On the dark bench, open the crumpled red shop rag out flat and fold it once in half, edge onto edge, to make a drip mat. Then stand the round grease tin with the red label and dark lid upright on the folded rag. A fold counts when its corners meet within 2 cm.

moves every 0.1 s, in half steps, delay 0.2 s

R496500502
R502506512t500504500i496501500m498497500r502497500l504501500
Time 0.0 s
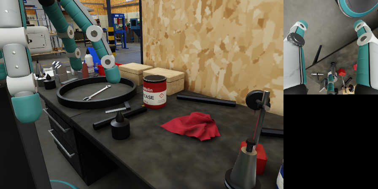C521 R468513304500600500574500567158t500410647i585472647m553573647r447573647l415472647e398393356

R512516530500498500500t500507500i493502500m496494500r504494500l507502500
R523526552500496502500t500510500i491503500m494492500r506492500l509503500
R531532570500494502500t500510500i490503500m494491500r506491500l510503500
R537536578500494502500t500509500i490504500m494491500r506491500l510504500
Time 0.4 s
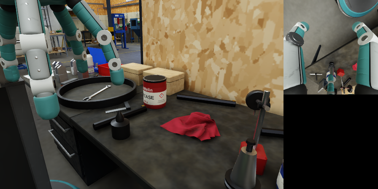C521 R471516310499600500573501568150t500417647i579474647m549567647r451567647l421474647e401393358

R539538580500494502500t500507500i490504500m494491500r506491500l510504500
R537538582500494502500t500505500i490504500m493491500r507491500l510504500
R537538584500494500500t500505500i490503500m493491500r507491500l510503500
R539538584500492500500t500506500i489503500m493491500r507491500l511503500
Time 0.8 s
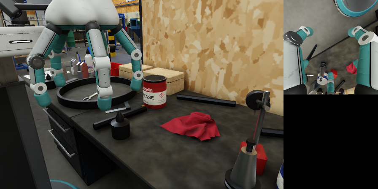C521 R479524326497600499570503571128t500426647i568478647m542558647r458558647l432478647e406395361

R539538582500492502500t500507500i489503500m493491500r507491500l511503500
R539538582500494502500t500508500i489503500m493491500r507491500l511503500
R539538582500494502500t500509500i489504500m493491500r507491500l511504500
R539538582500494502500t500509500i489504500m493490500r507490500l511504500
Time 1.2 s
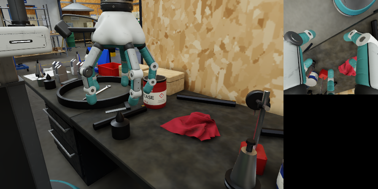C521 R489532344495600498566505575106t500434647i556482647m534547647r466547647l444482647e415398366

R539538582502494500500t500509500i489504500m493490500r507490500l511504500
R537538582502494500500t500509500i489504500m493490500r507490500l511504500
R537538582500494502500t500510500i488504500m493490500r507490500l512504500
R539540582500494502500t500511500i488504500m493490500r507490500l512504500
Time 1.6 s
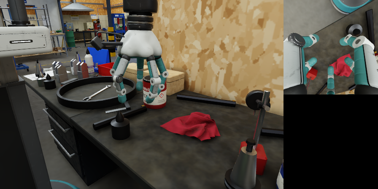C521 R499542365493600498562506578078t500446647i542486647m525535647r475535647l458486647e427406374

R539544580500494502500t500511500i488504500m493490500r507490500l512504500
R535552572500494500500t500511499i488504499m493490499r507490499l512504499
R533562562t500511499i494502499m496495499r504495499l506502499
R527562548t500511500i494502500m497495500r503495500l506502500
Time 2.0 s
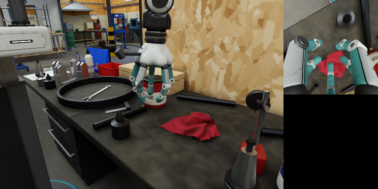C521 R507550380491600497559508581054t500457647i530490647m518525647r482525647l470490647e434413381

R520554536t500512500i497501500m498498500r502498500l503501500
R510536522t500506500i499500500m499499500r501499500l501500500
R502514508t500507497i488504495m492490495r508490495l512504495
Rt500501500i499500500m500499500r500499500l501500500
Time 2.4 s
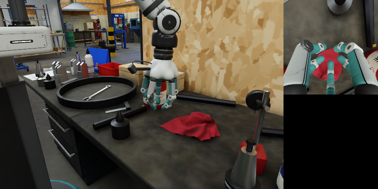C521 R513563390491600496558508581036t500471647i524493647m515520647r485520647l476493647e443425387

Rt500502500m500499500r500499500
Rt500506498i493502496m496494496r504494496l507502496
R496514502t500500501i503499501m502503501r498503501l497499501
R496534506t500499500i501500500m501501500r499501500l499500500
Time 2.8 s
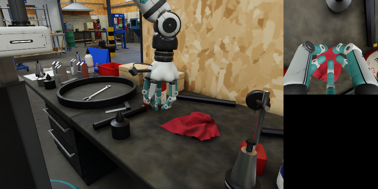C521 R514564391492600497558507581028t500475646i520493646m512516645r488516645l480493646e444426387

R496554510t500503499i496501498m498497498r502497498l504501498
R496564512t500501501i503499502m502503502r498503502l497499502
R494560510m502503502r498503502
R494548508
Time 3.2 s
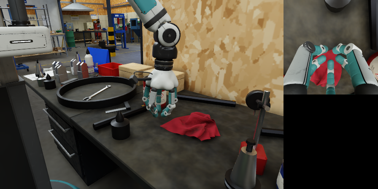C521 R514572392491600497558508581024t500477645i518494644m511515644r489515644l482494644e446431388

R496528504i503499501l497499501
hold
R498500500
hold
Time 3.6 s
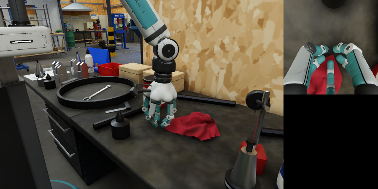C521 R513581394492600497558508581031t500476647i522493647m514519647r486519647l478493647e450438389

R496500500
R496502500
R496506500
R496510500
R496512500
R498512500
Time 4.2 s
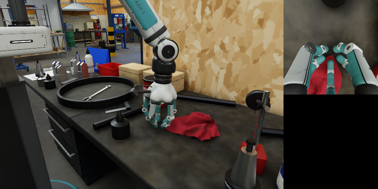C521 R513582394492600497558507581031t500476647i523493647m514519647r486519647l477493647e450439389

R498510498
R496510498
R494512500
R494500500r498502501
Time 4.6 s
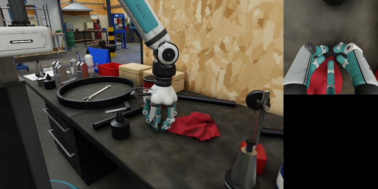C521 R514584394492600497558507581030t500476647i523493647m514519647r487518646l477493647e451441389

hold
Rr498503502
Rr498503502
hold
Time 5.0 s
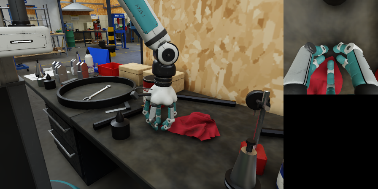C521 R514584394492600497558507581030t500476647i523493647m514519647r487518646l477492647e451441389

Rr497503502
hold
Rr497504502
R494504496
R488504482500496500500
R480504464500492502500
R473504448500490502500
R469504438500488500500
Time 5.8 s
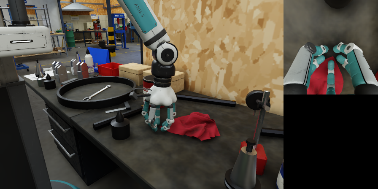C521 R512584390492600497555507583031t500476647i523493647m514519647r487520646l477493647e450440387

R465504436500486500500r496503503
R463504436500486502500
R463504438498486502500
R461506438498486500500r496502502
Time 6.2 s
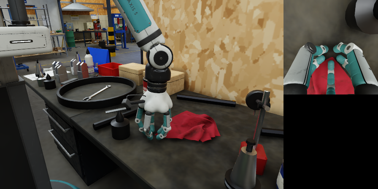C521 R507584378492600497548507587032t500476647i523493647m514519647r486520647l477493647e449437382

R459506440500486500500
R457506440500484502500
R455504443498484502500
R453504445498486502500
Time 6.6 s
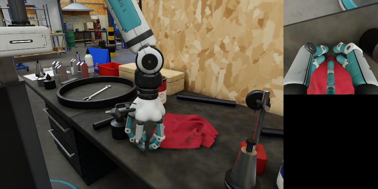C521 R500584365493600496539506592032t500476647i523493647m514519647r485520647l477493647e447433374

R457506452498486502500
R464506462498488502500r498502501
R476506478
hold
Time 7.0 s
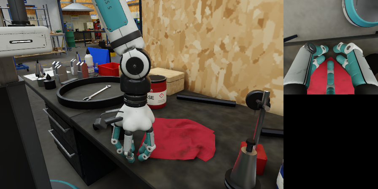C521 R491584354493600495528507596032t500476647i523493647m514519647r485520647l477493647e445431367

hold
Rr499502502
R496500498500500500500t500502500i498501500m499498500r501501501l502501500
R500484498500502500500t500506500i494502500m497496500r503497501l505502500
R510464498498506498500t500509500i491503500m495493500r505494500l509503500
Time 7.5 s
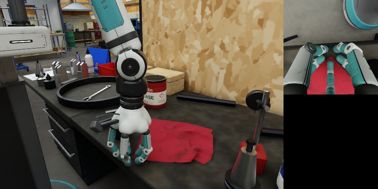C521 R490584353493600494527507596032t500476647i523493647m514519647r485519646l477493647e444430365

R534454498496514494500t500506500i494502500m496496500r507490500
R556458495494522490500t500506499i494502499m496495499r504494499
R574474493494526488500t500503499r503496499l503501499
R586488493494526488500t500507497i490503495m494492495r505493494l509503495
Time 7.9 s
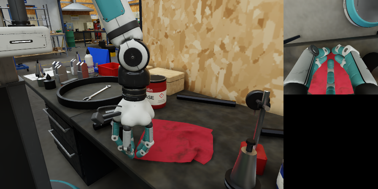C521 R494577352495600493533508594019t500484647i516495647m511514647r489515648l484495647e442426366

R590498491494524488500t500501500i499500500m500499500r502498500l502500500
R590498491494524488500i498500499m499499500r502498499l502501499
R590496493494524488500t500501500i498501499m499498500r502498499l502501499
R588496495494524488500t500500501i500500501m500500501r500500501l500500501
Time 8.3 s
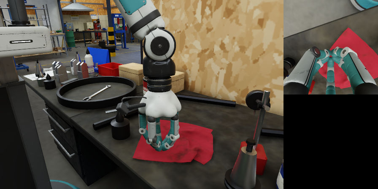C521 R515574350502599488553509584008t500488646i512496646m507510645r493510646l488496646e446433368

R584500493494524488500t500502499i497501499m498498499r502497499l503501499
R574506493494522488500t500503498m498497498r503496498l504501498
R544522496496514492500t500501500i499500500m499499500r500500499l501500500
R514534500r499501500
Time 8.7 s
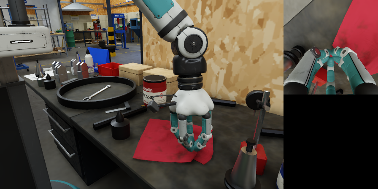C521 R536574348508598483568507573008t500488646i512496646m507510646r493509647l488496646e451445370

R500524500t500500501
hold
hold
hold
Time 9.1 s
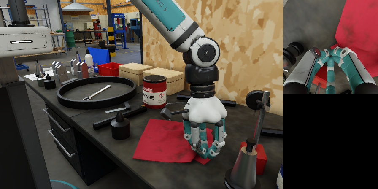C521 R540579348509598481572507569009t500488647i512496647m507510647r493510646l488496647e453450370

hold
hold
R494500500
R492500500
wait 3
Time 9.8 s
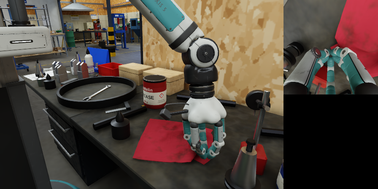C521 R540579348509598481571507570009t500488647i512496647m507510647r492510646l488496647e453450370

R496512500
R496526500
R496528498
R498518498
R496510500
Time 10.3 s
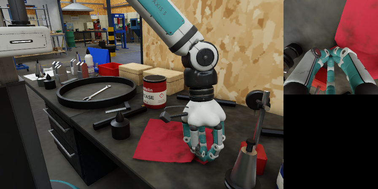C521 R540582348509598481571507570009t500488647i512496647m507510647r492510646l488496647e453452370

R496502500500498498500
R498502492496486498500
R502500484492474496500i501500500
R504500480490470494500
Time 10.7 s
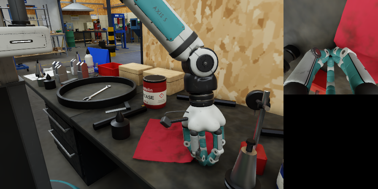C521 R540584348510598481571507570009t500488647i511496646m507510647r492510646l488496647e454454370

R504500480490468492500
R504500480492466490500m501500500
R502500480492468490500
R502500480492468492500i500501501
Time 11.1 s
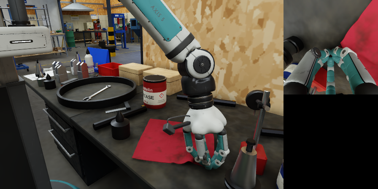C521 R542584344518596478555509583009t500488647i512496646m507510647r492510646l488496647e453452369

R504500482492470492500
R500500488496482494500
hold
Rm500499500
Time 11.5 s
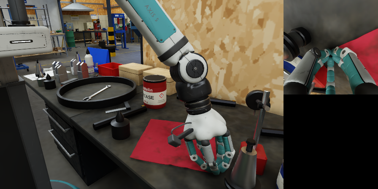C521 R544584340529593478534511594009t500488647i511497647m507510647r492510646l488496647e452450366

R496502500
R496498500t500499499i502499500m501500500r500501500l499500499
R492480506t500495499i506498500m503504500r498503500l496499499
R490458512502502502500t500492500i510497500m505507500r496506500l493498500
R490436528506504506500t500490500i511496500m506509500r494508500l490497500
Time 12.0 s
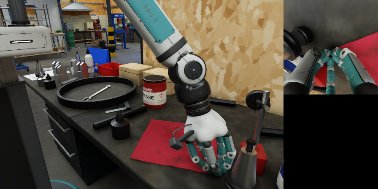C521 R544583339530593479531511594009t500487647i511497647m507510647r492510647l488496647e452450365

R487430546510506510500t500489500i511496500m507510500r493510500l489496500
R491440566512508510500t500489500i511496500m507510500r492510500l488496500
R497454582512508512500t500492500
R503460588512508512500
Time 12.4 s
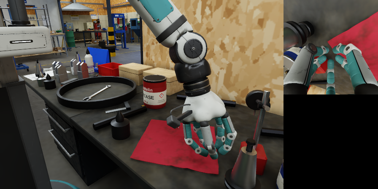C521 R542572345526595482534509594028t500477647i522493647m513518646r487517646l479493646e449440368

R509462588512508512500
R519462586514508512500
R529462582514506512500
R535464576512506512500
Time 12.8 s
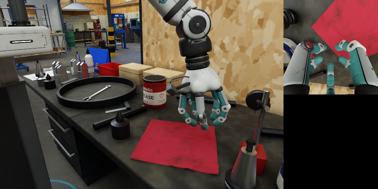C521 R543562364517598489539503592045t500469647i529490647m518525646r482524646l471490646e448436376

R537468570512508512500
R533480560510506510500
R521492546508504506500
R504498526506502504500
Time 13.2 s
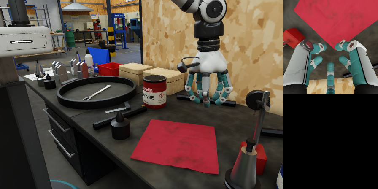C521 R551554382507600498544499590045t500469647i530490647m518525647r482525646l471490646e452443382

R494498508
hold
hold
hold
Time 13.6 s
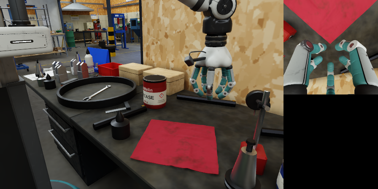C521 R556553389503600502546497589046t500469647i530490647m518525647r482525646l471490646e454451384

hold
R486506500
R484508500500500500500
hold
hold
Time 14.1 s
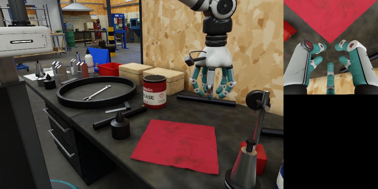C521 R556553389504600502546496589046t500469647i530490647m518525647r482525646l471490646e454451384

R486504498
hold
hold
R488510500e512574506
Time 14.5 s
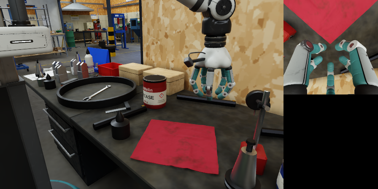C521 R555554388504600502546496589046t500469647i530490647m518525647r482525646l471490646e454450384

R488524500e512588506
R488538500e512600506
R490546500e514608506
R490546500e514608504
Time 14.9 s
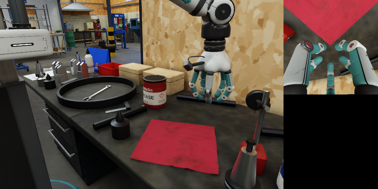C521 R555557388503600502546497589046t500469647i530490647m518525647r482525646l471490646e454453384

R490540500e512602504
R490532500e512598504
R492534500e510602506
R492540500e510606506
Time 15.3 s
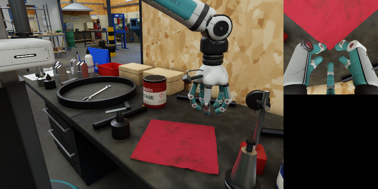C521 R555567388503600502546497589046t500469647i530490647m518525647r482525646l471490646e454462384

R492542500e512606504
R492536500e512600504
R490530500e510592504
R490524500e510590504
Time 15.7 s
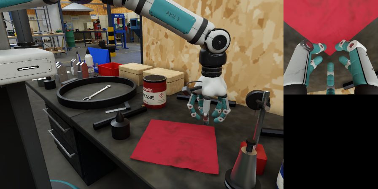C521 R555576388503600502546497589046t500469647i530490647m518525647r482525646l471490646e454471384

R492512500e510580504
hold
hold
hold
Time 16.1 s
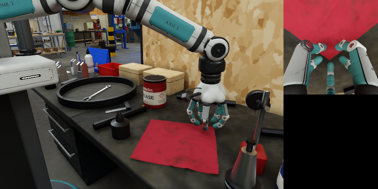C521 R555580388503600502546497589046t500469647i530490647m518525647r482525646l471490646e454477384

hold
Rt500506500i494502500m499498500r496507500l502501500
Rt500509502i494502501r494509501
Rt500509502i494502501r494509501
Rt500509501i494502500m499499500r493509500
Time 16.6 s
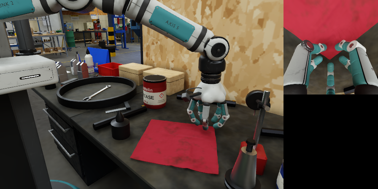C521 R555580388503600502546497589045t500472647i528491647m518525647r480527646l471491646e454477384

Rt500512499i493502500r494509500
Rt500511498i493502500r494509500
Ri493502500r494508500
Ri493502500
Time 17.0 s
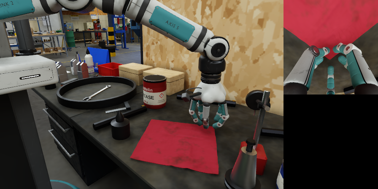C521 R555580388503600502546497589044t500485648i521493648m517523647r473538647l473491646e454477384

Ri494502500
Ri494502499
hold
hold
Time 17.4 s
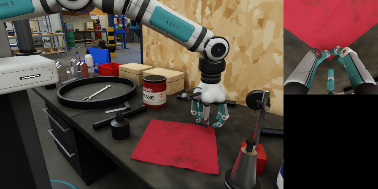C521 R555580388503600502546497589046t500490647i514495648m517523647r468544647l473491646e454477384

Ri497501499
R492498500
R494496500
R494494500
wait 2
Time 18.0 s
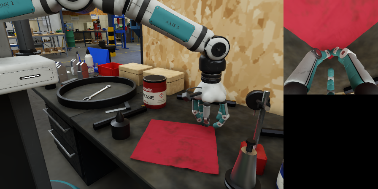C521 R555580388503600502546497589046t500490646i512496648m517523647r468544647l473491646e454477384

hold
R492512498500500498500
R490524498
R488524498
R488518498500500498500
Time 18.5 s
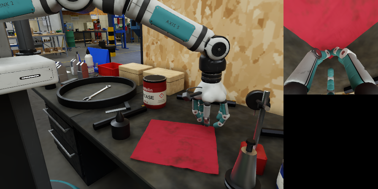C521 R555581388504600502546496589046t500490646i512496648m517523647r468544647l473491646e454478384

R490510498
hold
hold
Rm496494501l507502501
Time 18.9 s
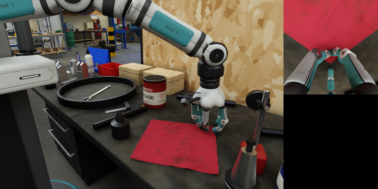C521 R555584388505600502546496589046t500490646i511497647m517523647r468544647l473491646e454479384

hold
hold
Rm495493500l507502500
Rm496495499l506502499
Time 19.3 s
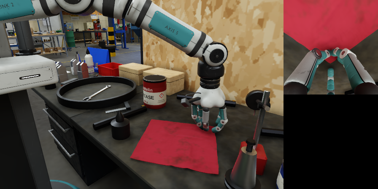C521 R555584388505600502546496589043t500490646i511497647m515520647r468544647l476492647e454479384

hold
hold
hold
hold
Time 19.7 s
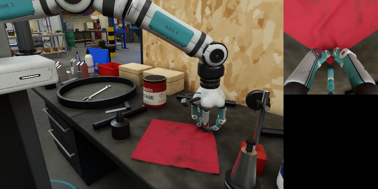C521 R555584388505600502546496589038t500490646i511497647m510514647r468544647l483494647e454479384

R490506500498500502500
R490506500498500504500
R490504500498500504500
hold
hold
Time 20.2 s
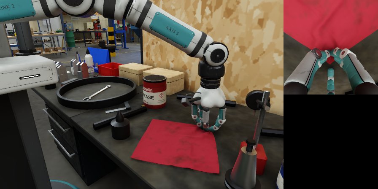C521 R555584388503600501546497589038t500490646i511498647m510514647r468544647l484495647e455481384

hold
Rm496494500l507502500
hold
hold
Rm497496499l505502499
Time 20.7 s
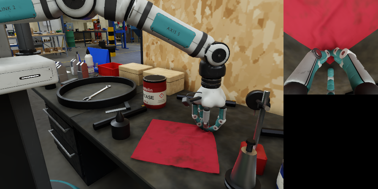C521 R555584388502600501546498589037t500490646i511498647m509513647r468544647l485495647e455482384

hold
Rl504501499
hold
hold
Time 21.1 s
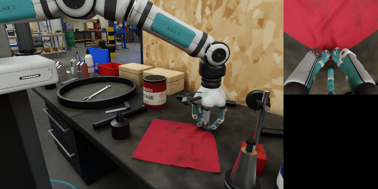C521 R555584388502600501546498589034t500490646i511497647m506509647r468544647l489497647e455482384

hold
Rm504504500l495498500
Rm505505500l494497500
hold
Rm505505500l494497500
Rm504505500l494497500
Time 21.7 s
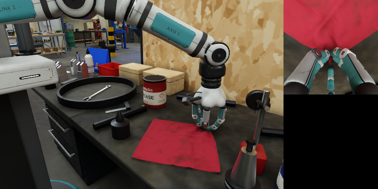C521 R555584388502600501546498589037t500490647i511497647m508512647r468544647l487496647e455482384

Rm504506500l493498500
Rm504506500l493498500
Rm504506500l493498500
Rm504505500l494498500
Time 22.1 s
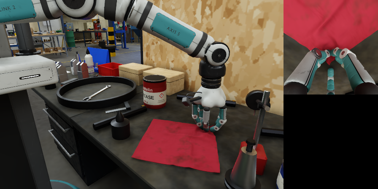C521 R555584388502600501546498589041t500490646i511497647m512517647r468544647l480494647e455482384

hold
Rl497499500
hold
Rm496494501l507502501
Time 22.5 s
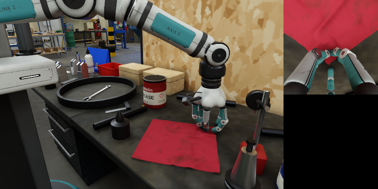C521 R555584388502600501546498589046t500490646i511497647m516523647r468544647l474492647e455482384

Rl507502501
hold
R488506500m495494499l507502499
hold
hold
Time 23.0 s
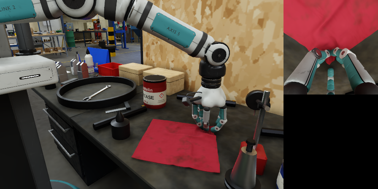C521 R555584388502600501546498589042t500490646i511497647m513518647r468544647l480493647e455482384

Rm499498500
hold
hold
hold
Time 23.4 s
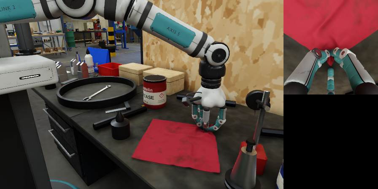C521 R555584388502600501546498589038t500490646i511497647m510513647r468544647l484495646e455482384

Rr506492501
Rr504494502
Rr504494502
Rr505493501
Rr506492500
Rr506492500
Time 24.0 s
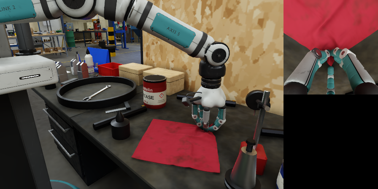C521 R555584388502600501546498589034t500490646i511497647m510513647r472539648l484495646e455482384

Rr506493500
Rr506493500
Rr506493500
Rr506492499
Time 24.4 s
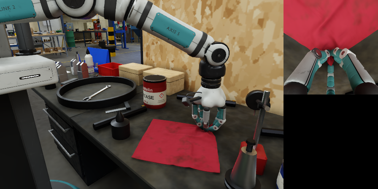C521 R555584388502600501546498589028t500490646i511497647m510513647r477532649l484495646e455481384

Rr506491498
Rr507490497
Rr507490496
Rt500504499i495501498r504494500
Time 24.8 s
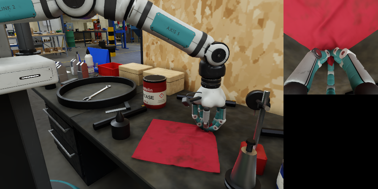C521 R555584388502600501546498589020t500490646i510497647m510513647r484523648l484495646e455481384

Rr504494500
Rr504494500
Rr505493498
Rr506492497
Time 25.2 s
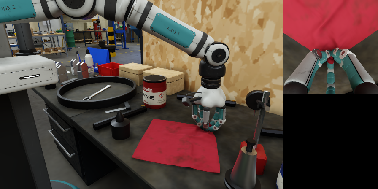C521 R555584388502600501546498589013t500492646i510498647m509513647r489516647l484495646e455482384

Rr506492496
Rr506492496
Rr507491495
Rr507491495
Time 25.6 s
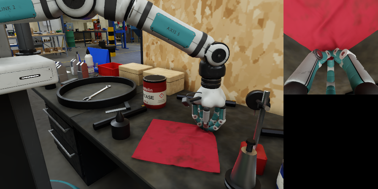C521 R555584388502600501546498589008t500492646i510499647m510513647r493510646l484495646e455482384

Rr507491494
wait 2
R486488498502510494500
R482470498504518490500
R476452498504524488500
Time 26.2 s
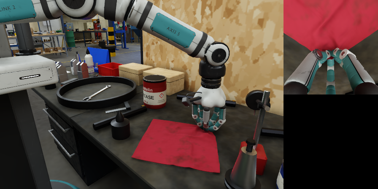C521 R555584388502600501547498588007t500491647i510498647m511513647r495507645l484494646e455482384

R470444498504530488500
R464442500504532488500
R458444502502532490500
R454452505502532492500
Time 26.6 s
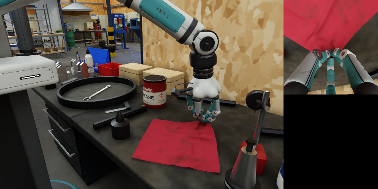C521 R550574387512599503563490577007t500491647i511498647m511513647r495506645l484494646e450464383

R452462507502532492500
R452474507500532492500
R452480509500534492500
R452488513500534492500
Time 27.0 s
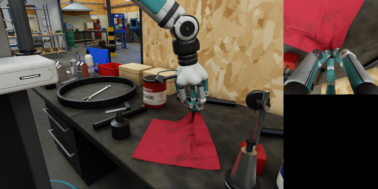C521 R541564388520598500579484559007t500491647i511498647m511513647r495506645l484494646e440447384

R452494515498532492500
R456500516498532492500
R460506518498534492500
R462512516496534492500
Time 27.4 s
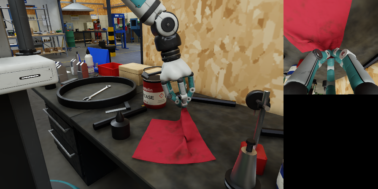C521 R531562391525597493590479537006t500491647i511498647m511513647r496506645l484494646e432437387

R462516518496534492500
R464522518496534492500
R466524520496534492500
R468530520496534492500
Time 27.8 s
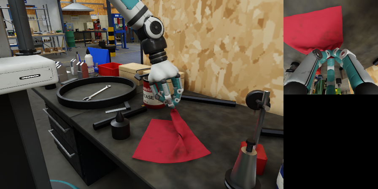C521 R524565395528595484596474514006t500491647i511498647m511513647r496506645l484494646e429434391

R470534520494534492500
R470536520494534492500
R474532518496530492500
R484518510498518496500
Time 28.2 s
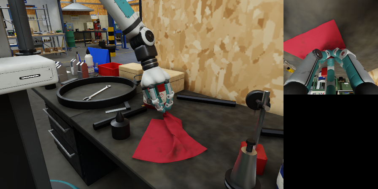C521 R518572399528592473595469491006t500491647i511498647m511513647r496506645l484494646e430436397

R492506502
hold
hold
R488518506498510498500
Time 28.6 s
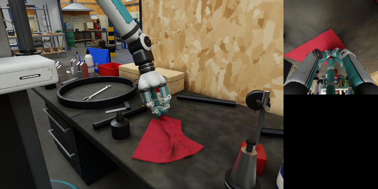C521 R515575401527591469592466481006t500491647i511498647m511513647r496506645l484494646e431439401

R482536512496518496500
R484540512496516496500
R488532506498510498500
R492520502
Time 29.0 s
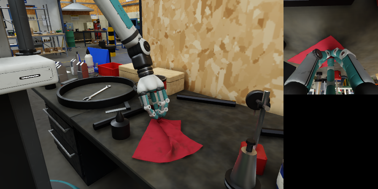C521 R513580403526590465590464474006t500491647i511498647m511513647r496506645l484494646e433441403

R496506500500502500500
hold
R496500500
Rm503506500r496505501l493498500
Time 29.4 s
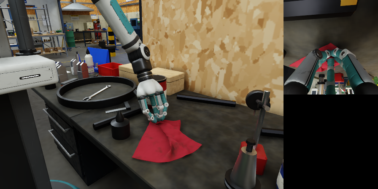C521 R513583403524590464589464471006t500491647i511498647m511513647r496506645l484494646e435444405

hold
Rm503506500r496505501l493498500
Rm503505500r496505500l494499500
Rr496505500
Rr496505500
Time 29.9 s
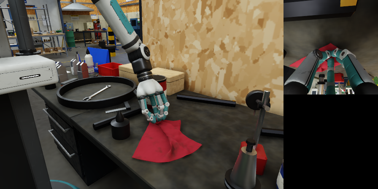C521 R513583403524590464589464471012t500492646i510499647m513518647r493510645l479493646e435444405

Rr496505499
Rr496506499
Rr496506499
Rr495508501
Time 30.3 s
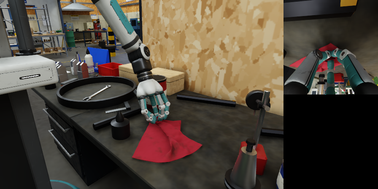C521 R513583403524590464589464471020t500492646i510499647m515521647r488516644l475492646e435444405

Rr494509502
Rr493509502
Rr493509501
Rr493509501
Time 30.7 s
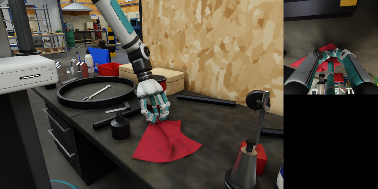C521 R513583403524590464589464471025t500492646i510499647m515521647r484523645l475492646e435444405

Rr494508501
R494500502504500502500
R492500506516500510500
R490500508526500518500
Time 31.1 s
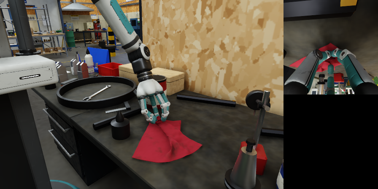C521 R512583403524590464589465471035t500492646i510499647m515521647r475534646l475492646e435444405

R488500510528500520500
R486500512528500518500
R490500510520500512500
hold
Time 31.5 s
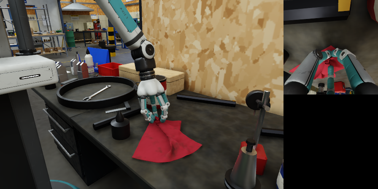C521 R511584405514597479592479466036t500492646i510499647m515521647r474536647l475492646e435443401

hold
R494500502502500500500
R490500508508500506500
R486498514516500512500
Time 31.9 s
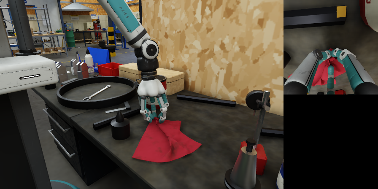C521 R510584407509599487593487465036t500492646i510499647m515521647r474536647l475492646e435443398

R486498516520500514500
R486498516520498512500
R490498510
R494498504504500502500
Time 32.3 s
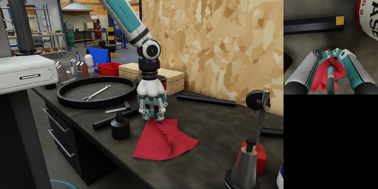C521 R508583410501600497593498464036t500492646i510499647m515521647r474536647l475492646e436443397

hold
hold
R500478496500494500500
R504456492500486500500
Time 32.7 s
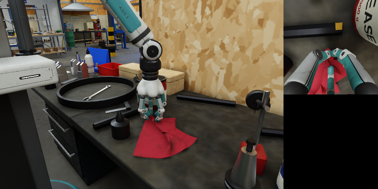C521 R507583412498600503593503464036t500492646i510499647m515521647r474536647l475492646e436443396

R512452482498478498500
R518462472498470496500
R520480470498472498500
R510496482500484498500
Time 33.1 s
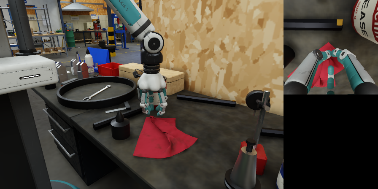C521 R509575409499600502597502477036t500492646i510499647m515521647r474536647l475492646e433439393

R500502496500496500500
hold
hold
R510502480500486498500
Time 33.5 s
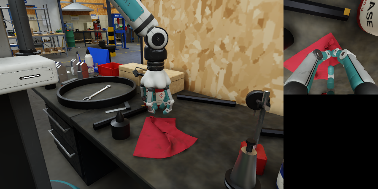C521 R511573405499600502599501487036t500492646i510499647m515521647r474536647l475492646e434439392

R524504462498474498500
R529504454498470498500
R531504454498468496500
R531506452498466496500
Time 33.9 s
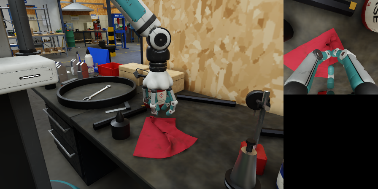C521 R514574401500600501600500497036t500492646i510499647m515521647r474536647l475492646e435441390

R533506450498466496500
R535508448498464496500
R535506448498464496500
R533506448498464496500
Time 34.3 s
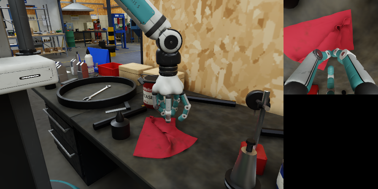C521 R522575391502600500598498522036t500492646i510499647m515521647r474536647l475492646e439445386

R533508450498466496500
R526516458500472498500
R518520470500480498500
R508514484498488498500
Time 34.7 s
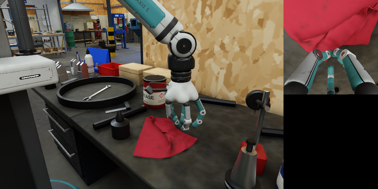C521 R532577378504600500586497550036t500492646i510499647m515521647r474536647l475492646e444453379

hold
hold
hold
hold
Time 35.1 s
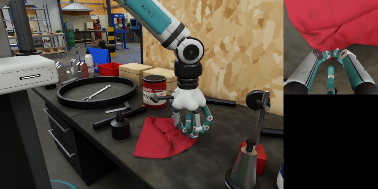C521 R534580375504600500582497557036t500492646i510499647m515521647r474536647l475492646e445454378

Rt500498501i499498500m501502500r494508500l498499501
hold
Rt500498500l498499500
Rr497504500
hold
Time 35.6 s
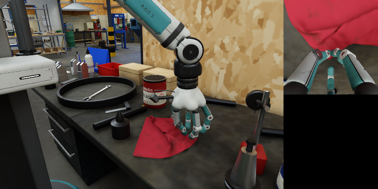C521 R534580375504600500582497556042t500491647i511498648m516522647r470541647l474492647e445454378

hold
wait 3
R498512496
R498524494500500502500
R498528494500498504500
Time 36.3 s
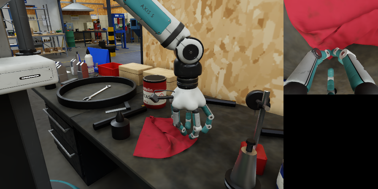C521 R534580375505600500582496556046t500490647i511498648m516523647r468545647l473491646e445455378

R498520494
R496512496
hold
R496506500
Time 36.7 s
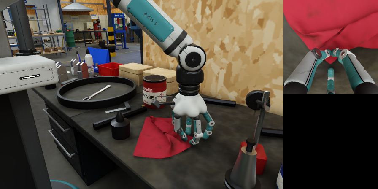C521 R534584374502600500582498557046t500490647i510498647m516523647r468545647l473491646e447459378

hold
Rm496494501l507502501
hold
Rm496494500
Rm497495499l506502500
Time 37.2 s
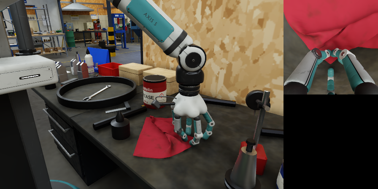C521 R534584374503600500582498557045t500490646i509498647m516522647r468545647l473491647e447459378

hold
hold
Rm500499500l501500500
hold
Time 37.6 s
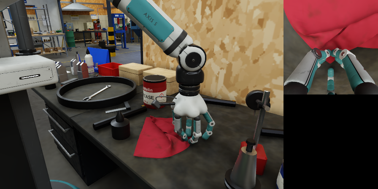C521 R534584374503600500582498557040t500490647i510498647m511516647r468545647l482494647e447459378

hold
hold
Rm498497500l504501500
hold
Rm498497500
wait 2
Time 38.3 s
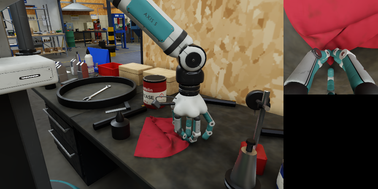C521 R534584374503600500582498557038t500490647i510498647m509513647r468545647l486495647e447459378

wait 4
R496506500500500502500
R496506500500500504500
hold
hold
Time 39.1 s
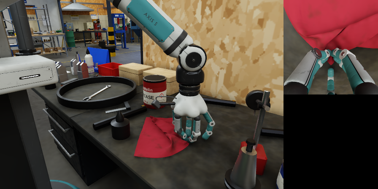C521 R535584374502600500582499557038t500490647i510498647m509513647r468545647l487495647e448460378

Rr506492500
Rr506492501
Rr506492501
Rr506492501
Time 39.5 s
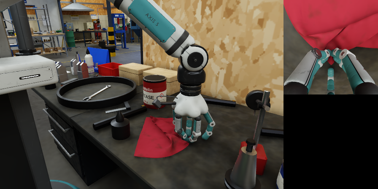C521 R535584374501600500582499557035t500489647i510498647m509513647r470542647l487495647e448460378

Rr506492500
Rr506491499
Rr506491499
Rr506491499
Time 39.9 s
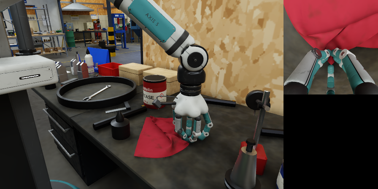C521 R535584374501600500582499557028t500489647i510498647m509513647r476533648l487495647e448460378

hold
Rr502498500
hold
Rr499501500
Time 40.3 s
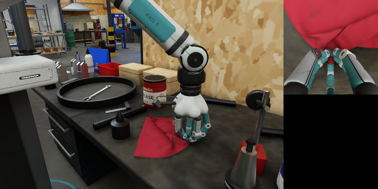C521 R535584374501600500582499557021t500489647i510498647m509513647r483524647l487495647e448460378

Rt500504499i496500498m504505500r504494501l493498500
Rr504494501
Rm504505500
Rr504495500l496499500
R492506500r504495500
Rr504495500
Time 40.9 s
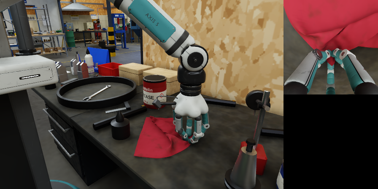C521 R535584374501600500582499557019t500491647i510499647m512516647r486519648l481494646e448460378

Rr504495500
Rr505494499
Rr505493498
hold
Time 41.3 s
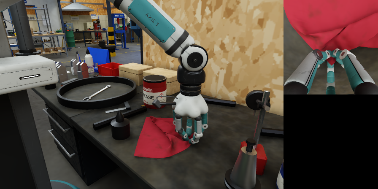C521 R535584374501600500582499557015t500492646i509500646m512518646r490514648l480494646e448460378

hold
Rr502498499
R492498500500500498500
R488482500500496490500
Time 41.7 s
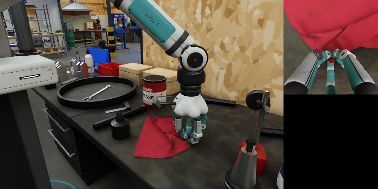C521 R535584374501600500582499557011t500492646i509500646m512518646r494509647l480494646e448460378

R480460500502490484500
R468438498502484482500
R452434493502480482500
R436442487502476482500
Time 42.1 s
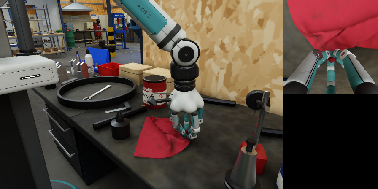C521 R532579374509600501578492562011t500492647i509500646m513518646r494509646l479494646e444453377

R426458481504474482500
R426482477504474482500
R430504473504476484500
R440518475506480486500
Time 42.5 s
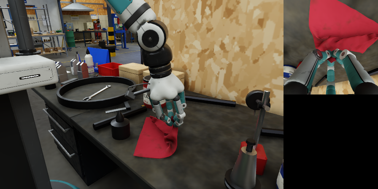C521 R519567370523597506564481574011t500492647i509500646m513518647r494509646l479494646e430435375

R452524479506482488500
R458526480504482488500
R458530480504482490500
R460534480504484490500
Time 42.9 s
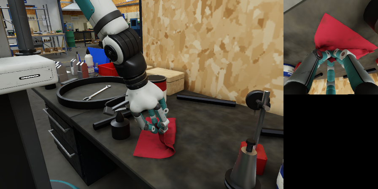C521 R507571365532594513550472582011t500492647i509500646m513518647r494509646l479494646e423430370

R470530486504488492500
R482516494
R492506500500498498500
R494502502
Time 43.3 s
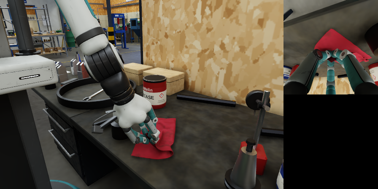C521 R501576362536591519540467585011t500492647i509500646m513518647r494509646l479494646e424431365

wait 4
R494504500
hold
hold
R494504502
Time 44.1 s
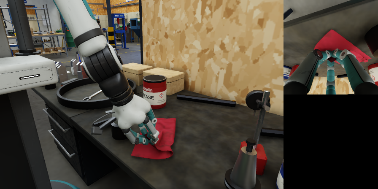C521 R501577362536591519539467586011t500492647i509500646m513518647r494509646l479494646e424431365

hold
R492506500
R482516496502496498500
R472526494502492494500
R476532496502494494500
R484530498
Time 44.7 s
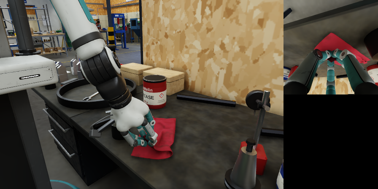C521 R498579361537591520536466587011t500492647i509500646m513518647r494509646l479494646e425433363

R490520500
hold
R494502502
hold
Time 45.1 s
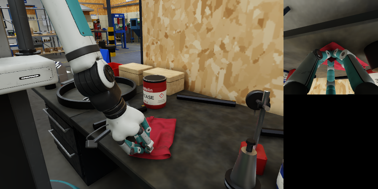C521 R497583361538590521535465587011t500492647i509500646m513518647r494509646l479494646e427435362

Rm503504500r496506500l495498500
hold
Rr496505500
Rt500502499r496505500
Rr496505500
Rr496505500
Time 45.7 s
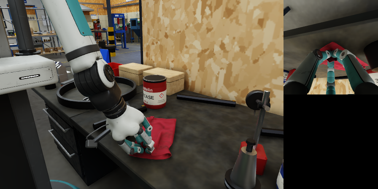C521 R497583361538590521535465587018t500492647i509500646m515521646r491514646l475492646e427435362

Rr496505499
Rr495506500
Rr495507500
Rr494508501
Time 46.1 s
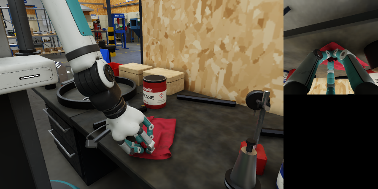C521 R497583361538590521535465587022t500492647i509500646m515522647r487518646l475492646e427435362

hold
hold
R484502498496498508500
R474500492492498516500
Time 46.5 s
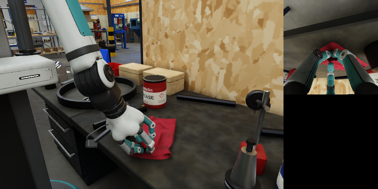C521 R497583361538590521535465587029t500492647i509500646m515522647r481526646l475492646e427435362

R472498488490500520500
R470496486488500520500
R468496486488500518500
R468492486488500518500
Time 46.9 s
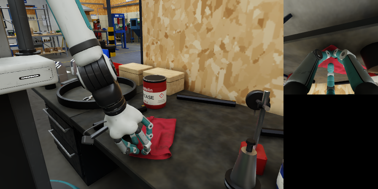C521 R493582359526595516538474589030t500492647i509500646m515522647r480528646l475492646e425433364

R470478486490500518500
R478462488492500514500
R486454494492500510500
R492460498494500508500
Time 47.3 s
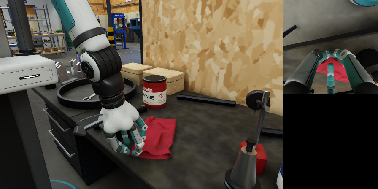C521 R487580356515598509540486590030t500492647i509500646m515522647r480528646l475492646e423430365

R496480500
hold
hold
hold
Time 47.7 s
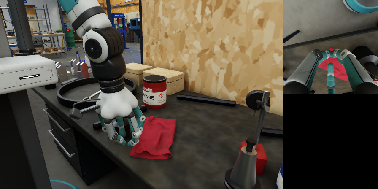C521 R486572355509599505541492591030t500492647i509500646m515522647r480528646l475492646e418426368

R512496510500500502500
R530492518498500506500
R544488526494498510500
R552486529494498510500
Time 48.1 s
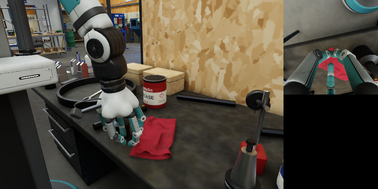C521 R487571356509600505541492591030t500492647i509500646m515522647r480528646l475492646e419427368

R554486533494500510500
R552486531494500510500
R544488528496498508500
R534490522496498506500
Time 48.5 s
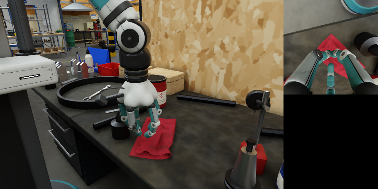C521 R498569362501600500541499591030t500492647i509500646m515522647r480528646l475492646e425431372

R516494510
R502498504
hold
hold
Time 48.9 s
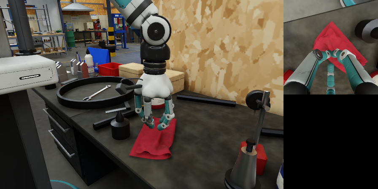C521 R506567367495600497540505592030t500492647i509500646m515522647r480528646l475492646e429434376

R510518486502494498500t500493500i505495500m499499500r501499500l501500500
R526536474504486496500m497496500r503496500l504501500
R534552466504482494500m495493500r505493500l507502500
R532556464504482494500m494492500r506491500l510503500
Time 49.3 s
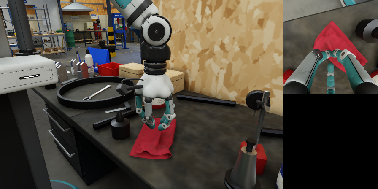C521 R507568366496600498538504592030t500491647i510499646m515522647r480528646l475492646e430436375

R520550476502488496500t500499500m497495500r507491500l504502500
R508540488m497496500r507490500l505502500
R500532496t500502499i497501499m498497498r501499499l502501499
R498524500t500507497i491503496m495493496r503496496l508502496
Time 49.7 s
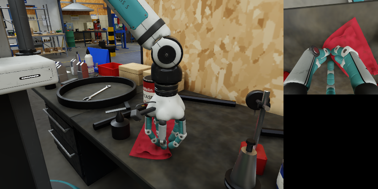C521 R515579359499600500527500596022t500485647i514495646m510515647r486520647l482494647e438445370

R496512500t500499500i501500500m500499500r501498500l502500500
R496504500t500499500i500500499m500499500r501498500l501500500
Rt500501499i497501498m498497498r503495499l504501499
Rt500505498i492502496m495493496r505493496l507503496
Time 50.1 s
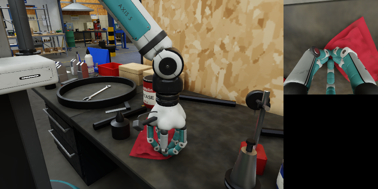C521 R515584358500600500527500596013t500487645i512496645m508511645r489514645l487496645e440448370

Rm496494496
Rl504501497
Rt500502499i496501498m498497498r502498498l502500499
Rt500500501i499501500m500499500r501501500l499500501
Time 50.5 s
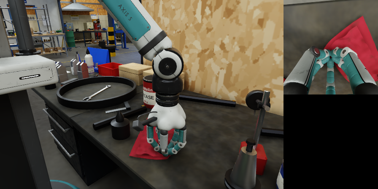C521 R515584358500600500527500596007t500489645i509496644m506509644r491510644l490497643e440448370

R496502500t500499501i500500501m500500501r500502501l498499502
R496502496i501500501m501501501l497499502
R494504486
R494504478
R494504474t500499501r499501501
R494504478m501500500
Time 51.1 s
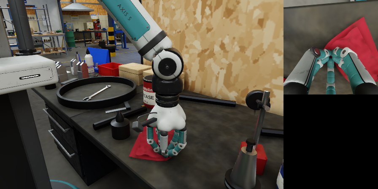C521 R515584356500600500527500596010t500489645i511497645m507510646r491512645l488497645e440448369

Ri500499501l498499501
R496504496
hold
hold
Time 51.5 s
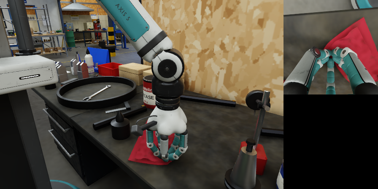C521 R515584353500600500527500596011t500489646i511497646m507511646r490513646l487496645e440449367

R492484502t500497501i502499501m501501501r499502501l498499501
R488464506500502500500t500489501i510496501m506507501r495507501l491497501
R476448514498506502500t500482501i520493501m512515501r490514501l482494501
R462440524496508506500t500477500i523492500m514518500r488516500l479493500
R460442526494508508500
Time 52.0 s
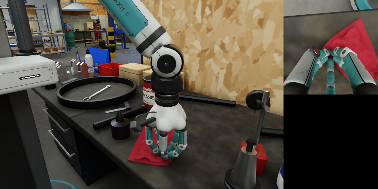C521 R513579354499600499528501596020t500482647i515495647m510514646r488516646l483495646e436443368

R464452522496508506500l491497500
R478474512498504504500
hold
hold
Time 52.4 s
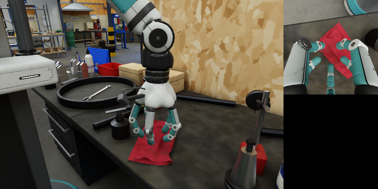C521 R506569359495600496533505594057t500463647i534489647m521529646r478529646l465489646e431436372

R496500500
R496498504t500498500i502500500m501502500r499502500l498499500
R502492524t500495500i505498500m503505500r497505500l495498500
R511484550500502500500t500491500i508497500m505507500r495507500l491497500
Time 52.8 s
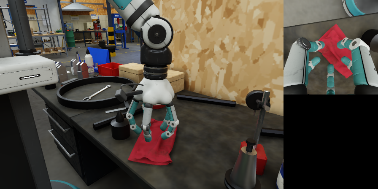C521 R505568359494600496534506594059t500462647i536488647m522530646r478530646l464489646e430435372

R515478572t500489500i510497500m506509500r494509500l489496500
R517474584500502498500t500489500i511497500m507510500r493509500l489496500
R519472588502504498500t500489500i512496500m507510500r493510500l489496500
R519472588t500489500i512496500m507510500r493510500l489496500
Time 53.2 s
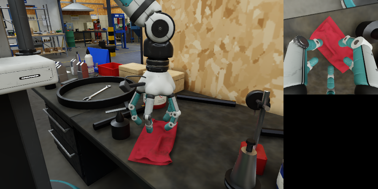C521 R509564371494600496535506594078t500452647i544485647m527538646r473538647l455485646e429434379

R519472590t500488500i512496500m507510500r493510500l488496500
R519472590500502498500t500488500i512496500m507510500r493510500l488496500
R519472590502504498500t500488500i512496500m507510500r493510500l488496500
R519472588t500489500i511497500m507509500r493509500l489497500
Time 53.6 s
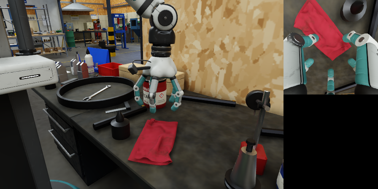C521 R513558388495600496536505593102t500440647i556482647m535548647r465548647l444482647e429434385

R517476578t500493500
R513482564500502500500
R504490536
R498496512
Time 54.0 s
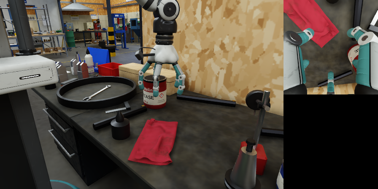C521 R518552409495600497538505592130t500427647i569478647m543559647r457559647l431478647e430436395

hold
R496500498
hold
hold
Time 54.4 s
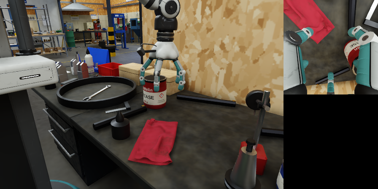C521 R519551412495600497539505592131t500426647i570478647m543559647r457559647l430477647e430436395

hold
R496498498
hold
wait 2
R492492528502500498500
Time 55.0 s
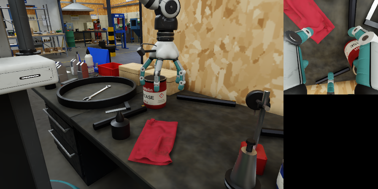C521 R519551412495600497539505592131t500426647i570478647m543559647r457559647l430477647e430436395

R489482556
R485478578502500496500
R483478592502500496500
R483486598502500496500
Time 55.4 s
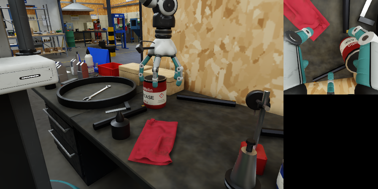C521 R518548420496600498539503592131t500426647i570478647m543559647r457559647l430477647e429435397

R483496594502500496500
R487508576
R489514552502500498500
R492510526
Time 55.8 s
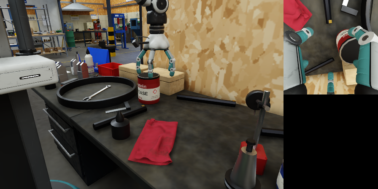C521 R515546441499600499539501592131t500426647i570478647m543559647r457559647l430477647e426435405

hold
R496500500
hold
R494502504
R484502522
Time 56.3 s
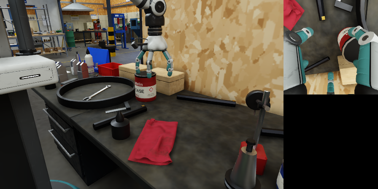C521 R514548446500600500539500592131t500426647i570478647m543559647r457559647l430477647e427437408

R472502544
R465504560
R461504566
R465504558
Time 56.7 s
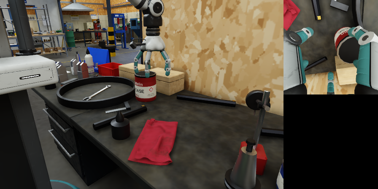C521 R511548453500600500539500592131t500426647i570478647m543559647r457559647l430477647e425437412

R471504546
R482502526
hold
hold
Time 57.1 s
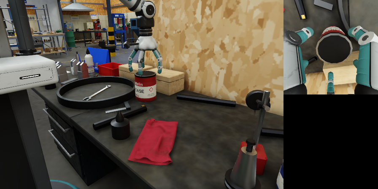C521 R505549464500600499539501592131t500426647i570478647m543559647r457559647l430477647e423437416

hold
R494516498
R494534498
R494550498
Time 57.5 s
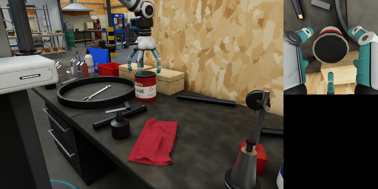C521 R504549465500600500539500592131t500426647i570478647m543559647r457559647l430477647e423437416

R496554498
R496550498
R496538500
R494522500
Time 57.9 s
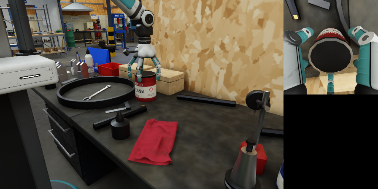C521 R504559465500600500539500592131t500426647i570478647m543559647r457559647l430477647e426441418

hold
hold
hold
Rt500503500i499500500m499499500r501499500l502500500
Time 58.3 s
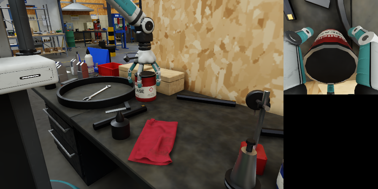C521 R504564465500600500539500592131t500426647i570478647m543559647r457559647l430477647e427443419

Rt500506500i496501500m497496500r503497500l505501500
hold
Rm497496500r503496500l505502500
Ri496501500m497496500r503496500l505502500
Rm497496500r502496500l505502500
Rt500502500i496501500m497496500r503496500l505502500
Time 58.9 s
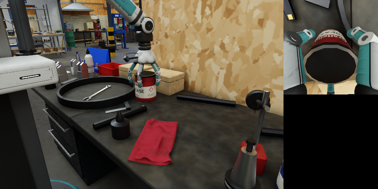C521 R504564465500600500539500592121t500432647i567479647m540555647r460556647l435479647e427443419

Rt500503500i496501500m497496500r503496500l505502500
Rt500503500i496501500m497496500r503496500l505502500
Rt500503500i496501500m497496500r503496500l505501500
Rt500504500i496501500m497496500r503496500l505501500
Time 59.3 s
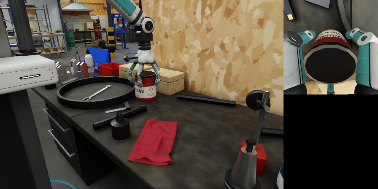C521 R504564465500600500539500592114t500433647i563480647m538551647r462552647l440481647e427443419

Ri496501500m497496500r503496500l505501500
Rt500504500i496502500m497496500r503496500l505502500
Rt500503500i496502500m499500500r503496500l499500500
Rt500504500i496502500r503496500l499500500
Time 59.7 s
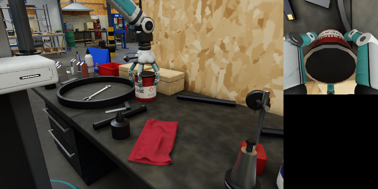C521 R504564465500600500539500592104t500437647i559481647m534547647r466548647l445482647e427443419

Rt500505500i495501500r500499500
Rt500505500i500500499r499500500
Rt500501500i499500500m499498500r501499500l502501500
Rt500511499i484505498m490485498r512485497l517505498
Rt500522495i468510492m480472492r521472491l532510492
Rt500531492i458514486m475464486r526464485l541513487
Ri460514486
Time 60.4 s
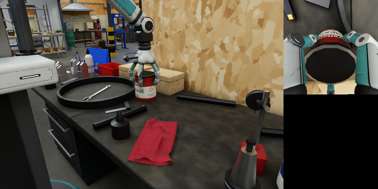C521 R504564465500600500539500592096t500443647i554482647m533546647r468545647l446483647e427443419

R496498498
R496484498
R496468500
R498446502
R498438502
R498450500
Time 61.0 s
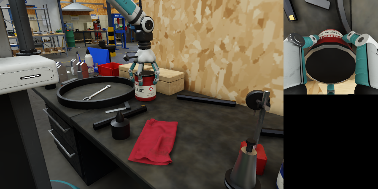C521 R504561465500600500539501592094t500444646i553483646m532545646r468544646l447483646e426441418

hold
hold
hold
R504492476i461515486
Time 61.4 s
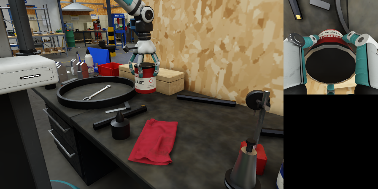C521 R504553465500600500539500592094t500444646i553483646m532545646r468544646l447483646e424439417

R513490448
R525488422
R531488410
R531490404
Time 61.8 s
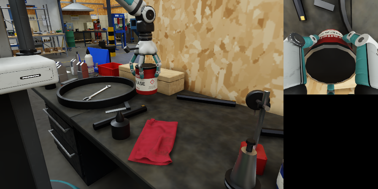C521 R506553459500600500539500592094t500444646i553483646m532545646r468544646l447484646e424438414

R529490404
R527490402
R523490400
R515492398
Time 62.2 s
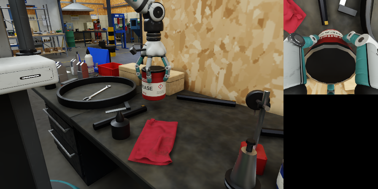C521 R513552439500600500539500592094t500444646i553483646m532545646r468544646l447484646e427436405

R509494396i461516486l540511487
R505496396
R501498396
R499498396
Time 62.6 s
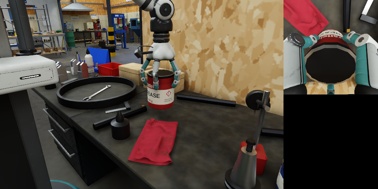C521 R518552416500600500539500592094t500444646i553483646m532545646r468544646l447483646e428435396

R495498396
R483502398
R471504402
R459504406
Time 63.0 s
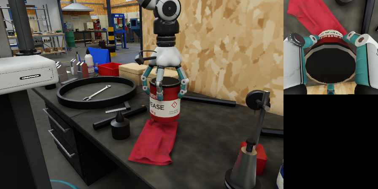C521 R519553393500600500539500592094t500444646i553483646m532546646r468544646l447483646e428433386

R455504411
R457508426
R465508442
R476510462
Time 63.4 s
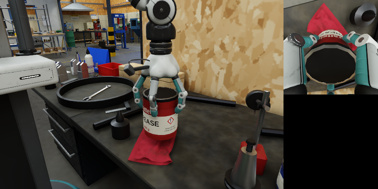C521 R511555371500600500539500592094t500444646i553483646m532546646r468544646l447483646e425430377

R482512476
R488508490i461517486m477465486r526466485
R494498496
hold
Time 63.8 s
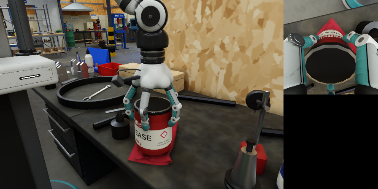C521 R506559362500600500539500592094t500444646i553483646m532546646r468544646l447483646e424430373

hold
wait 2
R496500500
R496506500
R496508500
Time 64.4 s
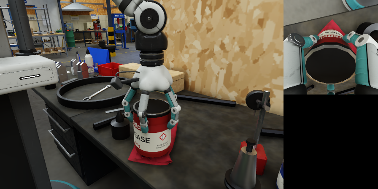C521 R506560361500600500539500592094t500444646i553483646m532546646r468544646l447483646e424430373

R498506500
R496506500
R496506500
hold
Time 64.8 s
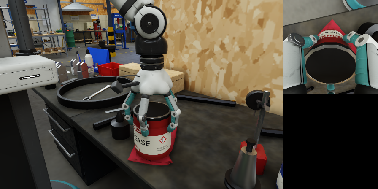C521 R506562361500600500539500592094t500444646i553483646m532546646r468544646l447483646e426431373

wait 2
R496498500
R496500500
R496502500
hold
R496502500i462518486m478464486l539512487
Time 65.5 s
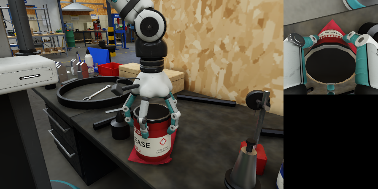C521 R506564361500600500539500592094t500444646i553483646m532546646r468544646l447483646e426432373

hold
hold
R496494500
hold
hold
hold
R496494500
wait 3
R496494500
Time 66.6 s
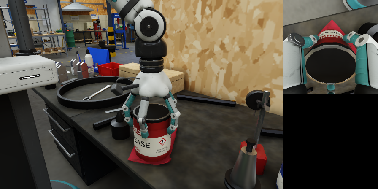C521 R506564361500600500539500592094t500445646i553483646m532546646r468544646l447484646e426432373

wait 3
R496500500t500523495i468514491m481470491r521472490l532509492
Rt500509499i488506498m493488498r509489498l513504498
Rt500499500i500500501m500500501r500500501l500500501
Ri501500500m500501500r500501500l499500500
Rt500499500
Ri500500499m500500499r500500499l500500499
Rt500498500i502500500m501501500r499501500l499499500
Rt500494500i506498500m504504500r496505500l495498500
Rt500490500i509497500m507507500r493509500l491496500
Rt500489500i510496500m507508500r492510500l489496500
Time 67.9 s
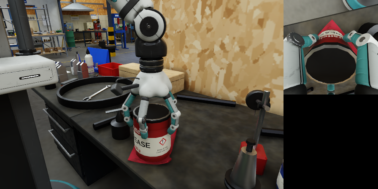C521 R506564361500600500539500592100t500442647i556482646m534548646r467547646l444483646e426432373

Rt500493500r495506500l493497500
hold
hold
hold
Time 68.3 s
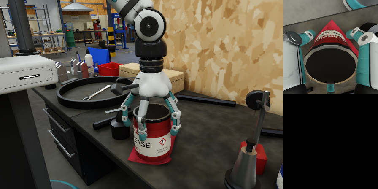C521 R506564361500600500539500592123t500430647i566478647m541557647r459556647l434479647e426432373

R496498500
R498486500
R498468500
R498442500
R494422500
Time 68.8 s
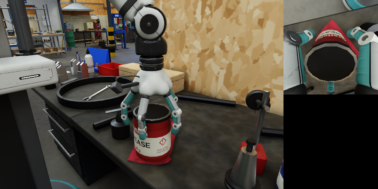C521 R506561361500600500539500592123t500430647i567478647m541557647r459556647l434479647e426431373

R478420500500500502500
R458430500498500504500
R448446503496500506500
R450462503496500506500
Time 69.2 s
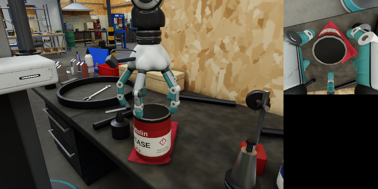C521 R503545362499600499539501592123t500430647i567478647m541557647r459556647l434479647e417425374

R468480502
hold
R496502500500500502500
hold
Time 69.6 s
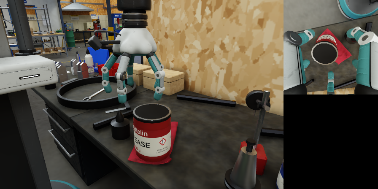C521 R495538362496600497539504592123t500430647i567478647m541557647r459556647l434479647e408419376

R498500502t500504500i499500500m499499500r500499500l501500500
R506502520498496498500t500508500i496501500m497496500r502497500l505501500
R516506544498494496500t500511500i492503500m495494500r504494500l508502500
R529508568496490496500t500510500i490503500m494492500r506492500l510503500
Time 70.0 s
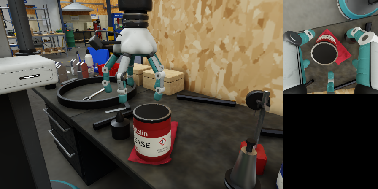C521 R495539363496600497539505592122t500432647i566478647m541556647r459556647l434479647e409419376

R537510582494488496500i489504500m493491500r507491500l511504500
R539518590494486494500t500504500i489504500m493490500r507491500l511504500
R537526590494486492500t500503500i489504500m493490500r507491500l511504500
R533548576492486492500t500504500i489504500m493490500r507490500l511504500
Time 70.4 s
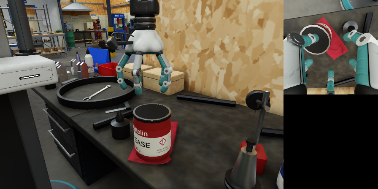C521 R504541381500600492530508595098t500443647i554482647m533546647r466546647l447483647e414422383

R527572558492484494500t500507500i488504500m493490500r507490500l511504500
R518590540494484494500t500509500i488504500m493490500r507490500l512504500
R512598528494486492500t500511500i488504500m493490500r507490500l512503500
R504596520496490494500t500511500i489503500m493490500r507490500l512503500
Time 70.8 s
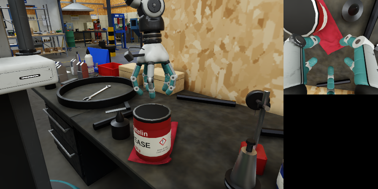C521 R511556394505599486519512597075t500450647i541487647m525535647r474535647l459487647e424430390

R500590516t500512500i489503500m493490500r507490500l511503500
R496572510500498498500t500511500i488504500m493490500r507490500l511504500
R494552506t500512500i494502500m497495500r504495500l505502500
R494526502t500511500i494502500m497496500r504495500l505502500
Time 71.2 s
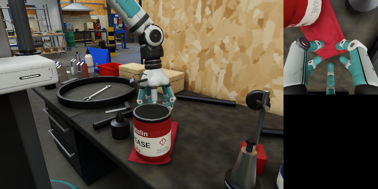C521 R512574398508599485515514598051t500462647i530490647m518525647r481526647l471490647e432437393

R496508500t500503499i494502498m496495498r504495498l506502498
Rt500510495i483506492m489485492r511485492l518506492
Rt500502500i499500500m499499500r500499500l501500500
R496500500t500505499i495501498m497496498r503496498l504501498
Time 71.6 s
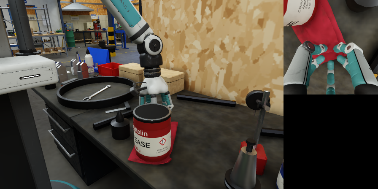C521 R512579398508598485514514598033t500473646i522493646m514519646r486519646l478493646e435441394

R494508504t500495503i508497504m505507504r495507504l492497504
R490518508t500499501
R488520512
R490514512
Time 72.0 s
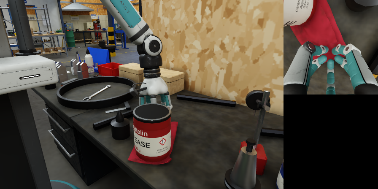C521 R512580399508599485515514598027t500475646i519494645m511516645r488516645l481494645e435441395

R490508514t500501500i501500500m501501500
R488504516l499500500
R486502516
R488500516
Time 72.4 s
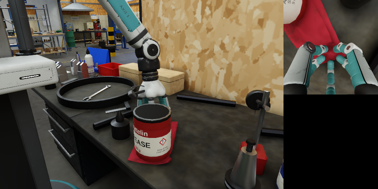C521 R510583402508598485515514598031t500475646i522493647m513519646r486519647l478492647e436443396

R488494516
R488488514m501502501
R492474508502502500500m500501500
R496462500504506502500
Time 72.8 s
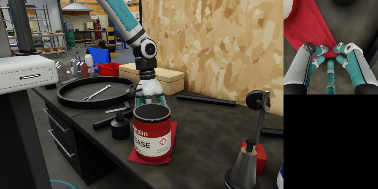C521 R508582405508598485514514598031t500476646i523493647m514519646r486519647l477492647e435442398

R502444488506508502500
R506432478510512504500
R504428468512514504500
R498430458510514504500
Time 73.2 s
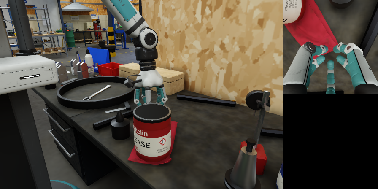C521 R508572405507599488519510598032t500476646i523493647m514520646r486519647l477492647e431437396

R494440458510512504500
R494452466508510504500
R496474480504506502500
R498492494
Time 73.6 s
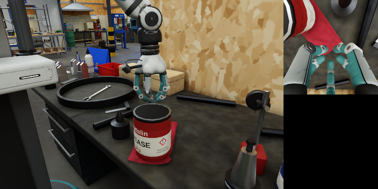C521 R508558396503600496529503596032t500476646i523493647m514520646r486519647l477492647e424430389

hold
hold
R496480490500502500500t500498500i502499500m501501500r499502500l498500500
R494458478500504500500t500495500i505498500m503504500r497504500l495498500
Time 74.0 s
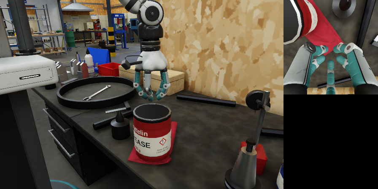C521 R508556395502600497530502595032t500476646i523493647m514520646r486519647l477492647e423429388

R494444460502504502500t500492500i508497500m505507500r495507500l492497500
R493444442502506502500t500490500i511497500m507509500r493509500l490497500
R491464422502506500500t500489500i512496500m508510500r493510500l489496500
R489488410502506500500t500488500i512496500m508510500r493510500l488496500
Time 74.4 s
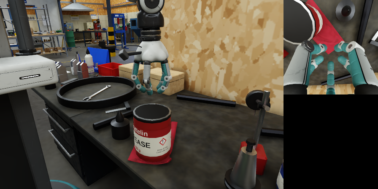C521 R508547388501600498533502594043t500470646i528491646m517524646r483524647l472491647e419426385

R489500406502506502500t500488500i512496500m507510500r493510500l488496500
R491504412502506502500t500488500i512496500m507510500r493510500l488496500
R491514436t500489500i512496500m507510500r493510500l488496500
R494522462t500489500i511496500m507510500r493510500l488496500
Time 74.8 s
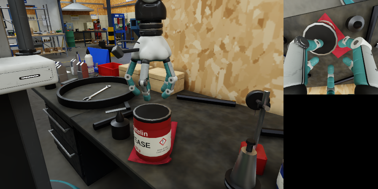C521 R506544369500600500537500593071t500456646i541486647m525535646r475535647l459486647e416424378

R496518484t500489500i511496500m507510500r493510500l488496500
R496506496t500488500i511496500m507510500r492510500l488496500
Rt500488500i512497500m507510500r492510500l488497500
Rt500488500i512497500m507510500r493510500l489497500
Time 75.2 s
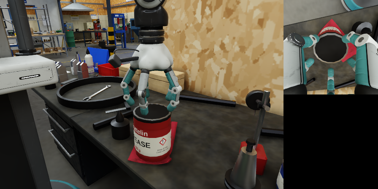C521 R506547361500600500538500592098t500442646i554482647m533546646r467546647l445482647e418425374

Rt500489500i511497500m507509500r493509500l489497500
Rt500493500
Rr497504499
hold
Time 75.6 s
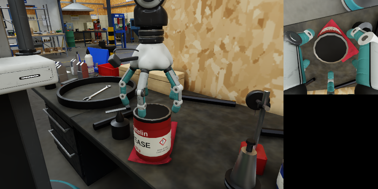C521 R506547362500600500538500592127t500428647i568478647m542558647r458557647l432478647e418425374

hold
R496518500
R496540500
R496554500
R496560500
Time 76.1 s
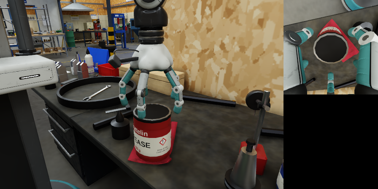C521 R506548362500600500538500592132t500426647i570478647m543559647r456560646l430477647e419426374

R496556500
R496544500
R496524500
hold
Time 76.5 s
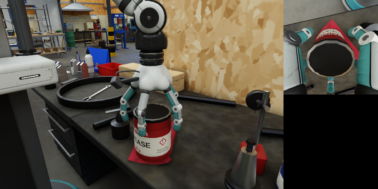C521 R506561362500600500538500592132t500426647i570478647m543559647r456560646l430477647e425431373

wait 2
Rt500505500i499500500m499499500r502498500l501500500
Rt500508500i496501500m497496500r503496500l504501500
Rr503495500
Rt500503500i496501500m497496500r503495500l504501500
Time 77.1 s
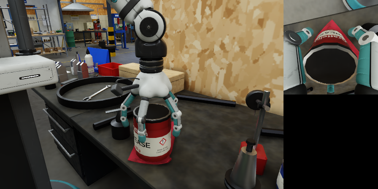C521 R506564362500600500538500592131t500427647i570478647m543559647r456560646l430477647e426432373

Ri496501500m497496500r503495500l504501500
Ri496501500m497496500r504496500l504501500
Rt500501500i496502500m497496500r504496500l504501500
Rt500502500i496502500m497496500r504496500l504501500
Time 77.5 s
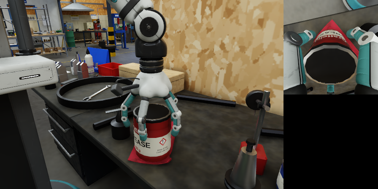C521 R506564362500600500538500592118t500433647i565479647m539554646r460554646l435479647e426432373

Rt500503500i495502500m497496500r503495500l504501500
Rt500503500i495501500m497496500r503495500l504502500
Rt500503500i495501500m497496500r503495500l504502500
Rt500503500i495501500m497496500r503496500l504502500
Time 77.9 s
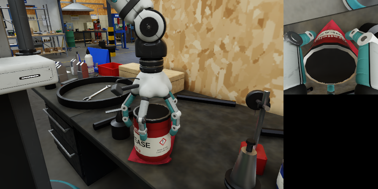C521 R506564362500600500538500592110t500435647i561481647m537550646r464550646l438480647e426432373

Rt500503500i495502500m497496500r503496500l504501500
Rt500503500i495502500m497496500r500500501l505501500
Rt500504500i495502500m500500501l505501500
Rt500505500i501500500m500501500l500500499
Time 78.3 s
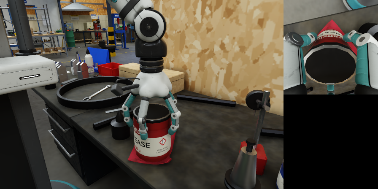C521 R506564362500600500538500592101t500438647i555482647m534547646r467546646l443482647e426432373

Rt500505500i501500500l499500500
Rt500501500i499500500l501500500
Rt500510498i483505497m490486497r510486497l516505498
Rt500522496i468510492m481472492r520473492l532510493
Rt500531492i458514485m474464486r526465485l542513486
Ri460514486m476465487r525466486
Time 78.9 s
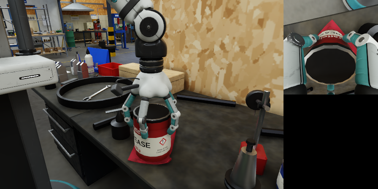C521 R506564362500600500538500592096t500444646i553482646m533546646r467545647l446483646e426432373

hold
R498490500
R498478500l540512487
R498464500
R496456500
R496462500
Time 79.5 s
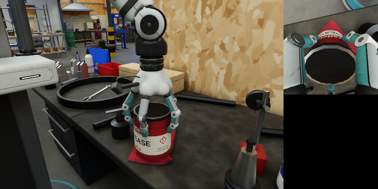C521 R506561362500600500538500592094t500444646i552482646m532545646r468544647l446483646e425430373

R498478498
hold
hold
R502492522
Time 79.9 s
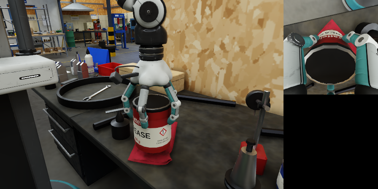C521 R506556361500600500538500592094t500444646i552482646m532545646r468544647l446483646e423429373

R511490546
R517490566i461515486
R517492574
R519494576
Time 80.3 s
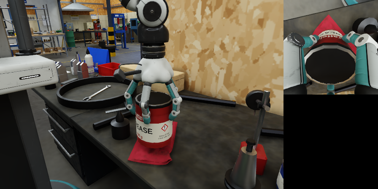C521 R508556370500600500538500592094t500444646i552482646m532545646r468544647l446483646e424429377

R519496574
R515498562
R509498546
R502496522
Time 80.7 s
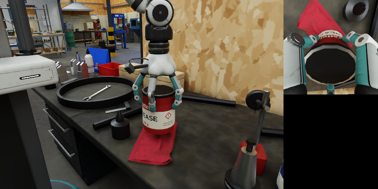C521 R513556384500600500538501592094t500444646i552483646m532545646r468544647l446483646e426431382

R498494506
hold
Ri461516486m477465487l541511487
R496496500
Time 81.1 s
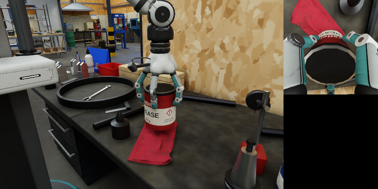C521 R514557389500600500538500592094t500444646i552483646m532545646r468544647l446483646e427432385

R494508498
R492520496
R492520496
R494512498
R496508500
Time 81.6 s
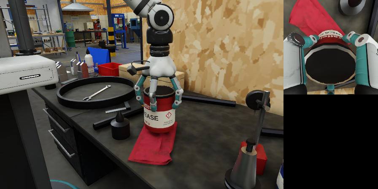C521 R513561388500600500538500592094t500444646i552483646m532545646r468544647l446483646e429433384

R496506500
hold
hold
hold
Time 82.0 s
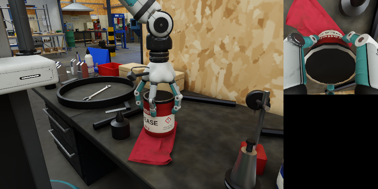C521 R513564388500600500538500592094t500444646i552483646m532545646r468544647l446483646e430434384

R496498500i461517486m478464487
R496500500
hold
hold
R496504500t500515498i479509496m488481496r513482496l522506496
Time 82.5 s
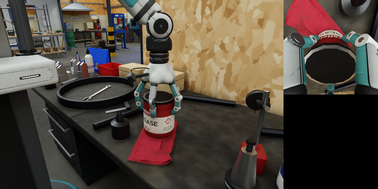C521 R513564388500600500538500592094t500444646i552483646m532545646r468544647l446483646e430435384

Rt500499500i500500501m500500501r500500501l500500501
Ri501500500m500501500r500501500l499500500
hold
Rt500499500m500500499r500500499
Ri501500500l500499500
Rt500496500i504499500m503503500r497504500l496498500
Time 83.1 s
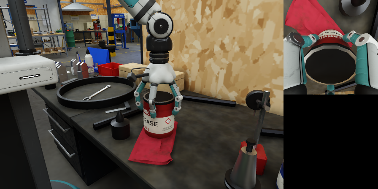C521 R513564388500600500538500592099t500442646i555482647m533547646r467546647l444483647e430435384

Rt500492500i508497500m506507500r494508500l492497500
Rt500489500i511497500m507509501r493510500l488495500
Rt500492500i508497500r495507500l492497500
Rt500496500i504499500m503503500l497499500
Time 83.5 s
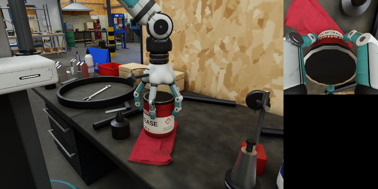C521 R513564388500600500538500592110t500436646i560480647m537551646r463551647l439481647e430435384

hold
hold
hold
R498490500
R498472500
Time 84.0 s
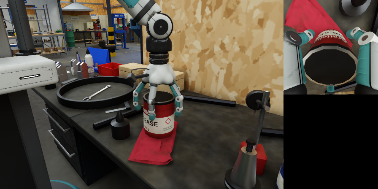C521 R513564388500600500538500592122t500431646i565479647m541556646r460556647l434479647e430435384

R496452500
R496434500
R492430492
R488434480
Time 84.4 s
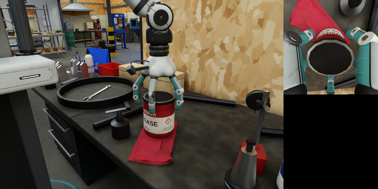C521 R513555388500600500538500592122t500431646i565479647m541556646r460556647l434479647e426431384

R482450468
R478472460
R482490466
R490496482
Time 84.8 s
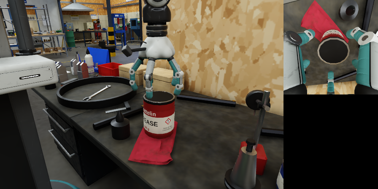C521 R510544382500600500538500592122t500431646i565479647m541556646r460556647l434479647e419425382

hold
hold
hold
R486502478500498498500t500507500i497501500m497497500r502497500l503501500
R477504454500492496500t500510500i493502500m495494500r504494500l507502500
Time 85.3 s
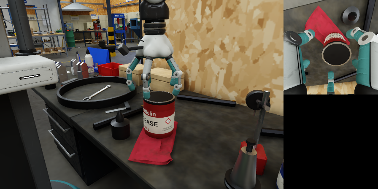C521 R509543380500600500538500592122t500431646i565479647m541556646r460556647l434479647e418425381

R469506432502488494500t500513500i490503500m494492500r506492500l509503500
R461508420502484494500i489504500m493491500r506491500l511503500
R453516417500482492500i489504500m493490500r507491500l511504500
R449526419500484492500t500503500i489504500m493490500r507490500l511504500
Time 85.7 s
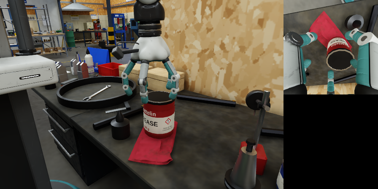C521 R505544371503600501533499594108t500440646i560480647m537551646r463551647l439480647e415423378

R447536423500484492500t500504500i489504500m493490500r507490500l511504500
R451544433500482492500t500507500i489504500m493490500r507490500l512504500
R480554464500478492500t500509500i489503500m493490500r507490500l512503500
R514562500500476490500t500511500i488503500m493490500r507490500l512504500
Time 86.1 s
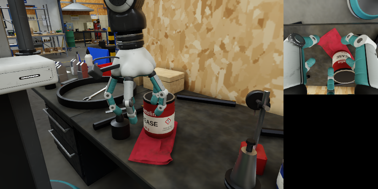C521 R495550353508600502521496598086t500446647i547485647m529540646r471540647l452485647e410421371

R542562532500478490500t500511500i488503500m493491500r507490500l511503500
R553556545500482492500t500511500i488504500m493490500r507490500l511504500
R538562538500488494500t500511500i489504500m493490500r507490500l511504500
R518572522500494496500t500512500i495502500m497496500r503495500l505502500
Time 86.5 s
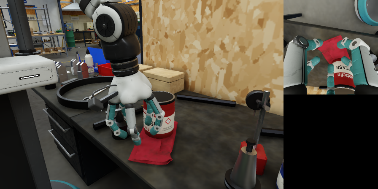C521 R498562351514599505504495600060t500458647i534488647m521529647r479529647l465489647e417426368

R504562508t500512500i495502500m497496500r503496500l506502500
R498544502t500503499i493502498m496495498r504494498l507502498
R496522500t500510495i481506491m488484491r512484491l520506491
R496508500t500502500i499500500m499499500r501499500l501500500
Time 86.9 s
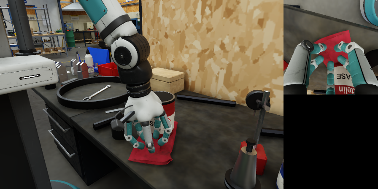C521 R504578357516599505498495600036t500473647i525492647m515521647r485521647l475492647e429435367

Rt500505499i496501498m498497498r503496498l505501498
Rt500509497i491503495m495492495r506492495l509503495
R496500498t500498501i506498502m504505502r496505502l494498502
R490508496t500497503m505506504
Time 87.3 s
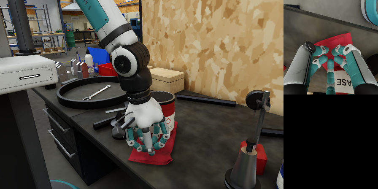C521 R504580357517598505497495600023t500477645i517494644m510515644r489514644l483494644e429436367

R482516494r493510505
R480520494t500498501
R482518496
R488512498
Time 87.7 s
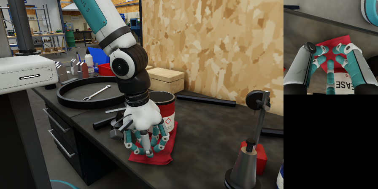C521 R502581356517598505498495600029t500477647i521493645m513518646r487517646l479493646e430436367

Rm500501500
Ri501500501
R496502500
R494502500i502500502
R490502498
R484502494
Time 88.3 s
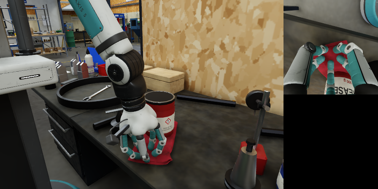C521 R500584356517598505498495600031t500476646i521493645m514519647r486519646l477492646e430437366

R480502494i504499502
R480502494
R480502494i505497502
R480500494i506497503
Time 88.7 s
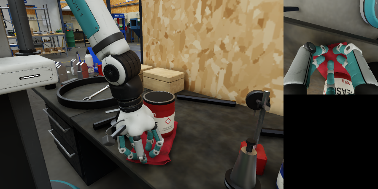C521 R498584355517598505498495600031t500476646i520494646m514520647r486519646l477492646e429436365

R482490496i506496503
R488478498i506496503
R502466500i503498501
R512458504i499501499
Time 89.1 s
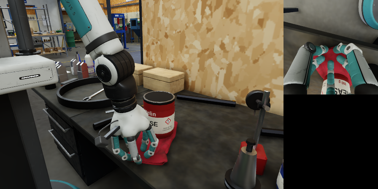C521 R494582354517598505498495600031t500476646i524492648m514520647r486519646l477492646e426433365

R516458506i497502498
R514462506
R508478504
hold
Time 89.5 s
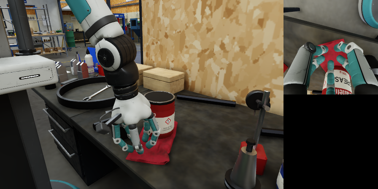C521 R497574354517598505498495600031t500476646i525492647m514520647r486519646l477492646e423430367

hold
R496500500
R496496500t500497500i502499500m501502500r499502500l498500500
R494476498500502504500t500494500i505498500m504505500r497505500l494498500
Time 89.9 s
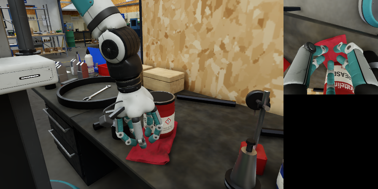C521 R498571355517598505498495600031t500476646i523493647m514520647r486519646l477492646e422429367

R492450494498506508500t500491500i508497500m505507500r495507500l491497500
R490424494498510510500t500489500i510497500m507509500r493509500l489497500
R488408496498512512500t500489500i511496500m507509500r493510500l489496500
R488402498496514514500t500489500i512496500m507510500r492510500l489496500
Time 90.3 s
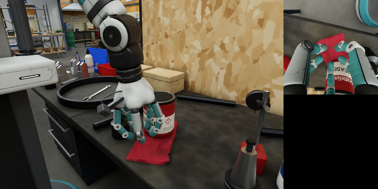C521 R498564354513599504501496600044t500469646i528491646m517524647r483524646l471491646e419427368

R488406500496512514500t500489500i512496500m507510500r493510500l488496500
R490422502498510512500t500488500i512496500m507510500r493510500l488496500
R490442502498508510500t500488500i512496500m508510500r493510500l488496500
R494470500t500488500i512496500m507510500r493510500l488497500
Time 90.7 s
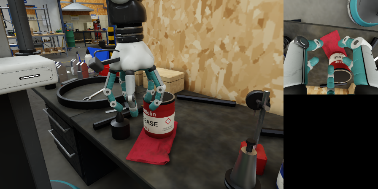C521 R495541354503600500512499599075t500454646i543486647m526537647r473537646l457486646e408419372

R496492500m506508500
Rr496505500
Rr498502500l498499500
hold
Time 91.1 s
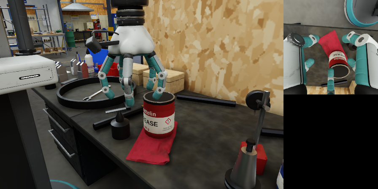C521 R495537354500600500513500599097t500443646i554482647m533546647r467545647l446483646e406419373

hold
hold
hold
hold
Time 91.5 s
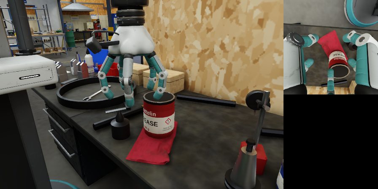C521 R495537354500600500513500599100t500442646i555482647m534547647r466547647l445482646e406419373

hold
hold
hold
hold
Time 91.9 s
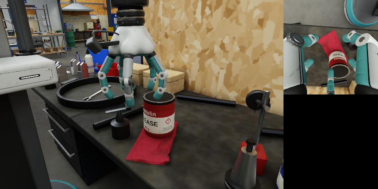C521 R495537354500600500513500599100t500442646i555482647m534547647r466547647l445482646e406419373

done
